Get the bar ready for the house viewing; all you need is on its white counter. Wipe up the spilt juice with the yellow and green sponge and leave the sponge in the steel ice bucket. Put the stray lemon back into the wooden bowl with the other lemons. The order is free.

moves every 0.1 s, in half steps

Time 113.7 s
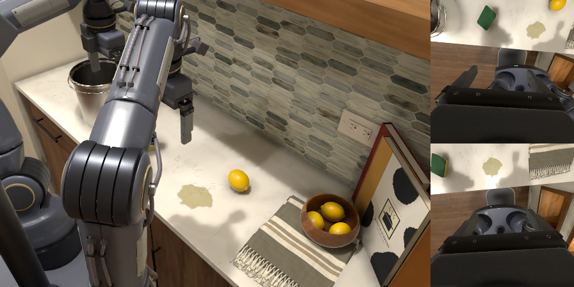C541 R479623402500600500571500429110e470585328 L440623448500600500571500430110e371590423

R500500498 L500498498
R502504500500498500500
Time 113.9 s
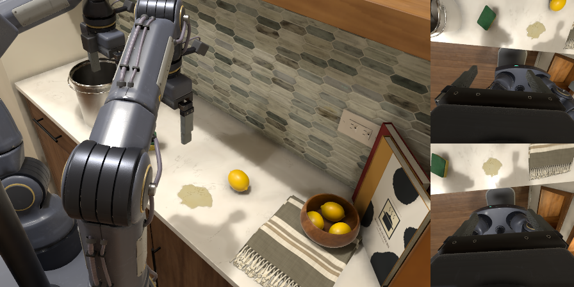C541 R479623402500600500571500429110e470585328 L440623448500600500571500430110e371590423

R507510505500494500497
R515524513500484500500
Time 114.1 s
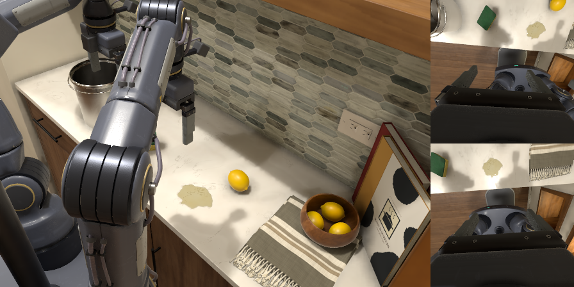C541 R480624403500600500573500431107e470585328 L440623448500600500571500430110e371590423

R526538523500476500495
R536552531500468500500
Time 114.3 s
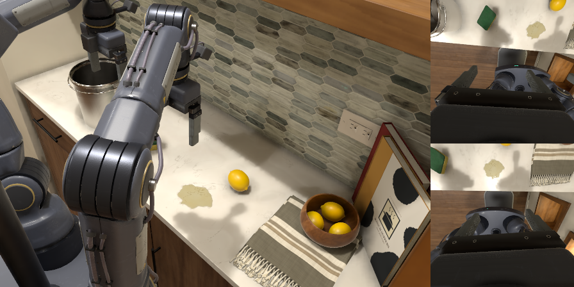C541 R483629406500600500579500439103e470585330 L440623448500600500571500430110e371590423

R541558536500464500497
R543564537502462500500
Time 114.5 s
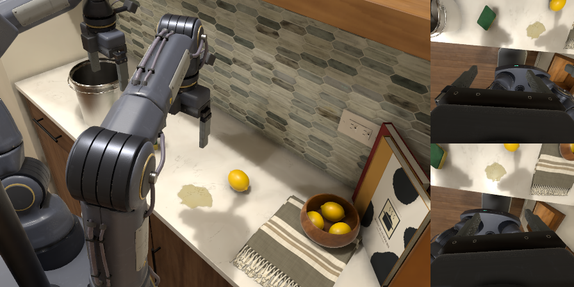C541 R487635410500600499587500450100e470585334 L440623448500600500571500430110e371590423

R541562538502462500497
R543562537502462500500
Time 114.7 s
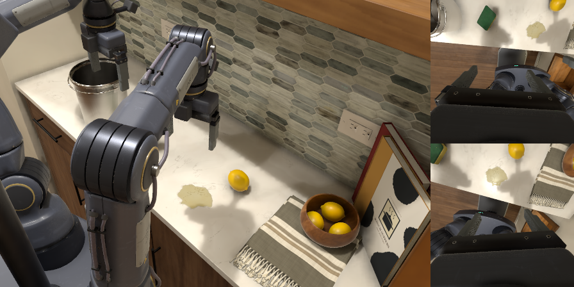C541 R492642414500600500593500462097e470585338 L440623448500600500571500430110e371590423

R544562539500462500497
R543562537500462500500
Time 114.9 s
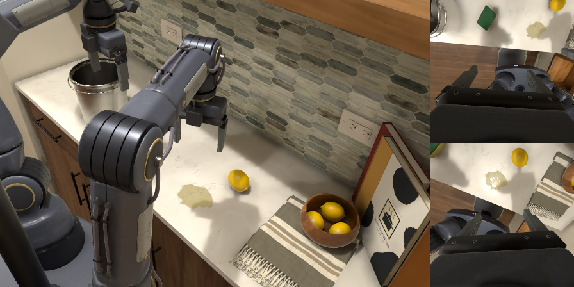C541 R496648418499600499597500475094e471586343 L440623448500600500571500430110e371590423

R543562537502462500497
R543562537502462500500
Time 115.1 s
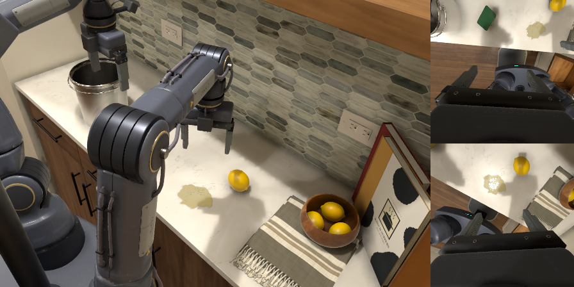C541 R501655423499600500599501488091e473587349 L440623448500600500571500430110e371590423

R541562538502462500496
R541562538502460500500e515518558
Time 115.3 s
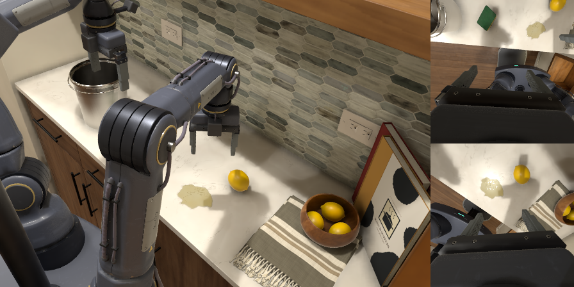C541 R505662427499600500600501502087e475589354 L440623448500600500571500430110e371590423

R543562537502460498497
R543562537502462498500
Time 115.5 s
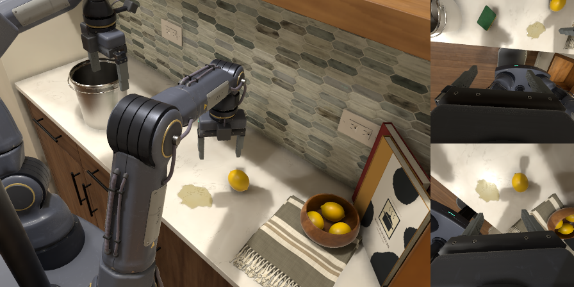C541 R510668431500600500599500516084e476591360 L440623448500600500571500430110e371590423

R543562537500462500497
R543562537500462500500
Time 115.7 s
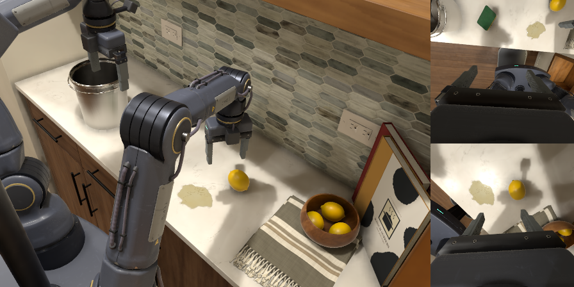C541 R514675435500600499596501529081e479594366 L440623448500600500571500430110e371590423

R543562537502462500500
R541560536502464500500
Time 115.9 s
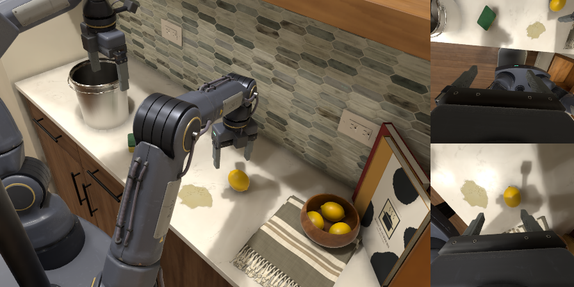C541 R519681439500600500591500542081e483598371 L440623448500600500571500430110e371590423

R536554533502466500497
R528542526502472500500
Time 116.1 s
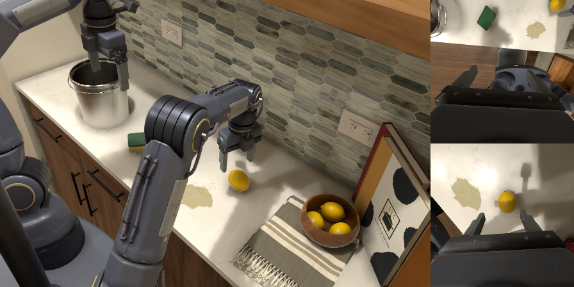C541 R522687442500600500585500552078e487601376 L440623448500600500571500430110e371590423

R520528518502482500500
R510514508500492500500
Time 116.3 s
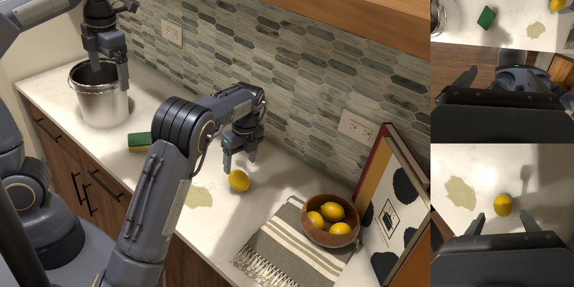C541 R524689444500600500582500557078e489604378 L440623448500600500571500430110e371590423

R504506501500496500500
hold
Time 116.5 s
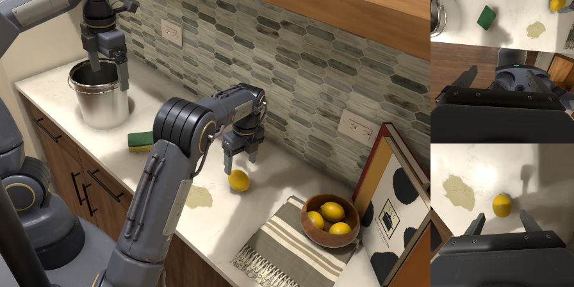C541 R525690444499600500582500558078e490605379 L440623448500600500571500430110e371590423

hold
hold
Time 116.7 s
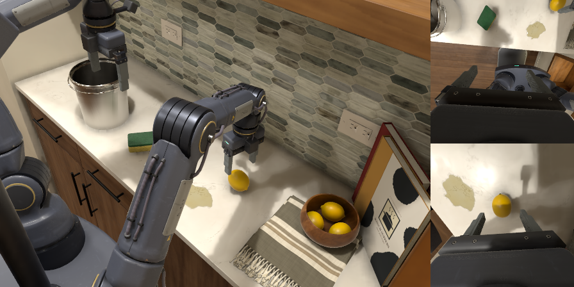C541 R525690444500600500582500558078e490605379 L440623448500600500571500430110e371590423

hold
hold
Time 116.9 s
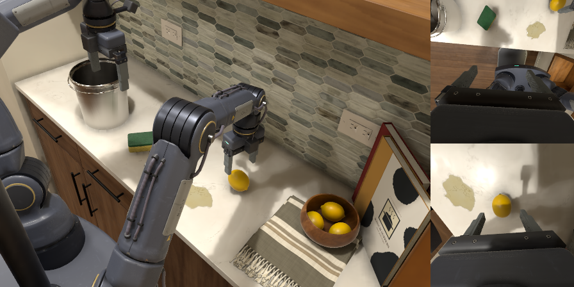C541 R525690444500600500582500558078e490605379 L440623448500600500571500430110e371590423

R497496497
hold
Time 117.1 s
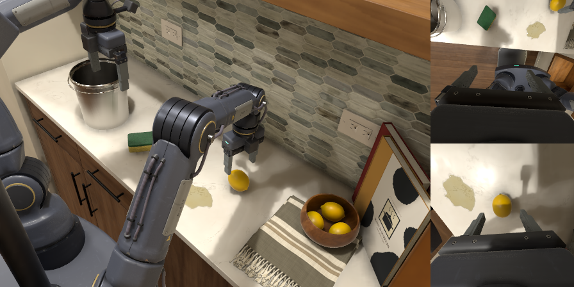C541 R524690444500600500582500558078e490604379 L440623448500600500571500430110e371590423

R499496496
hold
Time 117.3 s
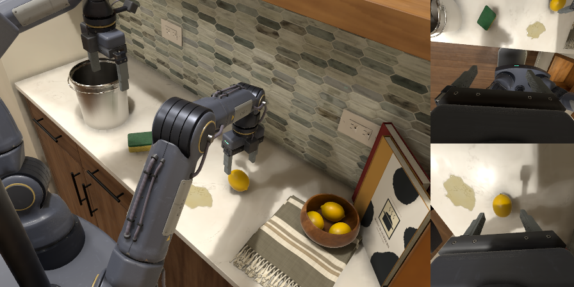C541 R524689444500600500582500558078e489604379 L440623448500600500571500430110e371590423

hold
R500508498500498498500
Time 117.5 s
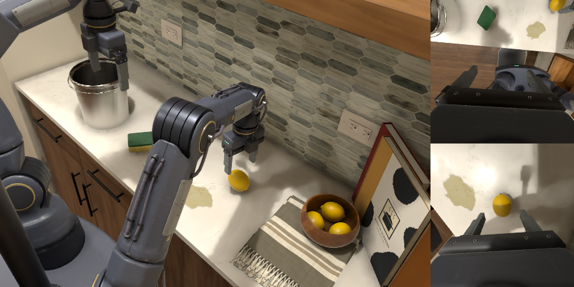C541 R524689444500600500582500558078e489604379 L440623448500600500571500430110e371590423

R500520498500494498500
R498540498500490500500
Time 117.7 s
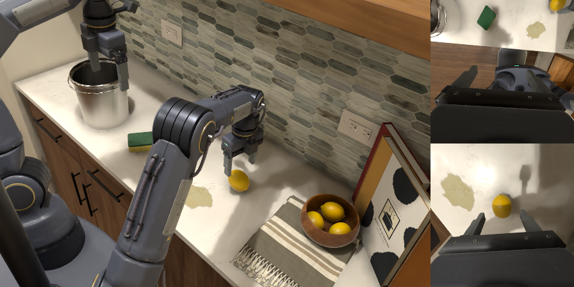C541 R524692444500600500580500560078e489605379 L440623448500600500571500430110e371590423

R500554498500488500500
R499560496500492500500
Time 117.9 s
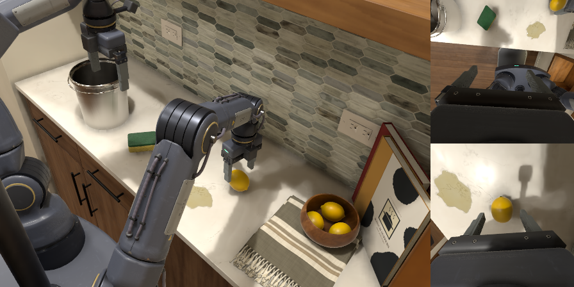C541 R524698444500600500578500563078e491606381 L440623448500600500571500430110e371590423

R499558496
R500544498e502516518
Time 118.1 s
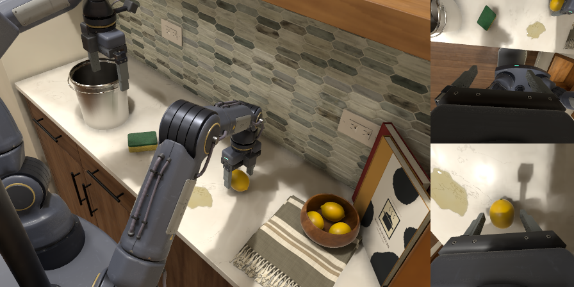C541 R524704444500600500577500563078e492608382 L440623448500600500571500430110e371590423

R498528498e499512513
R500512498e499506506
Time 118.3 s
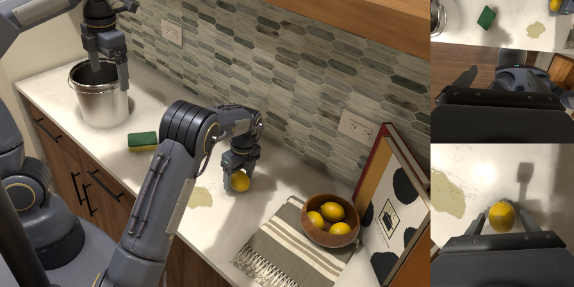C541 R524707444500600500577500563078e491609384 L440623448500600500571500430110e371590423

Re500502502
hold
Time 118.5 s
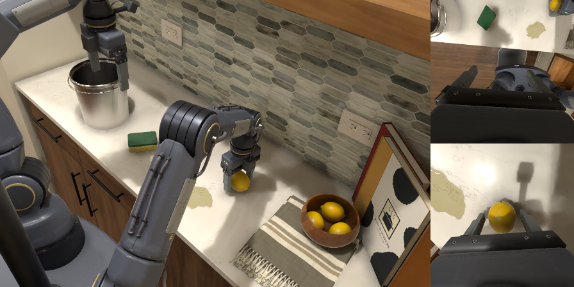C541 R524707444500600500577500563078e491609384 L440623448500600500571500429110e371590423

R498500498500498500492
hold
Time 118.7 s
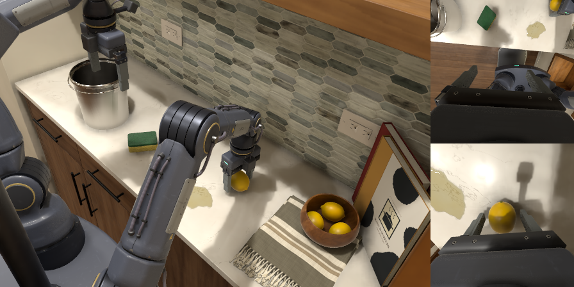C541 R524707444500600500577500564078e491609384 L440623448500600500571500430110e371590423

R500498498
hold
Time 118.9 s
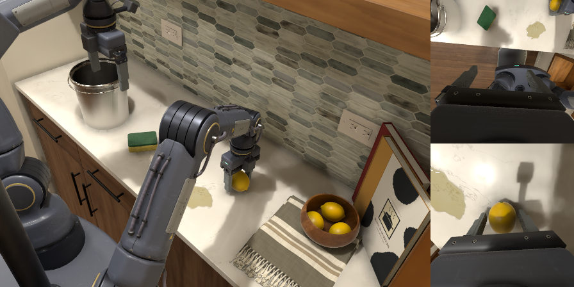C541 R524707444500600500577500564070e491610384 L440623448500600500571500430110e371590423

R500498498502500500492
hold
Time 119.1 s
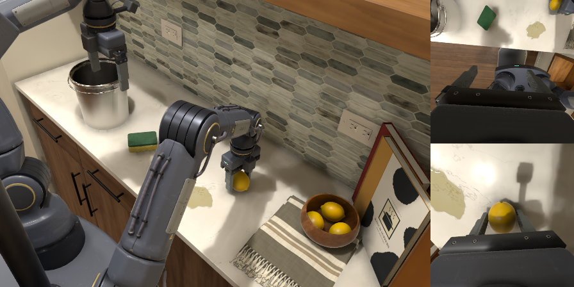C541 R524707444500600500577500564062e491609384 L440623448500600500571500430110e371590423

R500498498500500500492
hold
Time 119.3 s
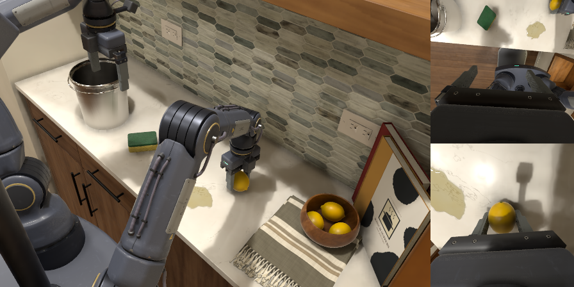C541 R524707444500600500577500564055e491609384 L440623448500600500571500430110e371590423

R500498498500502500492
hold
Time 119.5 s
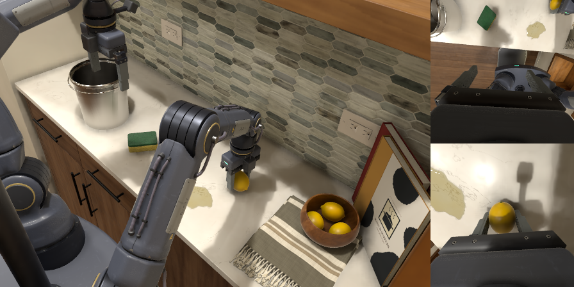C541 R524707444500600500577500563053e491609384 L440623448500600500571500430110e371590423

R500498498500500500500
hold
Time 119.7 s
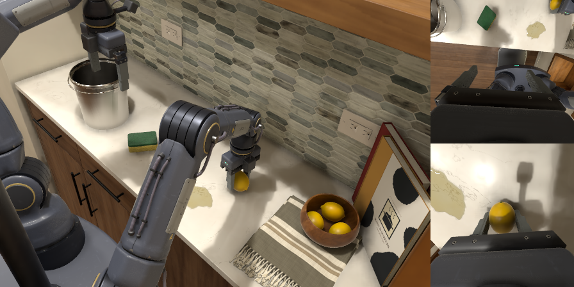C541 R524707444500600500577500564052e491609384 L440623448500600500571500430110e371590423

R500498498500500500492
hold
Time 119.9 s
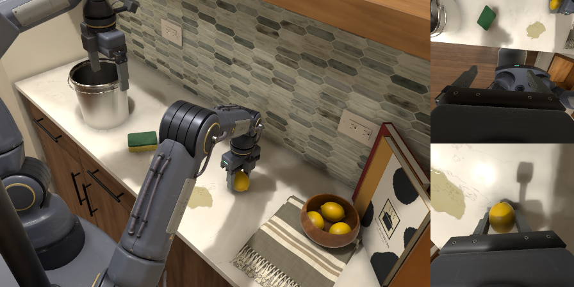C541 R524707444500600500577500563052e491610384 L440623448500600500571500430110e371590423

hold
R500486498
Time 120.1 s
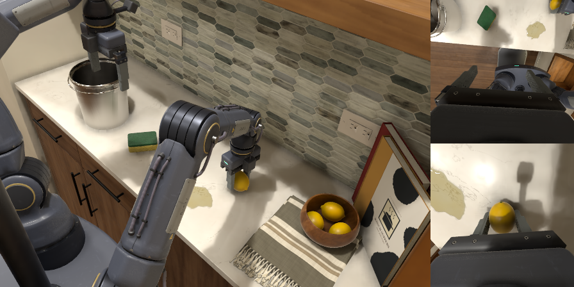C541 R524707444500600500577500563052e491609384 L440623448500600500571500430110e371590423

R501472496
R510446490500502500500
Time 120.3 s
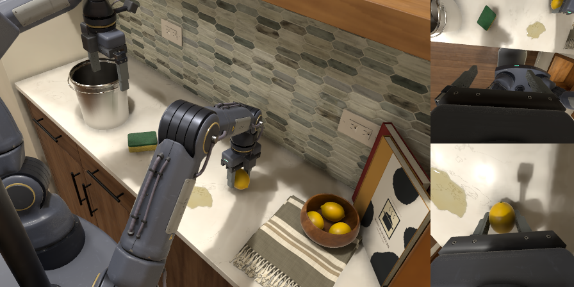C541 R525704444500600500577500563052e491609383 L440623448500600500571500430110e371590423

R523426483500506500500
R541416470500510500500
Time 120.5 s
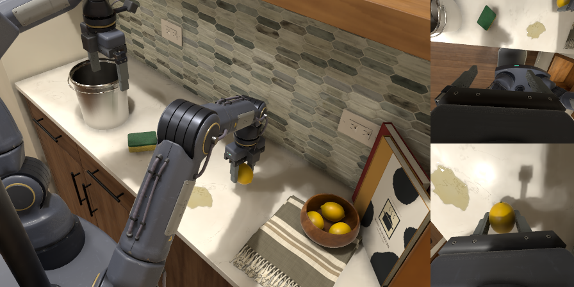C541 R527695442500600500579500561052e491606380 L440623448500600500571500430110e371590423

R557420461500512500500
R571440449500518500500
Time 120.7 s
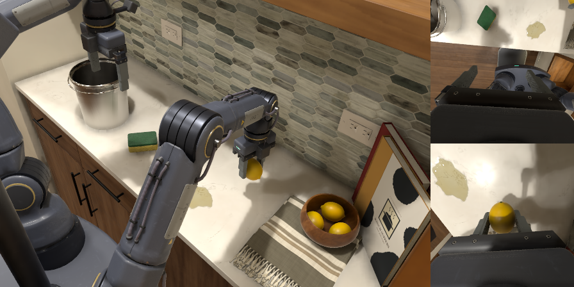C541 R534688438500600500582500558052e493604376 L440623448500600500571500430110e371590423

R581456443500522500500
R585474438500526500500
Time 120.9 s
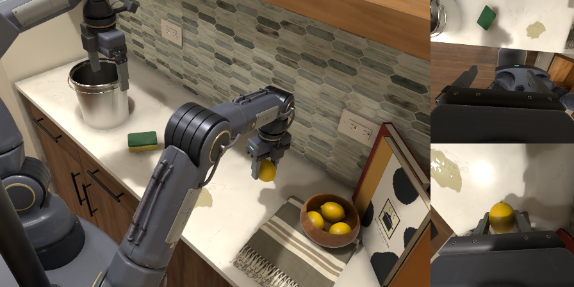C541 R542684432500600500586500551052e496603373 L440623448500600500571500430110e371590423

R588482437500526500500e529504483
R590488435500528500500e532510487
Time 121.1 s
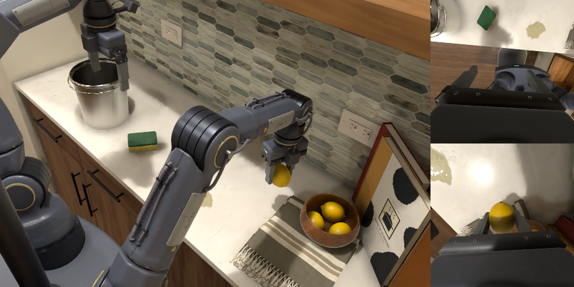C541 R551683425500600500591500542052e499603371 L440623448500600500571500429110e371590423

R592488436500526500500e536514488
R588488437500526500500e538518487
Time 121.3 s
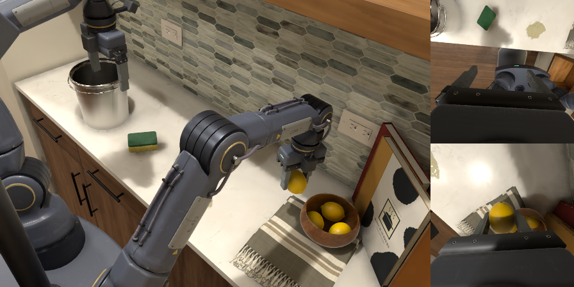C541 R561682419500600500594500533052e502605369 L440623448500600500571500430110e371590423

R588488437500526498500
R583498440500526498500
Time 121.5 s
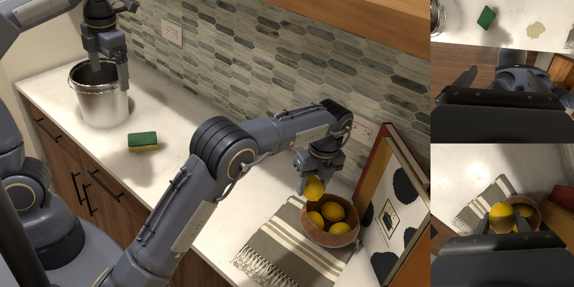C541 R570681413500600500597500524052e506607368 L440623448500600500571500430110e371590423

R576512446500522500500
R558532458500514500500 L498500498
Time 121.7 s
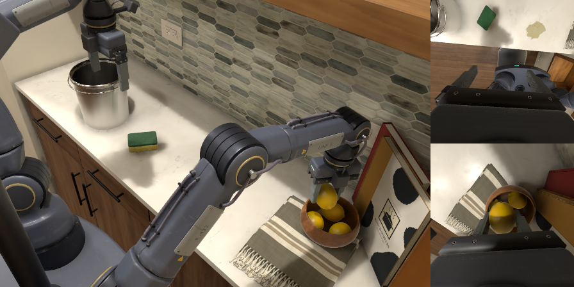C541 R578683407500600500599501517052e511609367 L440623448500600500571500430110e371590423

R541546470
R519544485
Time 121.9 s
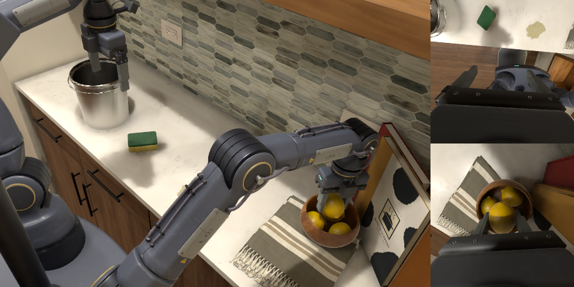C541 R581688405500600500599500516052e514612367 L440623448500600500571500429110e371590423

R508530492
R503516495
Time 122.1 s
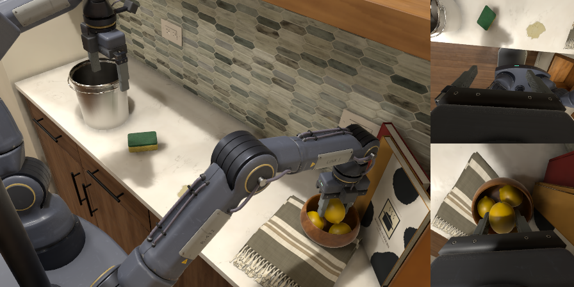C541 R582691404500600500599500516052e515613367 L440623448500600500571500430110e371590423

hold
hold
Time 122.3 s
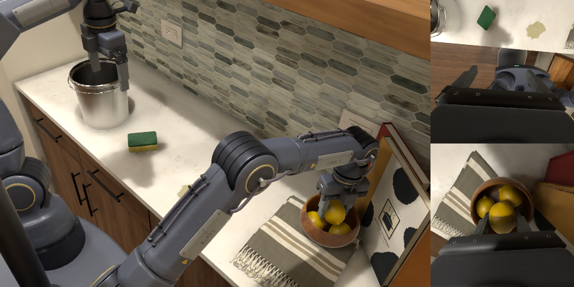C541 R582692404500600500599500516052e516614367 L440623448500600500571500430110e371590423

hold
hold
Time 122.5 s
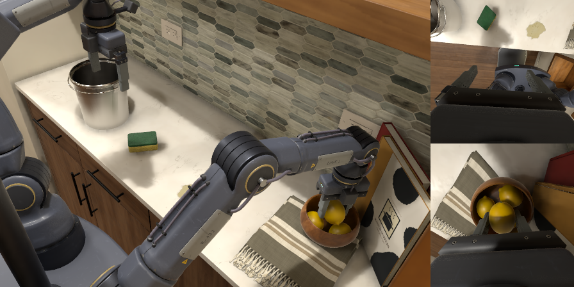C541 R582692404500600500599500516052e516614367 L440623448500600500571500430110e371590423

hold
R498500500
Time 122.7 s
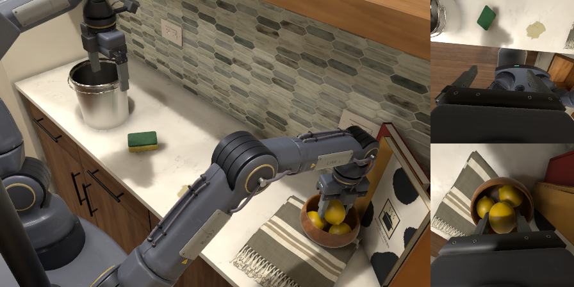C541 R582692404500600500599500516052e516614367 L440623448500600500571500430110e371590423

R498504500
R498508498
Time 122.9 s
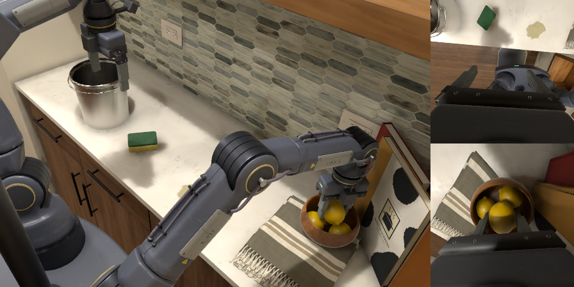C541 R582693404500600500599500516052e516614367 L440623448500600500571500430110e371590423

R498508498
R498508498
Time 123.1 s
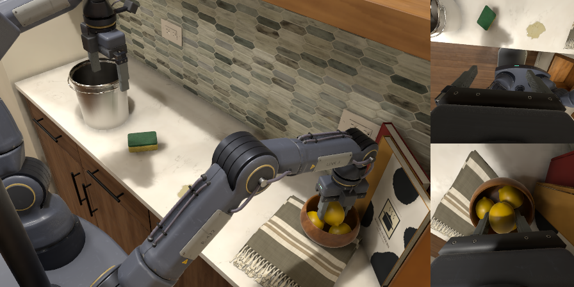C541 R582694404500600500599500516052e516614367 L440623448500600500571500430110e371590423

R498508498
R498508498
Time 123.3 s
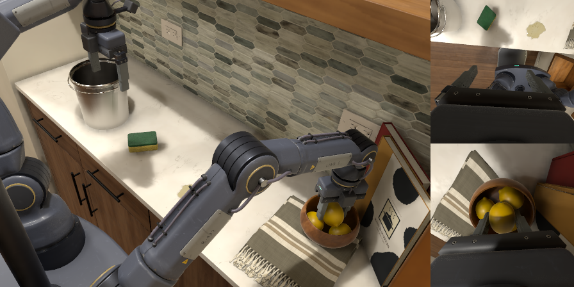C541 R582694404500600500599500516052e516614367 L440623448500600500571500430110e371590423

R498498498
R500496498
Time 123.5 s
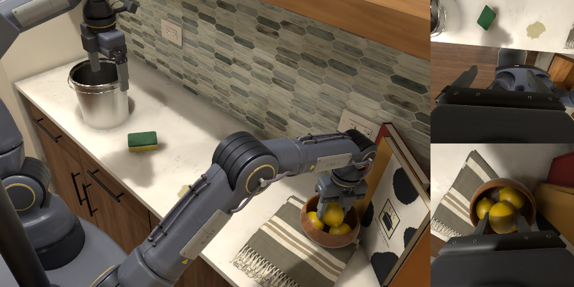C541 R582694404500600500599500516052e516614368 L440623448500600500571500430110e371590423

hold
hold
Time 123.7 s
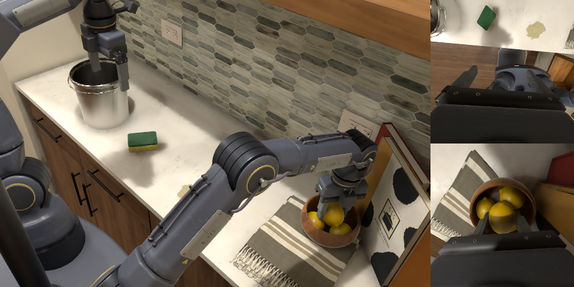C541 R582694404500600500599500516052e516614367 L440623448500600500571500430110e371590423

hold
hold
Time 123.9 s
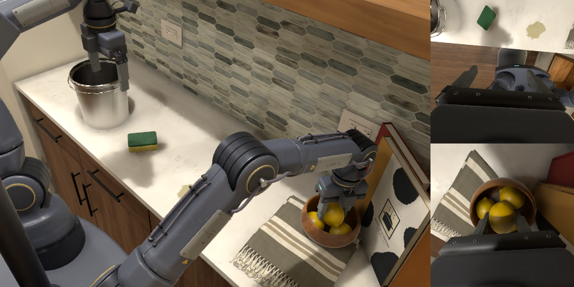C541 R582694404500600500599500516052e516614367 L440623448500600500571500430110e371590423

R498498498500500500517
hold
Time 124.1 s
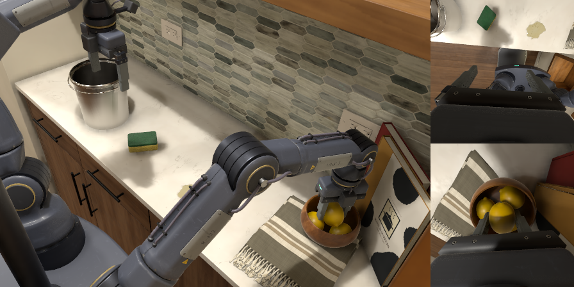C541 R582694404500600500599500516052e516614367 L440623448500600500571500430110e371590423

hold
hold
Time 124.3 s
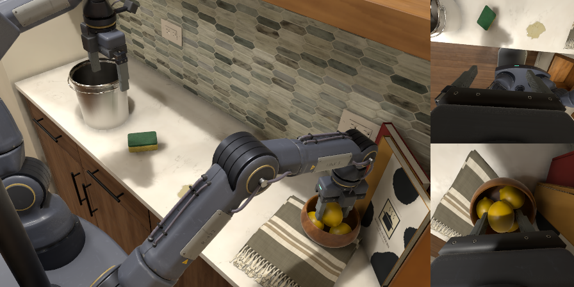C541 R582694404500600500599500516068e516614367 L440623448500600500571500430110e371590423

hold
hold
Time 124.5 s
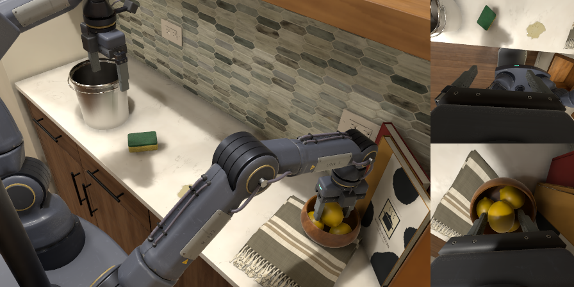C541 R582694404500600500599500516069e516614367 L440623448500600500571500430110e371590423

hold
R500490498
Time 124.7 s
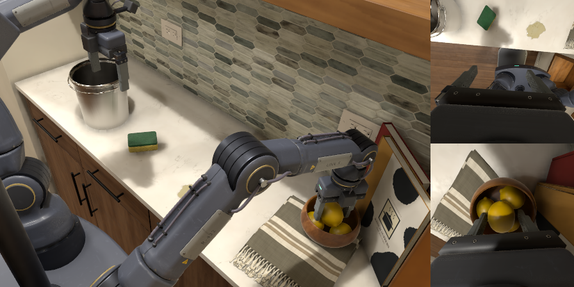C541 R582694404500600500599500516069e516614367 L440623448500600500571500430110e371590423

R498478498
R498454498
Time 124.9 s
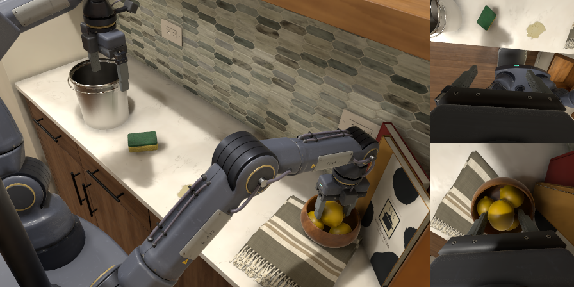C541 R582691404500600500599500516069e516614367 L440623448500600500571500430110e371590423

R495436497
R482420485
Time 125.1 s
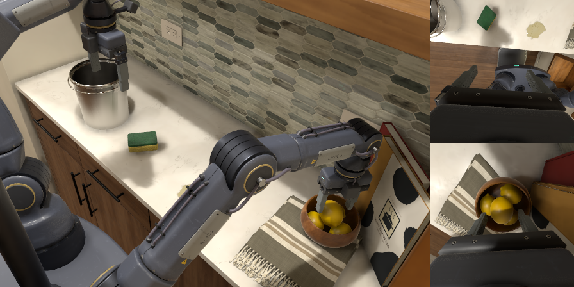C541 R582685404500600500599500516069e515612366 L440623448500600500571500430110e371590423

R465416473
R448426458
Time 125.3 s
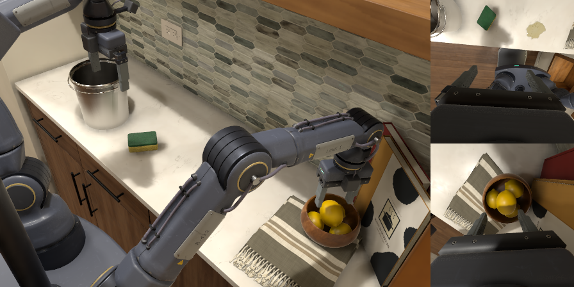C541 R578676401500600500599500516069e512608363 L440623448500600500571500430110e371590423

R435442449
R428454442500500500500
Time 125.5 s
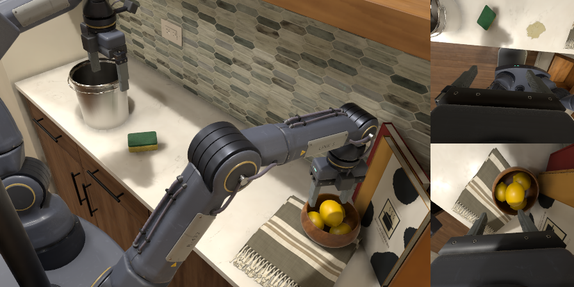C541 R571671396500600500599500516069e506601357 L440623448500600500571500430110e371590423

R428460442
R430464446
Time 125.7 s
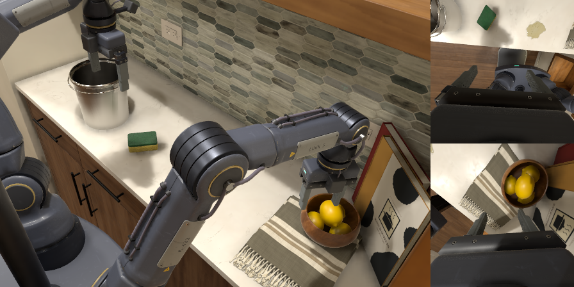C541 R563667390500600500599500516069e500596349 L440623448500600500571500430110e371590423

R440470452
R457478464
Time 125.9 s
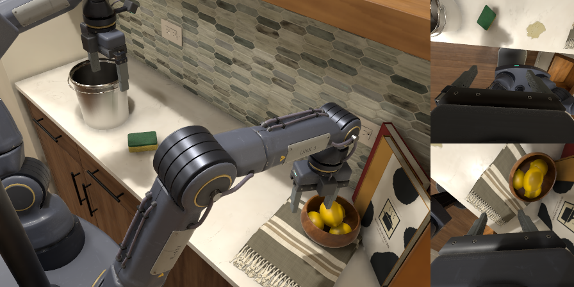C541 R558664385500600500599500516069e495592342 L440623448500600500571500430110e371590423

R472486477
R485492489
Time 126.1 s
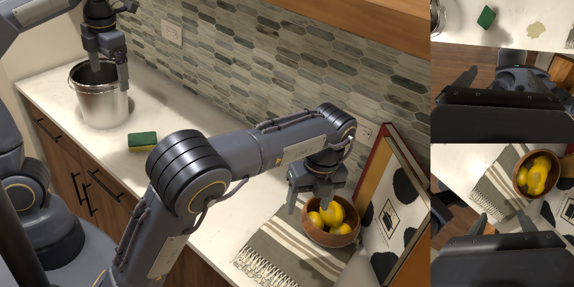C541 R556663384500600500599500516069e493591338 L440623448500600500571500430110e371590423

hold
hold
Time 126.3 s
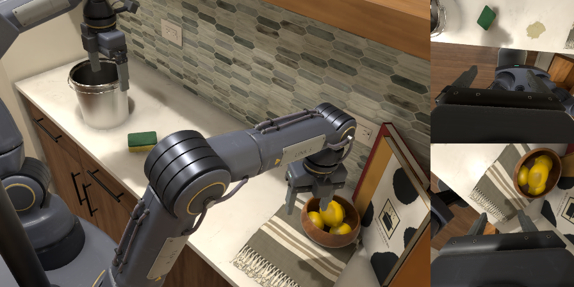C541 R555663383500600500599500516069e493591338 L440623448500600500571500430110e371590423

hold
L499510504500502500500
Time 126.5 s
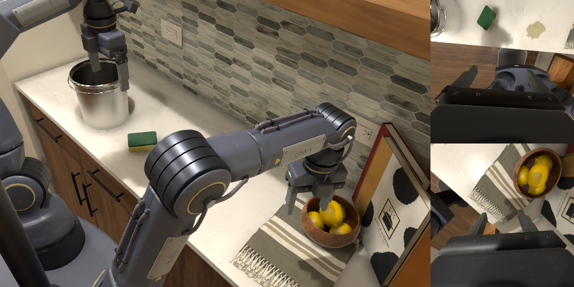C541 R555663383500600500599500516069e493591338 L440623448500600500571500429110e371590423

L499522513500506500497
L502546526500512500500
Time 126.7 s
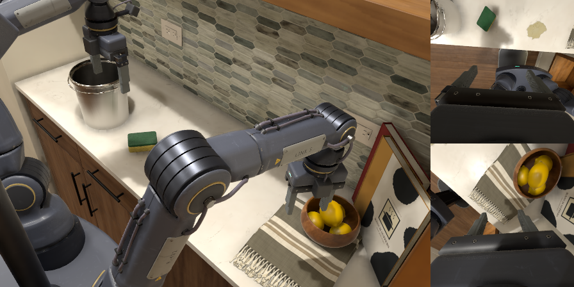C541 R555663383500600500599500516069e493591338 L441626450500600500569500427110e371590423

L504564538500516500493
L507582548500520500500
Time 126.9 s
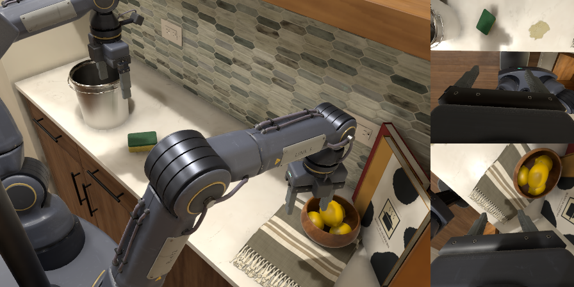C541 R555663384500600500599500516069e493591338 L441634454499600500564500423103e371590424

L506588552502522500497
L506592554502524498500
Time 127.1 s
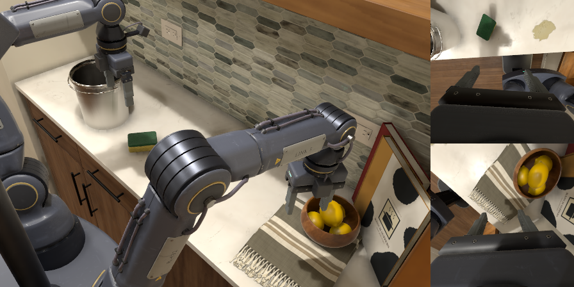C541 R555663384500600500599500516069e493591338 L442643460499600500558500418100e372590424

L506592554500524498496
L506594556500524500500
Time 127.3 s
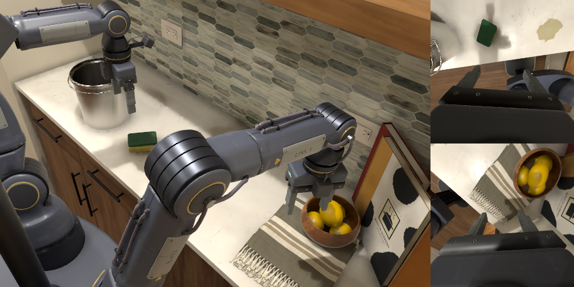C541 R555663384500600500599500516069e493591338 L443653466500600499550500413096e375590425

L508592554502522500497
L508590554502522500500
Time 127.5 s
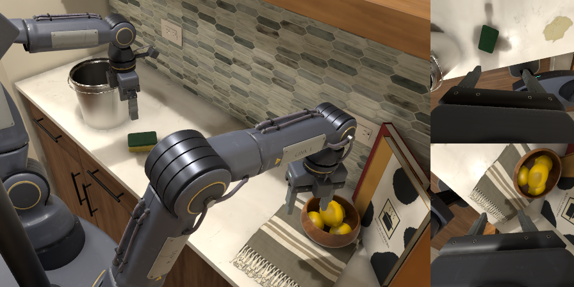C541 R555663384500600500599500516069e493591338 L444663472500600500543500410093e379590428

L506592554502522500497
L506590554502522500500
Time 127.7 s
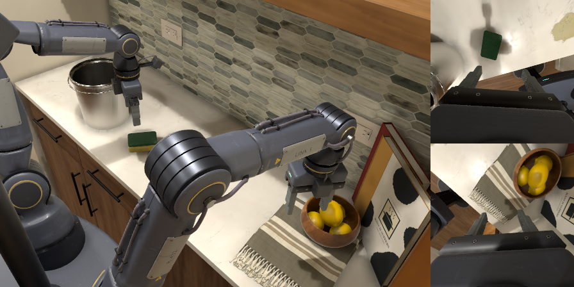C541 R555663384500600500599500516069e493591338 L445672477499600500536500407090e384590431

L506592554500524498497
L507586552500522498500
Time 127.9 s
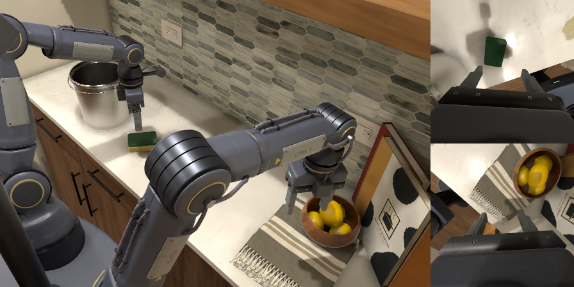C541 R555663384500600500599500516069e493591338 L446682483500600499528499404087e389592436

L506576544502518500500
L503554532502514500500
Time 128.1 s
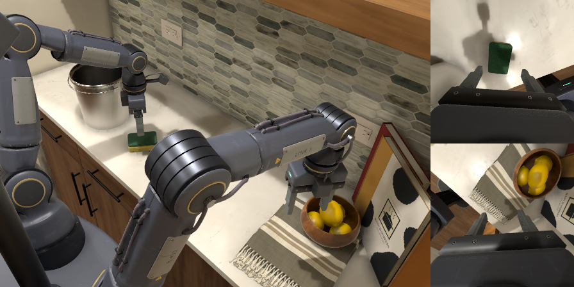C541 R555663384500600500599500516069e493591338 L446689487499600500522500402087e394594440

L502532520502510500500
L502512508
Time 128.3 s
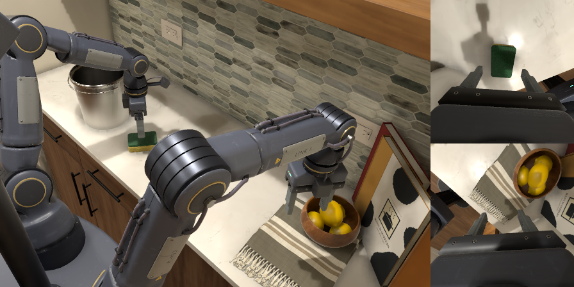C541 R555663384500600500599500516069e493591338 L447692489500600500519500402087e396595443

hold
L498500498
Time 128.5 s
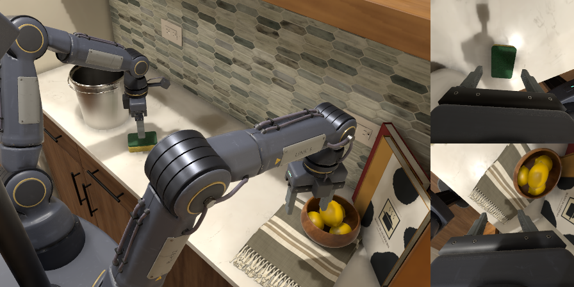C541 R555663384500600500599500516069e493591338 L447692489500600500519500402087e396595443

hold
hold
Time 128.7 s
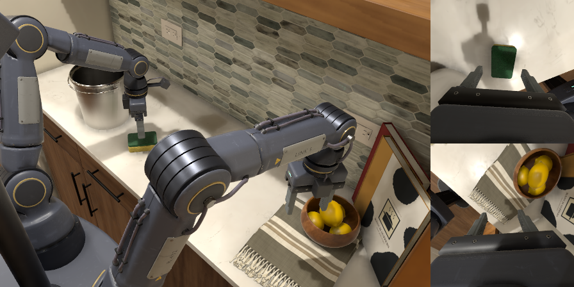C541 R555663384500600500599500516069e493591338 L447692489500600500519500402087e396595443

L500506498
L500516498
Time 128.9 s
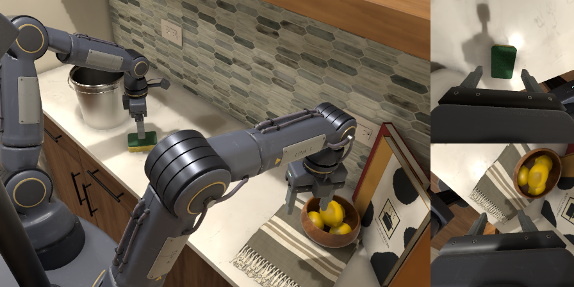C541 R555663384500600500599500516069e493591338 L447693489500600500519500402087e396595443

L500534498
L498548498
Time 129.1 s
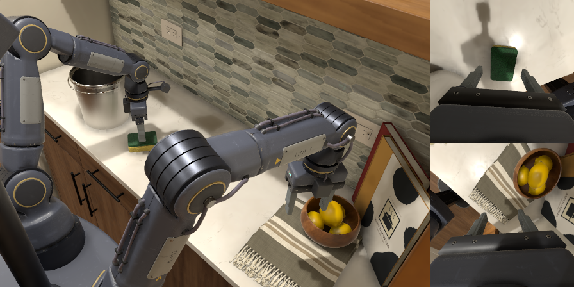C541 R555663384500600500599500516069e493591338 L447697489500600500519500402087e397596444

L497556497
L498552498
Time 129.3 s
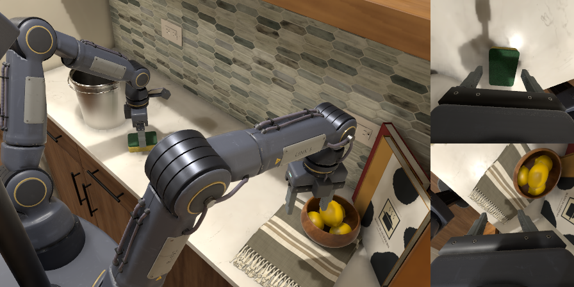C541 R555663384500600500599500516069e493591338 L447703489500600500519500402087e399597446

L500542498
L500526498
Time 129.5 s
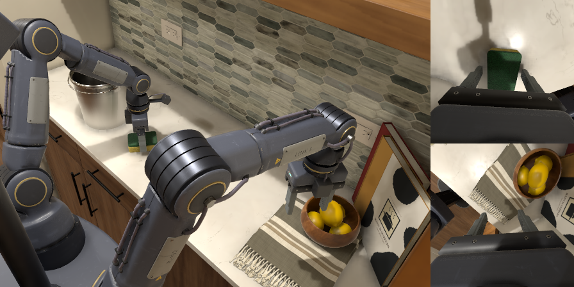C541 R555663384500600500599500516069e493591338 L447707489500600500519500402087e401599448

L500512498
hold
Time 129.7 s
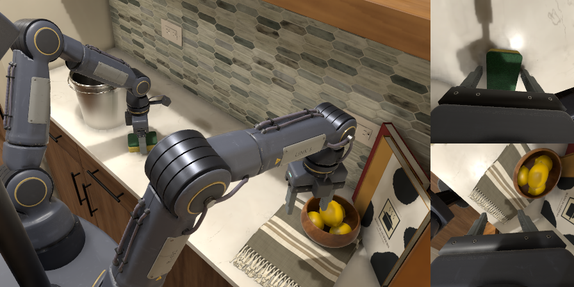C541 R555663384500600500599500516069e493591338 L447708489500600500519500402087e402599449

hold
L498498498500500500460
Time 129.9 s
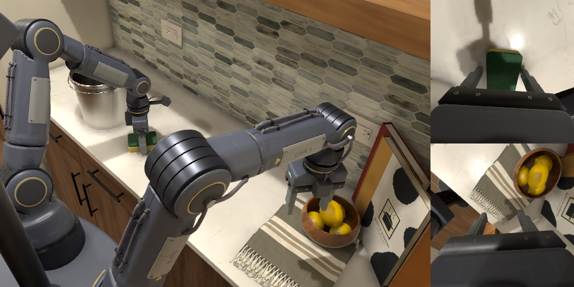C541 R555663384500600500599500516069e493591338 L447708489500600500519500402087e402599449

L500498498500500500460
L500498498500500500460
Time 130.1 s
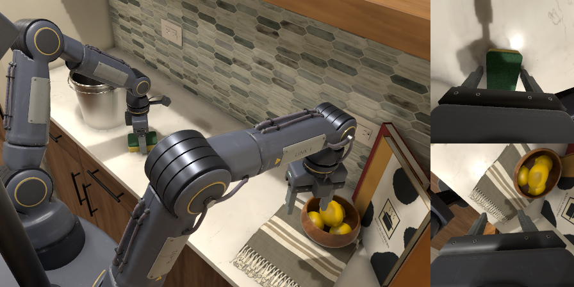C541 R555663384500600500599500516069e493591338 L447708489500600500519500402077e402599449

L500498500500500498460
L498498500500500498469
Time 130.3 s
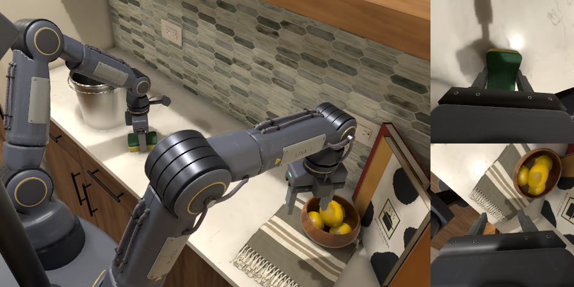C541 R555663384500600500599500516069e493591338 L447708489500600500519500402051e402599449

hold
hold
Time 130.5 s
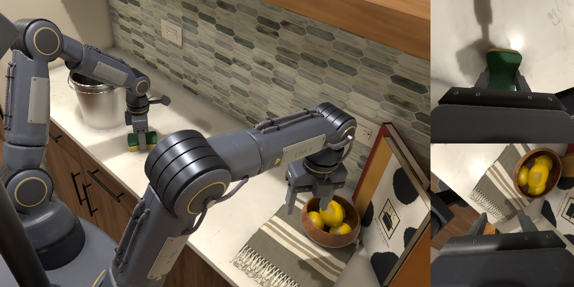C541 R555663384500600500599500516069e493591338 L447708489501600500519500402044e401599449

hold
hold
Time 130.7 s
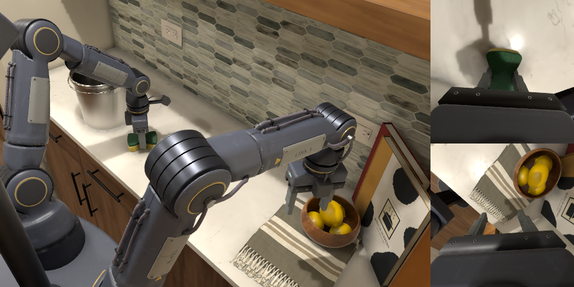C541 R555663384500600500599500516069e493591338 L447708489501600500519500402042e401599449

hold
hold
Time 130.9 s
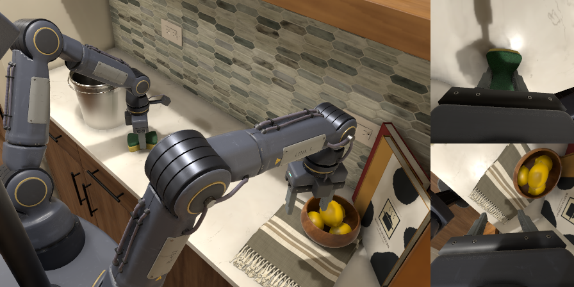C541 R555663384500600500599500516069e493591338 L447708489500600500519500402042e401599449

hold
L497500497
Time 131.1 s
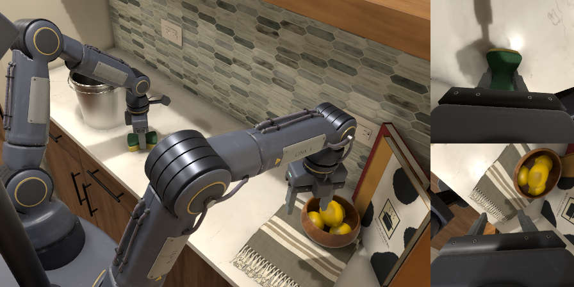C541 R555663384500600500599500516069e493591338 L447708489500600500519500402042e401599449

hold
hold
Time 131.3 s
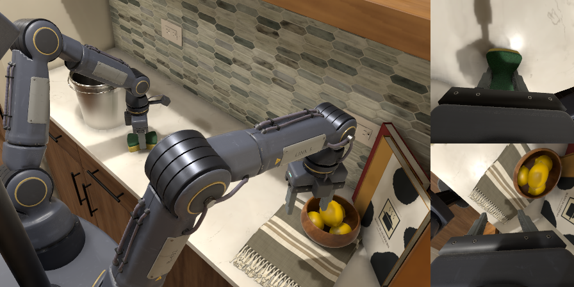C541 R555663384500600500599500516069e493591338 L447708489501600500519500402042e401599449

hold
L505488493
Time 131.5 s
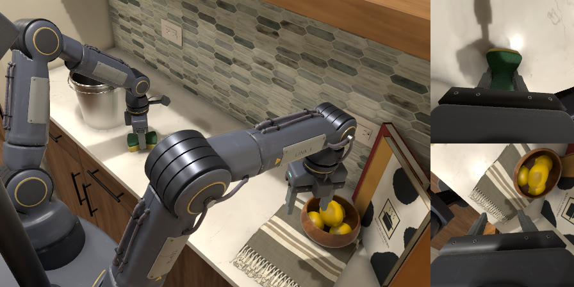C541 R555663384500600500599500516069e493591338 L447708489500600500519500402042e401599449

L511474485
L528458469
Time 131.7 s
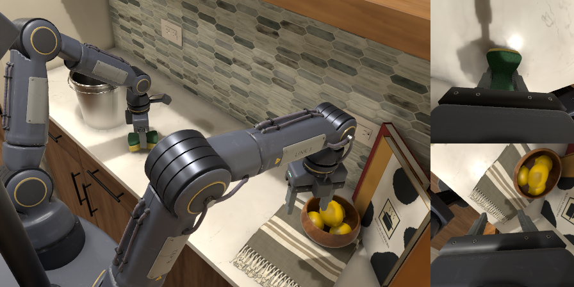C541 R555663384500600500599500516069e493591338 L448705487500600500519500402042e401598447

L544450451
L561462433
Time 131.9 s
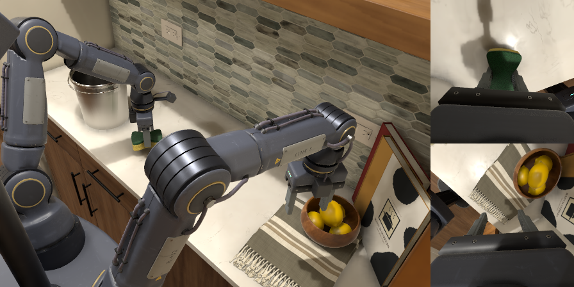C541 R555663384500600500599500516069e493591338 L453700482501600500519500402042e401597445

L572478420
L577492413
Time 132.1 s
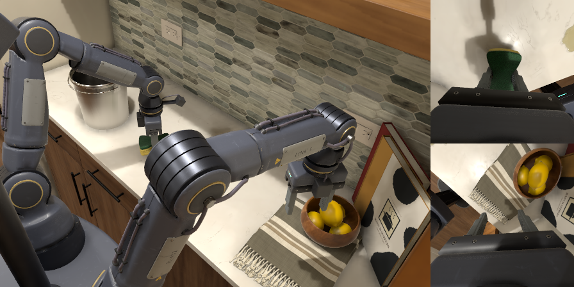C541 R555663384500600500599500516069e493591338 L461698473500600500519500402042e403596442

L577498413498502500500
L577502413
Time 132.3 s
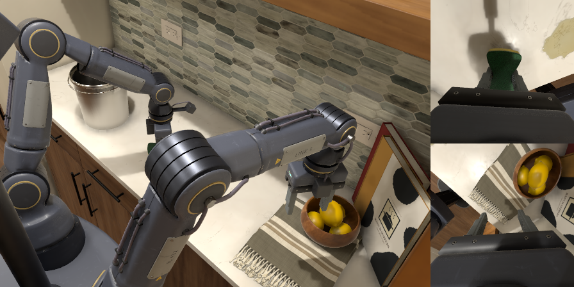C541 R555663384500600500599500516069e493591338 L469698465500600500518500402042e408596441

L575506415
L569516423
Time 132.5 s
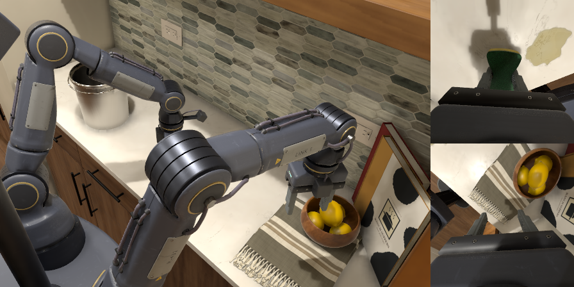C541 R555663384500600500599500516069e493591338 L477699456500600500518500402042e413596439

L559526434
R498498498 L539526456
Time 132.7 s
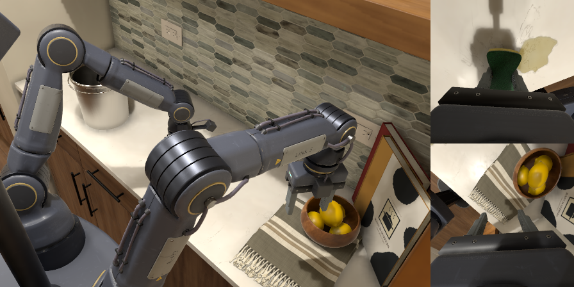C541 R556663383500600500599500516069e493591338 L483703450500600500518500402042e419597437

L523520474
L510512488
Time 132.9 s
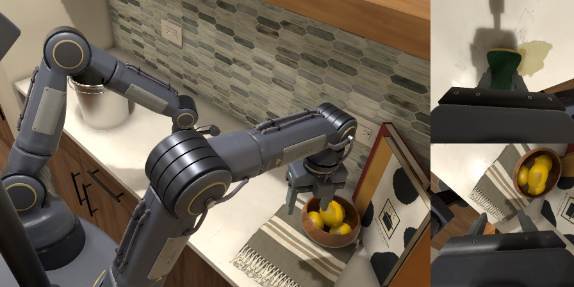C541 R556663383500600500599500516069e493591338 L485704448500600500518500402042e422599437

hold
hold
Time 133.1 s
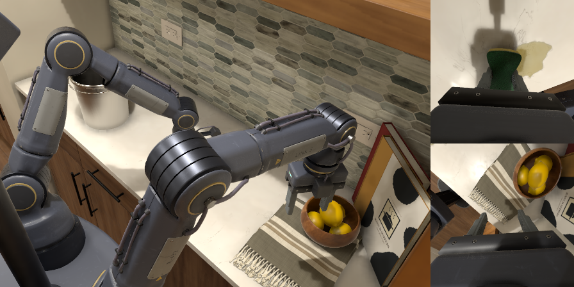C541 R555663383500600500599500516069e493591338 L485705447500600500518500402042e423599437

hold
hold
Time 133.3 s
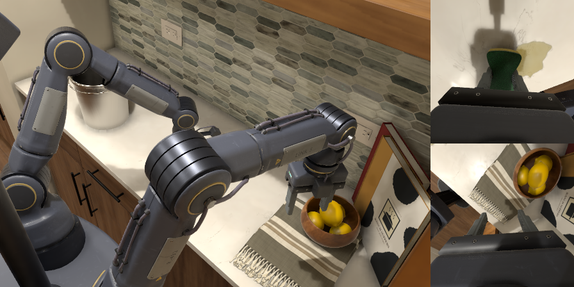C541 R555663383500600500599500516069e493591338 L485705447500600500518499402042e423599437

hold
L498496500
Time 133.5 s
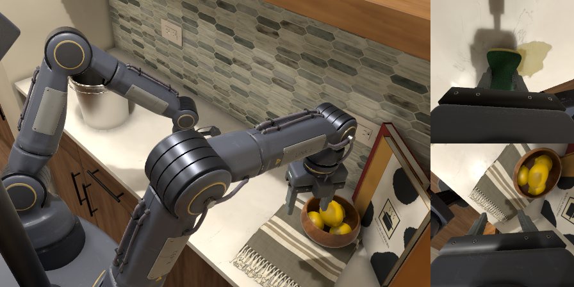C541 R555663383500600500599500516069e493591338 L485705447500600500518499402042e423599437

hold
hold
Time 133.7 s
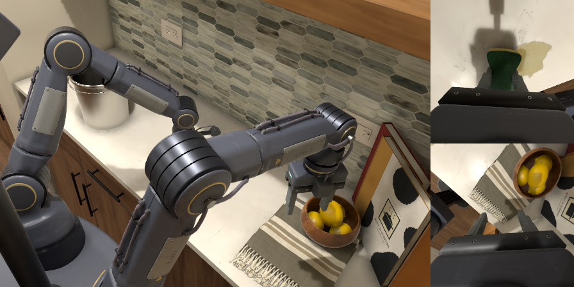C541 R555663383500600500599500516069e493591338 L485704448500600500518500402042e423599437

hold
L498510498
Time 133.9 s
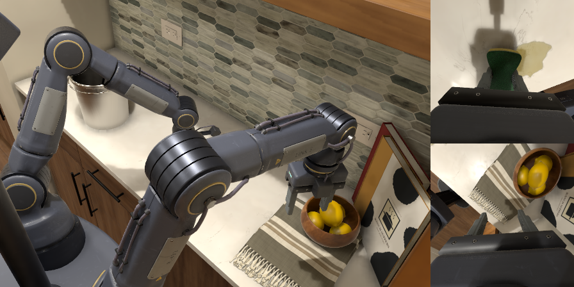C541 R555663383500600500599500516069e493591338 L485705448500600500518500402042e423599437

L497520497
L500522490
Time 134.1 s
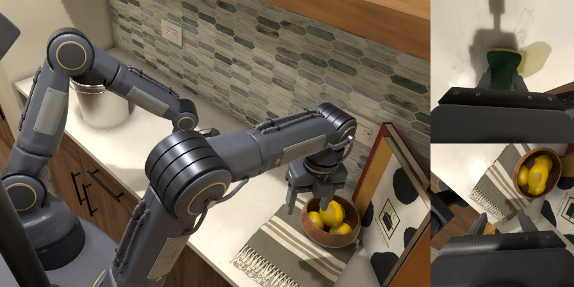C541 R556663383500600500599500516069e493591338 L485707447500600500518500402042e424599437

L501518479502500500500
L504510464
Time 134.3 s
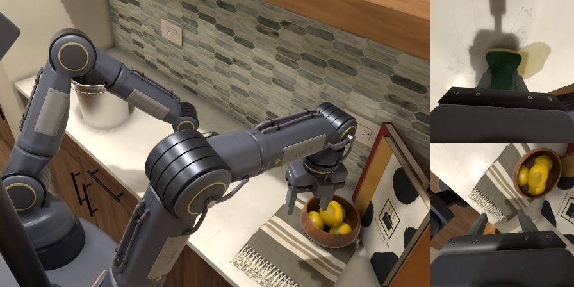C541 R555663384500600500599500516069e493591338 L485709445500600501518501402042e425600436

L505506450
L508504445
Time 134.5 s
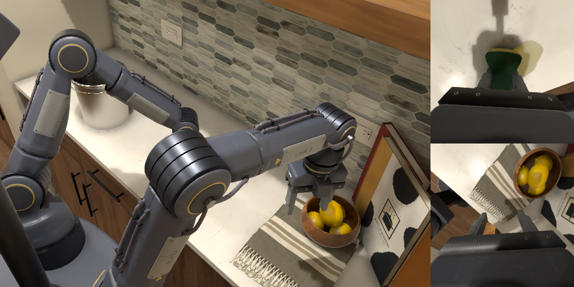C541 R555663383500600500599500516069e493591338 L486709440500600501518501402042e426599434

L508502443
L508502443
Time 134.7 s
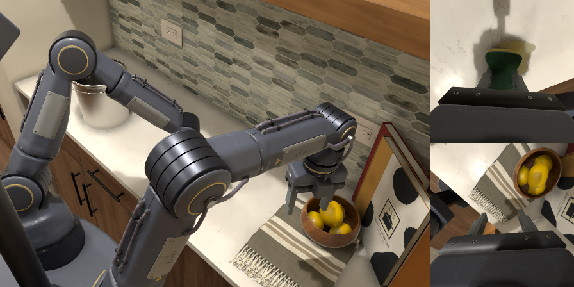C541 R555663383500600500599500516069e493591338 L487709435500600501518501402042e427599432

L507502441
L508502443
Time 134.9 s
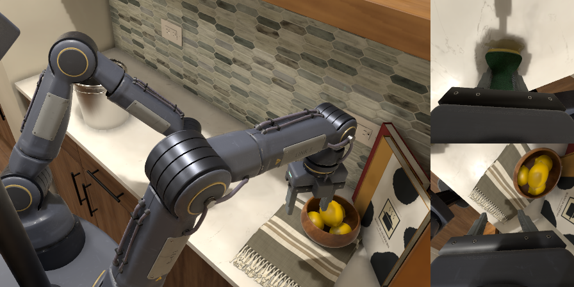C541 R555663383500600500599500516069e493591338 L488709429500600501518501402042e429598430

L508502443
L513502448
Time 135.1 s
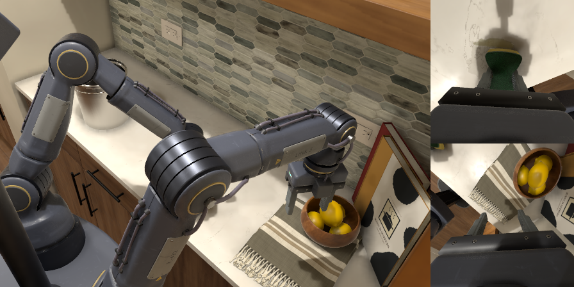C541 R555663383500600500599500516069e493591338 L489709424500600501518501402042e430598427

L521502454
L534502476
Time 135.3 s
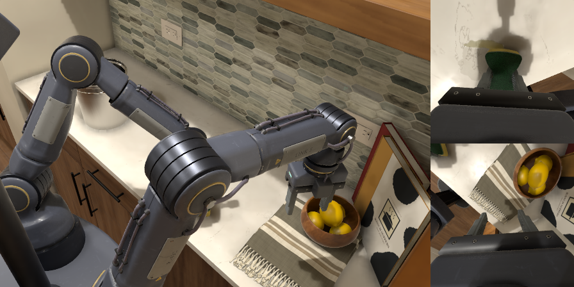C541 R555663383500600500599500516069e493591338 L492709420500600501518501402042e432599425

L542502497
L533502521
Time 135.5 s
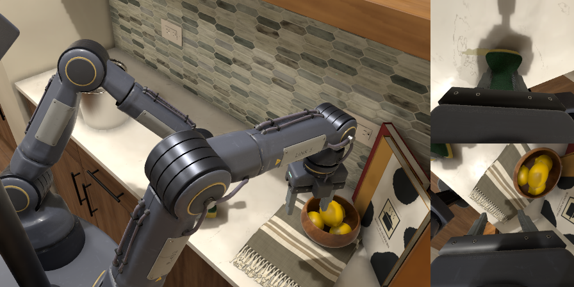C541 R556663383500600500599500516069e493591338 L496709420500600500518501402042e435600425

L517502539
L503502551
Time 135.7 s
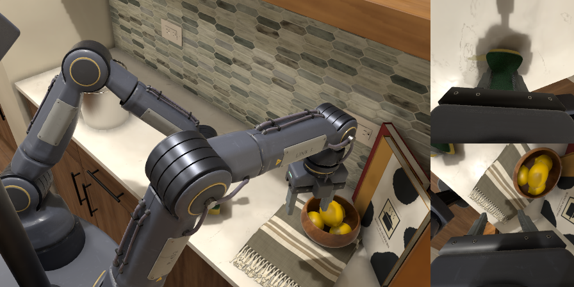C541 R556663383500600500599500516069e493591338 L498709424500600500518500402042e436602426

L492502555500500500500
L488500556
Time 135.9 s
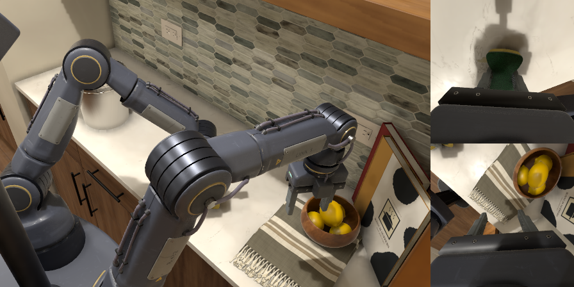C541 R556663383500600500599500516069e493591338 L497709429500600500518500402042e435602429

L486502558
L486502558
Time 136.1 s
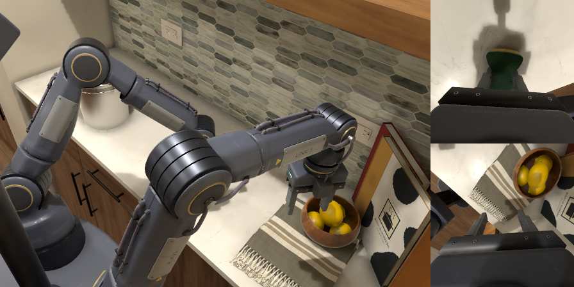C541 R556663383500600500599500516069e493591338 L497709435500600500518500402042e434602431

L486502558
L486500556
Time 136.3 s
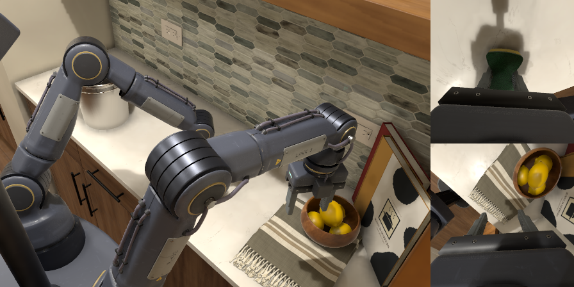C541 R556663383500600500599500516069e493591338 L496709440500600500518500402042e433603434

L486500556
L486490554
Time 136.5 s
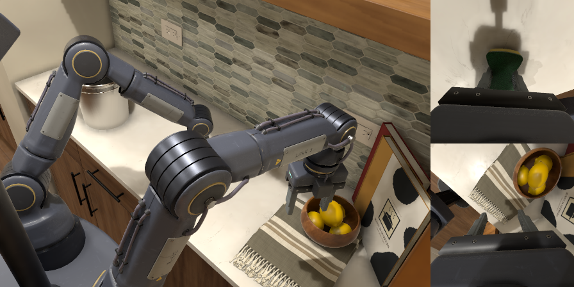C541 R556663383500600500599500516069e493591338 L495709446500600500518500402042e432603436

L487474552
R498498498 L489452550
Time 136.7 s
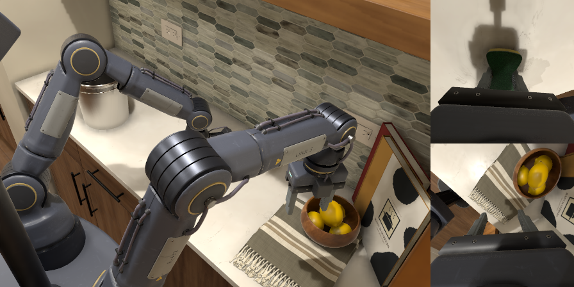C541 R556663383500600500599500516069e493591338 L493706451500600500518500402042e430603438

L490436545
L491442535
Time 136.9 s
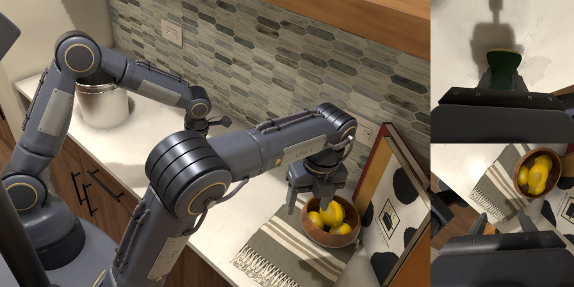C541 R556663383500600500599500516069e493591338 L493699456500600500518500402042e427602439

L493458524
L496482511
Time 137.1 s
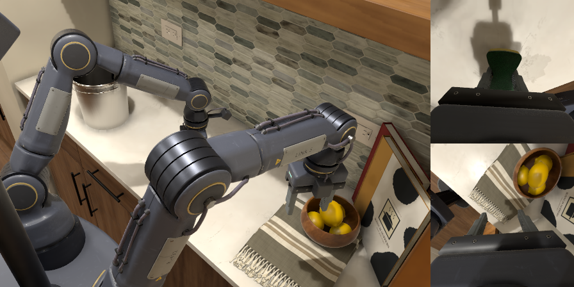C541 R556663383500600500599500516069e493591338 L492695458500600500518500402042e425601439

hold
L498498498
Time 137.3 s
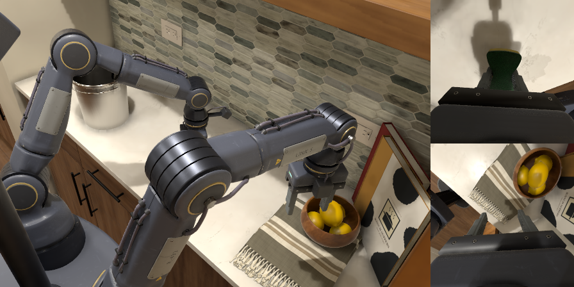C541 R556663383500600500599500516069e493591338 L492695458500600500518500402042e425601439

L498498498
L496498501
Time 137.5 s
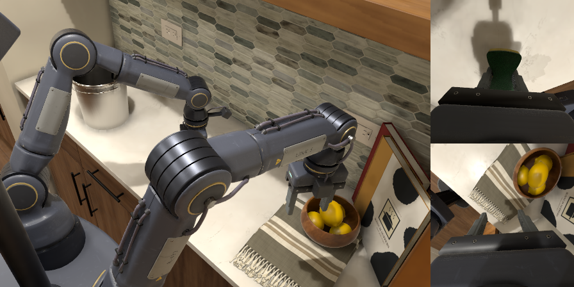C541 R556663383500600500599500516069e493591338 L492695458500600500518500402042e425601439

L489492507
L479482515500500502500
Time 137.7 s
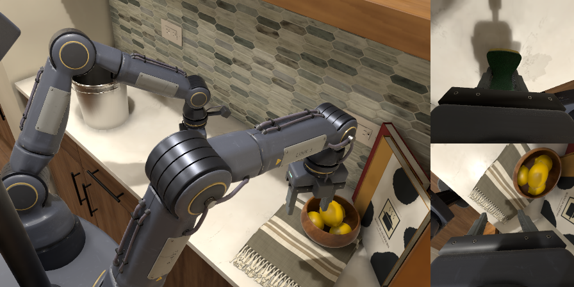C541 R556663383500600500599500516069e493591338 L491694459500600500518500402042e424601439

L459466530
L442454544499500504500
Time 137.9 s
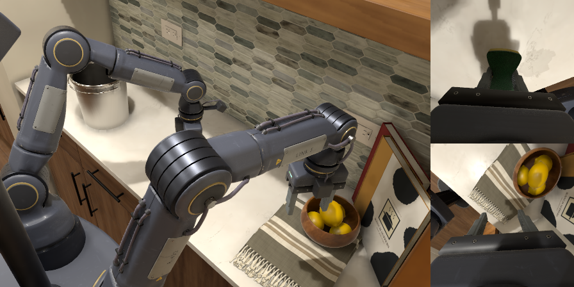C541 R556663383500600500599500516069e493591338 L487691462499600500518500402042e421599440

L428444555497500507500
L423440560
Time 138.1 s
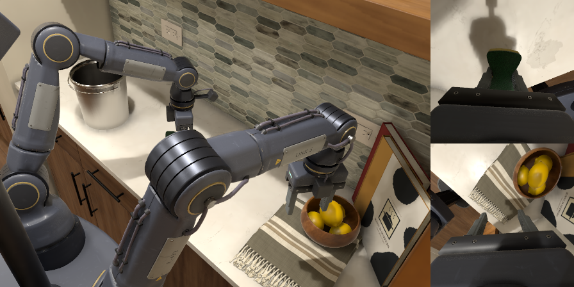C541 R556663383500600500599500516069e493591338 L479685468497600499518500402042e415598440

L421438561499500506500
L421436561499500506500
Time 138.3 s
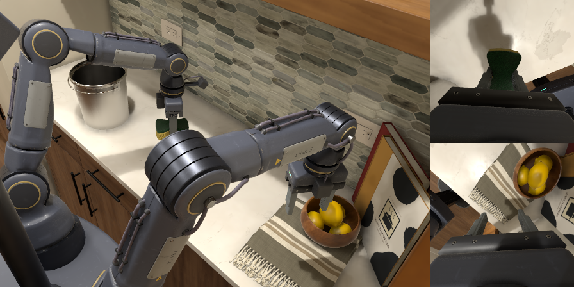C541 R555663383500600500599500516069e493591338 L472679474495600499518500402042e409596441

L421436561499500506500
L421438561499500506500
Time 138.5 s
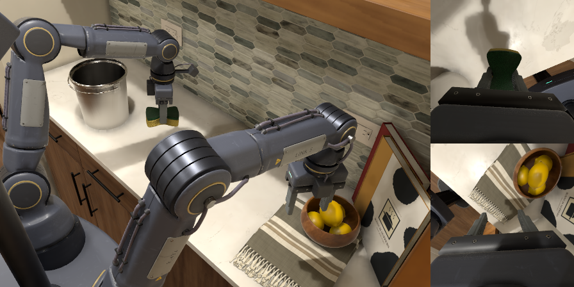C541 R556663383500600500599500516069e493591338 L464672481493600499518500402042e405595441

L419436561499500506500
L421438561499500506500
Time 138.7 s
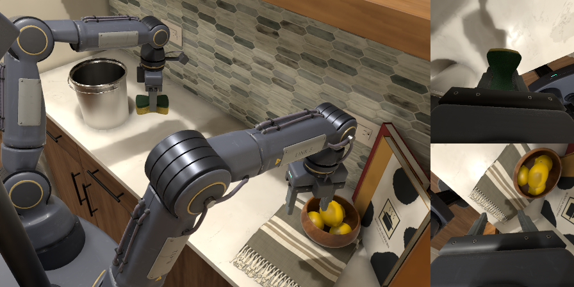C541 R556663383500600500599500516069e493591338 L456666487491600498518500402042e401594441

L420440563499500506500
L420448563500500508500
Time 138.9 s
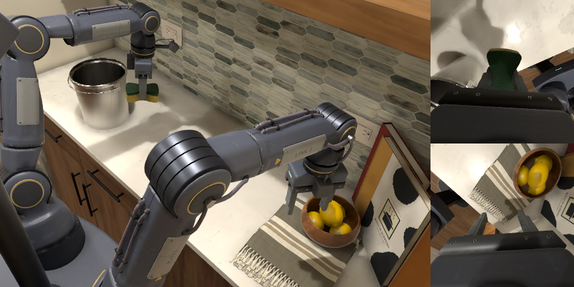C541 R555663383500600500599500516069e493591338 L448660494489599498518500402042e398594441

L414454566499500506500
L412466567499500506500
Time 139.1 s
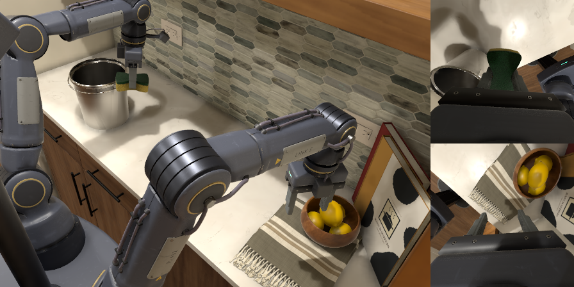C541 R556663383500600500599500516069e493591338 L439656501487599497518500402042e397595442

L407476570499500506500
L407486572499500506500
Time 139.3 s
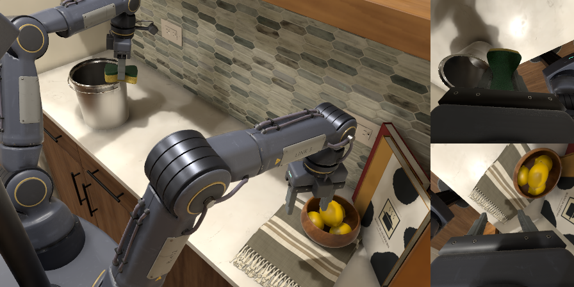C541 R555663383500600500599500516069e493591338 L430654508484599497518500402042e395596444

L409496572499500506500
L409500572499500506500
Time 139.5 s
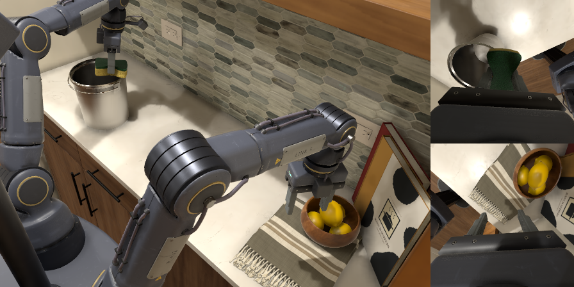C541 R555663383500600500599500516069e493591338 L421653516482598496518499402042e395598447

L414500566501500506500
L421500561501500506500
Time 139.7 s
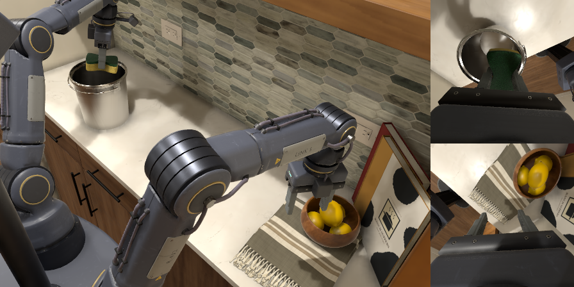C541 R555663384500600500599500516069e493591338 L412653523481598496518500402042e395600451

L442500544
L463500527501500504500
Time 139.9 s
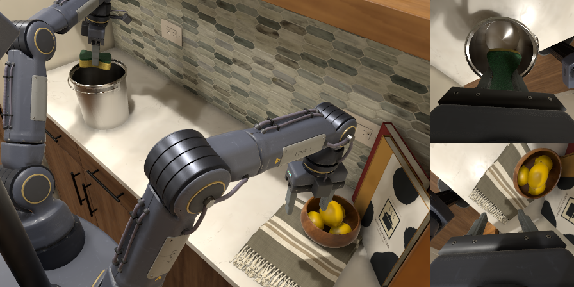C541 R555663384500600500599500516069e493591338 L407654527480598496518500402042e395602454

L482498510
hold
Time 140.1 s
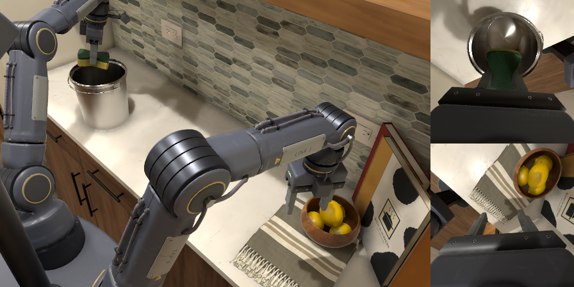C541 R555663384500600500599500516069e493591338 L406654528479598496518500402042e395603455

hold
hold
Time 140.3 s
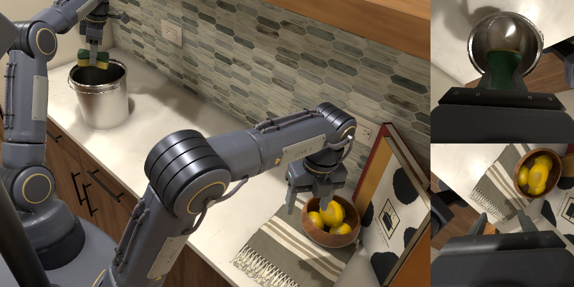C541 R555663383500600500599500516069e493591338 L406654528479598496518500402042e395603455

hold
hold
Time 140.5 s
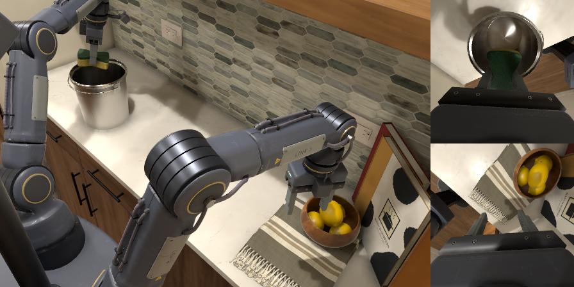C541 R555663384500600500599500516069e493591338 L406654528479598496518500402042e395603455

L501498496
hold
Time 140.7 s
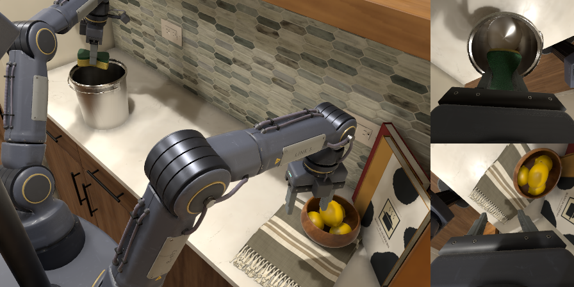C541 R555663384500600500599500516069e493591338 L406654528479598496518500402042e395603455

hold
hold
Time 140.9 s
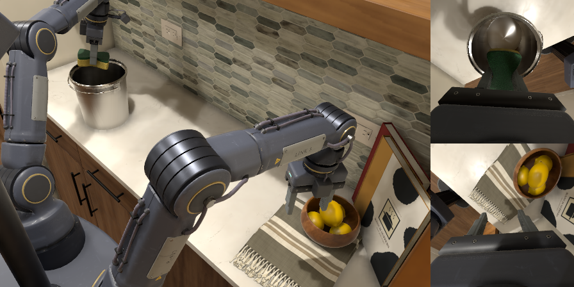C541 R555663384500600500599500516069e493591338 L406654528479598496518500402042e395603455

L499510496
L499526496
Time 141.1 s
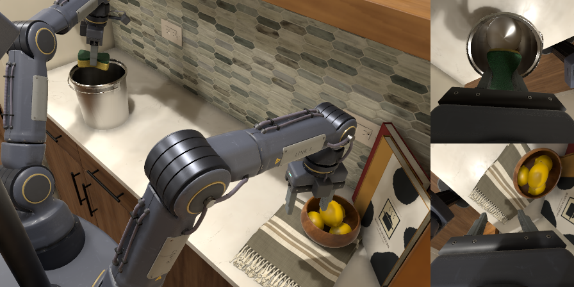C541 R555663384500600500599500516069e493591338 L406655528479598496518500402042e395603455

L497548495
L497570495
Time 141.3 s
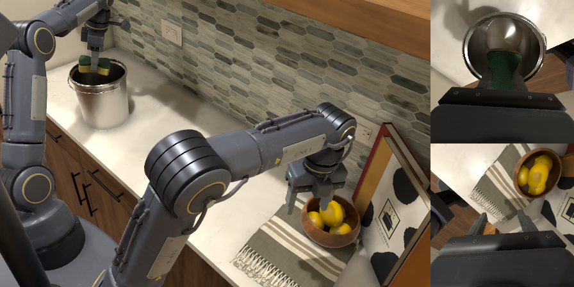C541 R555663383500600500599500516069e493591338 L406661527478598496518500402042e394603455

L496582493
L496588493
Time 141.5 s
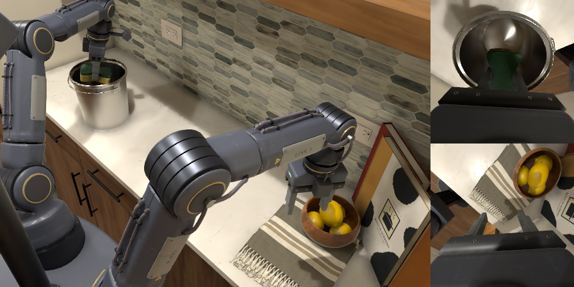C541 R555663384500600500599500516069e493591338 L405670527478598496518500402042e394603455

L496586493500500500500
L497582495
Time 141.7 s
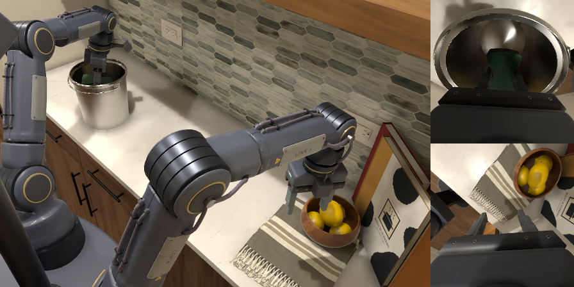C541 R555663384500600500599500516069e493591338 L405679526478598496518500402042e394603456

L495570495
L495562495498500500500
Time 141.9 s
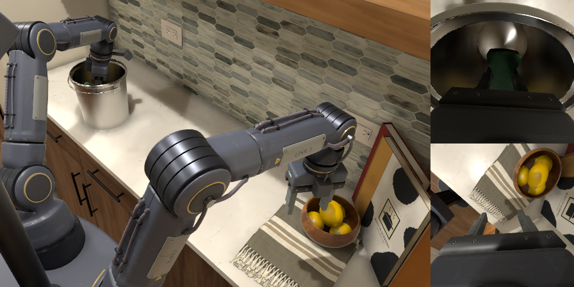C541 R555663384500600500599500516069e493591338 L405686526478598496518500402042e394605457

L495558497498500502500
L498558498e518516516
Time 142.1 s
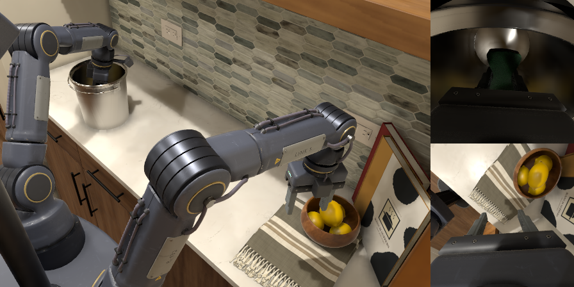C541 R555663384500600500599500516069e493591338 L404692526477597495518499402042e395606459

L495556497
L497552497
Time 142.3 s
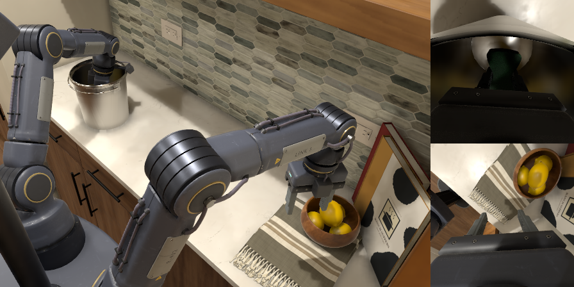C541 R555663384500600500599500516069e493591338 L404698526477597495518499402042e396607460

L497546497500500502500
L497534497
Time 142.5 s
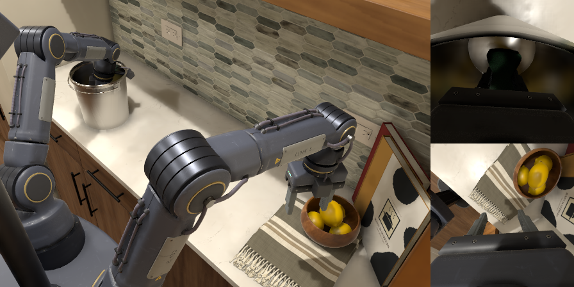C541 R555663384500600500599500516069e493591338 L404703526476597495518499402042e397609462

L498516498
hold
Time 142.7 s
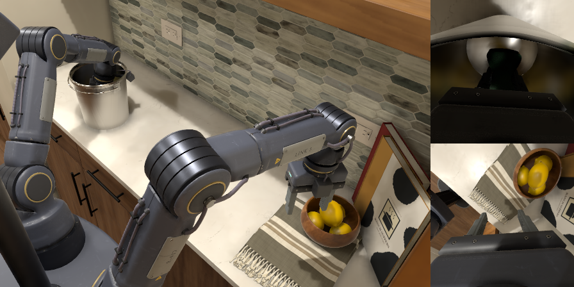C541 R555663384500600500599500516069e493591338 L404704526476597495518499402042e398610462

L500498498
hold
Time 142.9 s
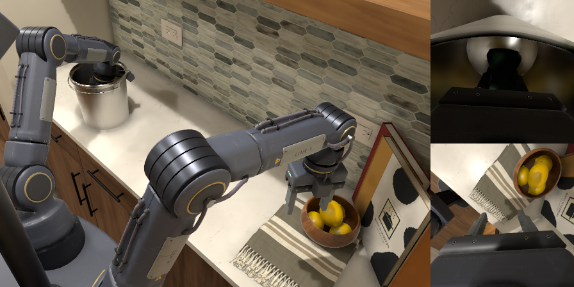C541 R555663383500600500599500516069e493591338 L404704526476597495518499402042e397610462

L500498498500500500534
hold
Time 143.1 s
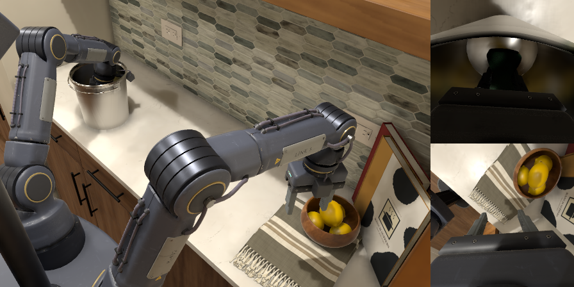C541 R555663384500600500599500516069e493591338 L404704526476597495518499402042e397610462

hold
hold
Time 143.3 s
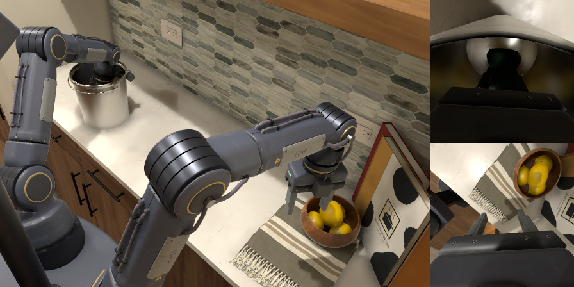C541 R555663384500600500599500516069e493591338 L404704526476597495518499402051e398610462

hold
hold
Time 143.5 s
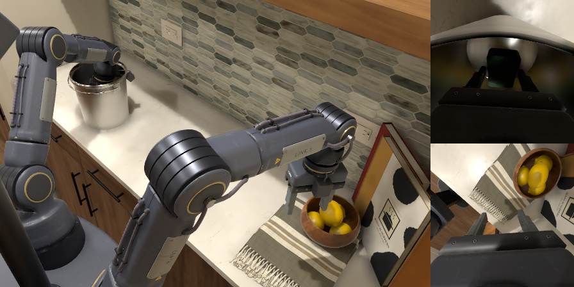C541 R555663384500600500599500516069e493591338 L404704526476597495518499402076e398610462

hold
hold
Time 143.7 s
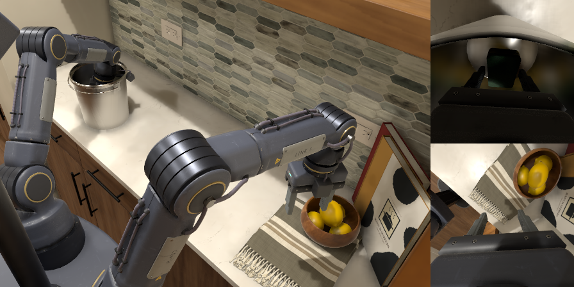C541 R555663384500600500599500516069e493591338 L404704526476597495518499402076e398610462

L500496498
L502486498
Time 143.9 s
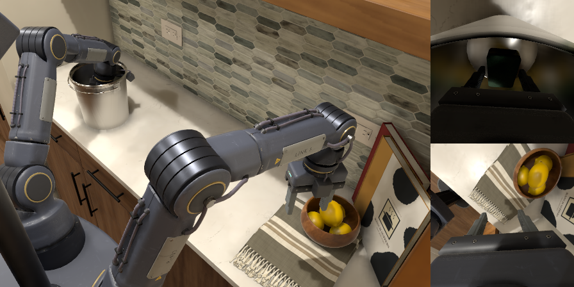C541 R555663384500600500599500516069e493591338 L404704526476597495518499402076e398610462

L502470498
L502444500502500498500
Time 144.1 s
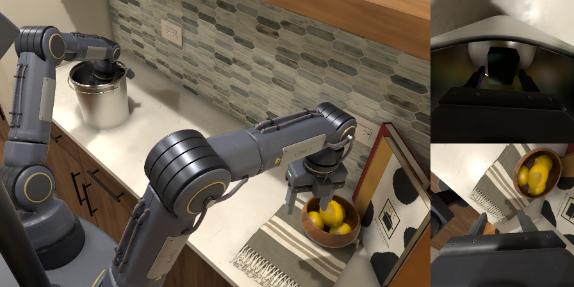C541 R555663384500600500599500516069e493591338 L404700526476597495518499402076e397609462

L504422499
L504412499502500498500
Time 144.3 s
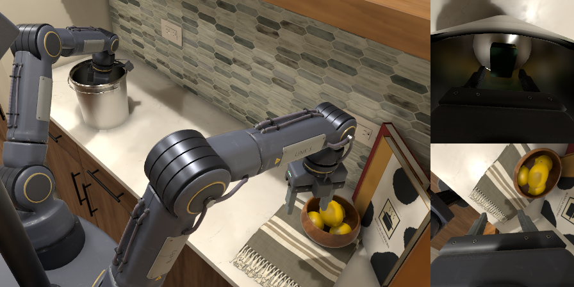C541 R555663384500600500599500516069e493591338 L404692526477597496518500402076e396607459

L506404499
L502398500500500498500
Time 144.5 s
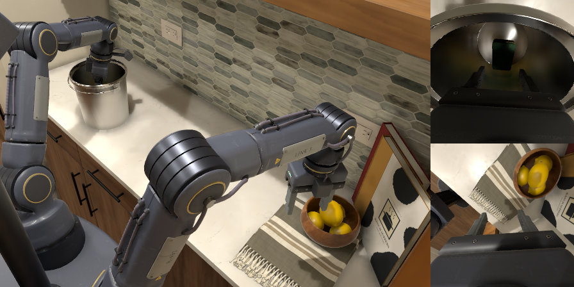C541 R555663383500600500599500516069e493591338 L405682526478597496518500402076e395604457

L502392498
L502390498500500498500
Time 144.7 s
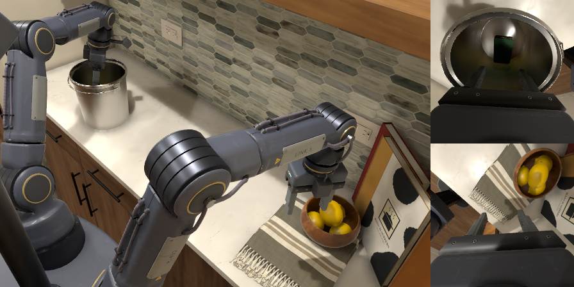C541 R555663384500600500599500516069e493591338 L405671526479598496518500402076e394603455

L500390492
L496402466
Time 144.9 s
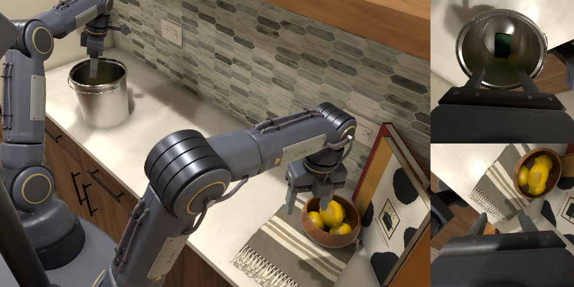C541 R555663384500600500599500516069e493591338 L405660525479598496518500402076e394602454

L491424434
L488452408
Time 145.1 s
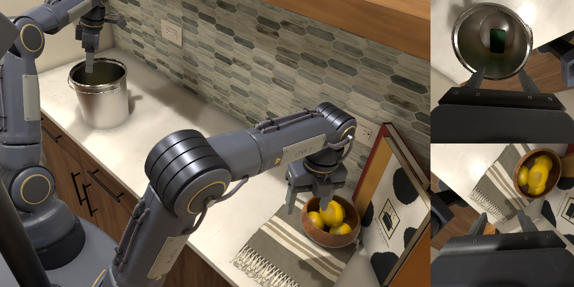C541 R555663384500600500599500516069e493591338 L404653518479598496518500402076e391598448

L487470394
L487482394
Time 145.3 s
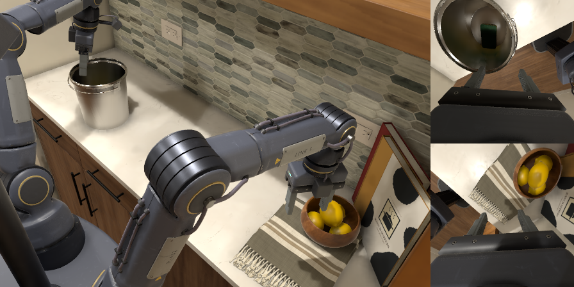C541 R555663383500600500599500516069e493591338 L403651507479598496518500402076e385594440

L487486405
L491490430
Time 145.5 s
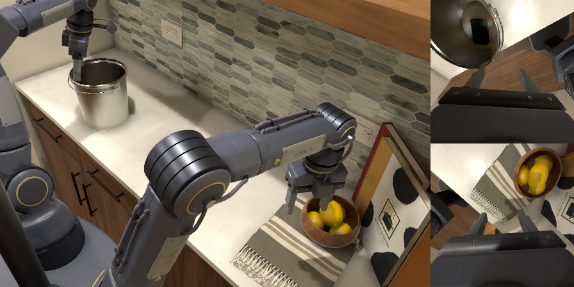C541 R555663383500600500599500516069e493591338 L402649498479598496518500402076e379591432

L496494454
L497496478
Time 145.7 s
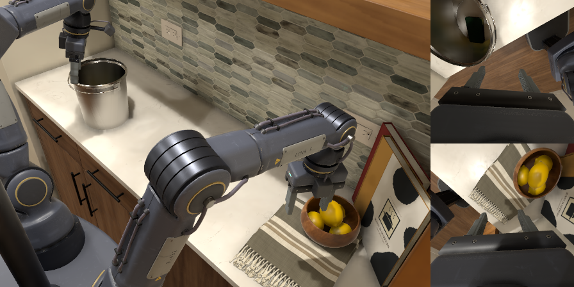C541 R555663383500600500599500516069e493591338 L402649494479598496518500402076e376590428

L498498492
hold
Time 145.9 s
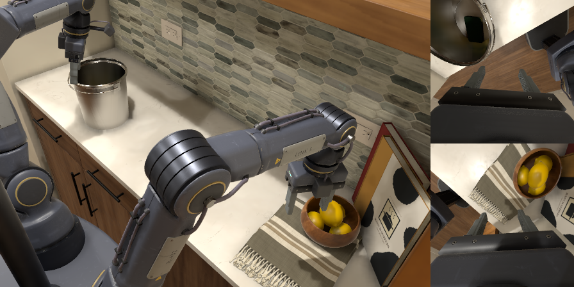C541 R555663384500600500599500516069e493591338 L401649494479598496518500402076e375590428

hold
hold
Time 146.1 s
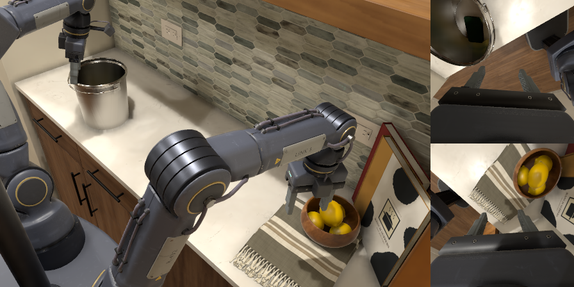C541 R555663384500600500599500516069e493591338 L401649494479598496518500402076e375590428

hold
hold
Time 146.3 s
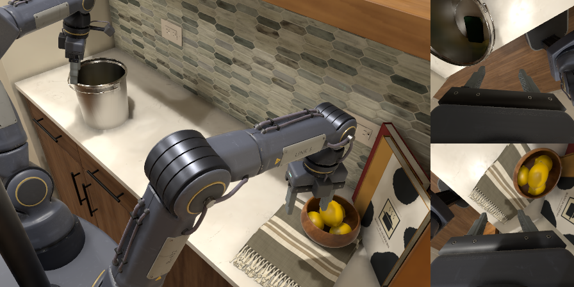C541 R555663383500600500599500516069e493591338 L401649494479598496518500402076e375590428

hold
hold
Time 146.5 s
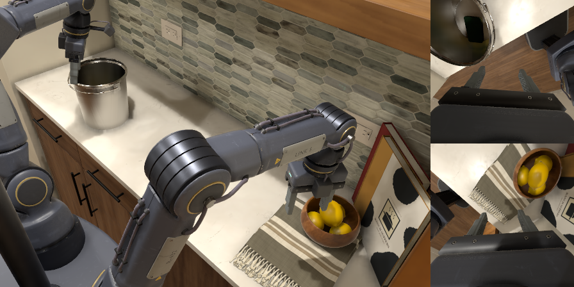C541 R555663383500600500599500516069e493591338 L401649494479598496518500402076e375590428

hold
hold
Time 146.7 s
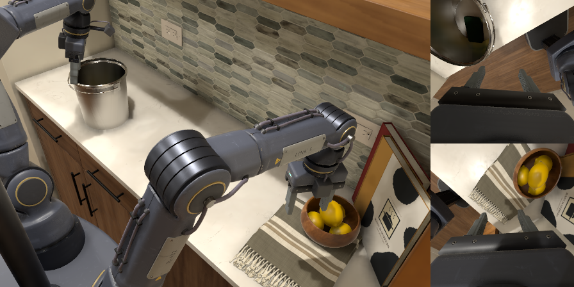C541 R555663383500600500599500516069e493591338 L401649494479598496518500402076e376590428

hold
hold
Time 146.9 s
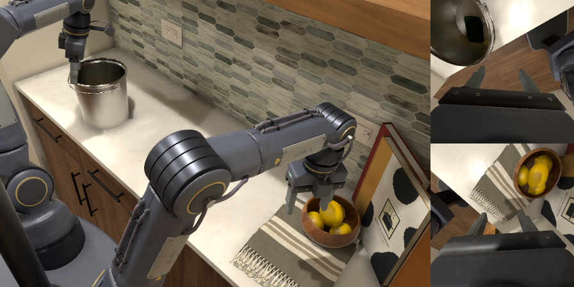C541 R555663383500600500599500516069e493591338 L401649494479598496518500402076e376590428

hold
hold
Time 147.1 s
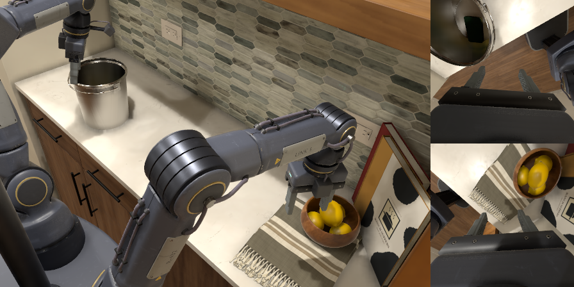C541 R555663383500600500599500516069e493591338 L401649494479598496518500402076e376590428

done
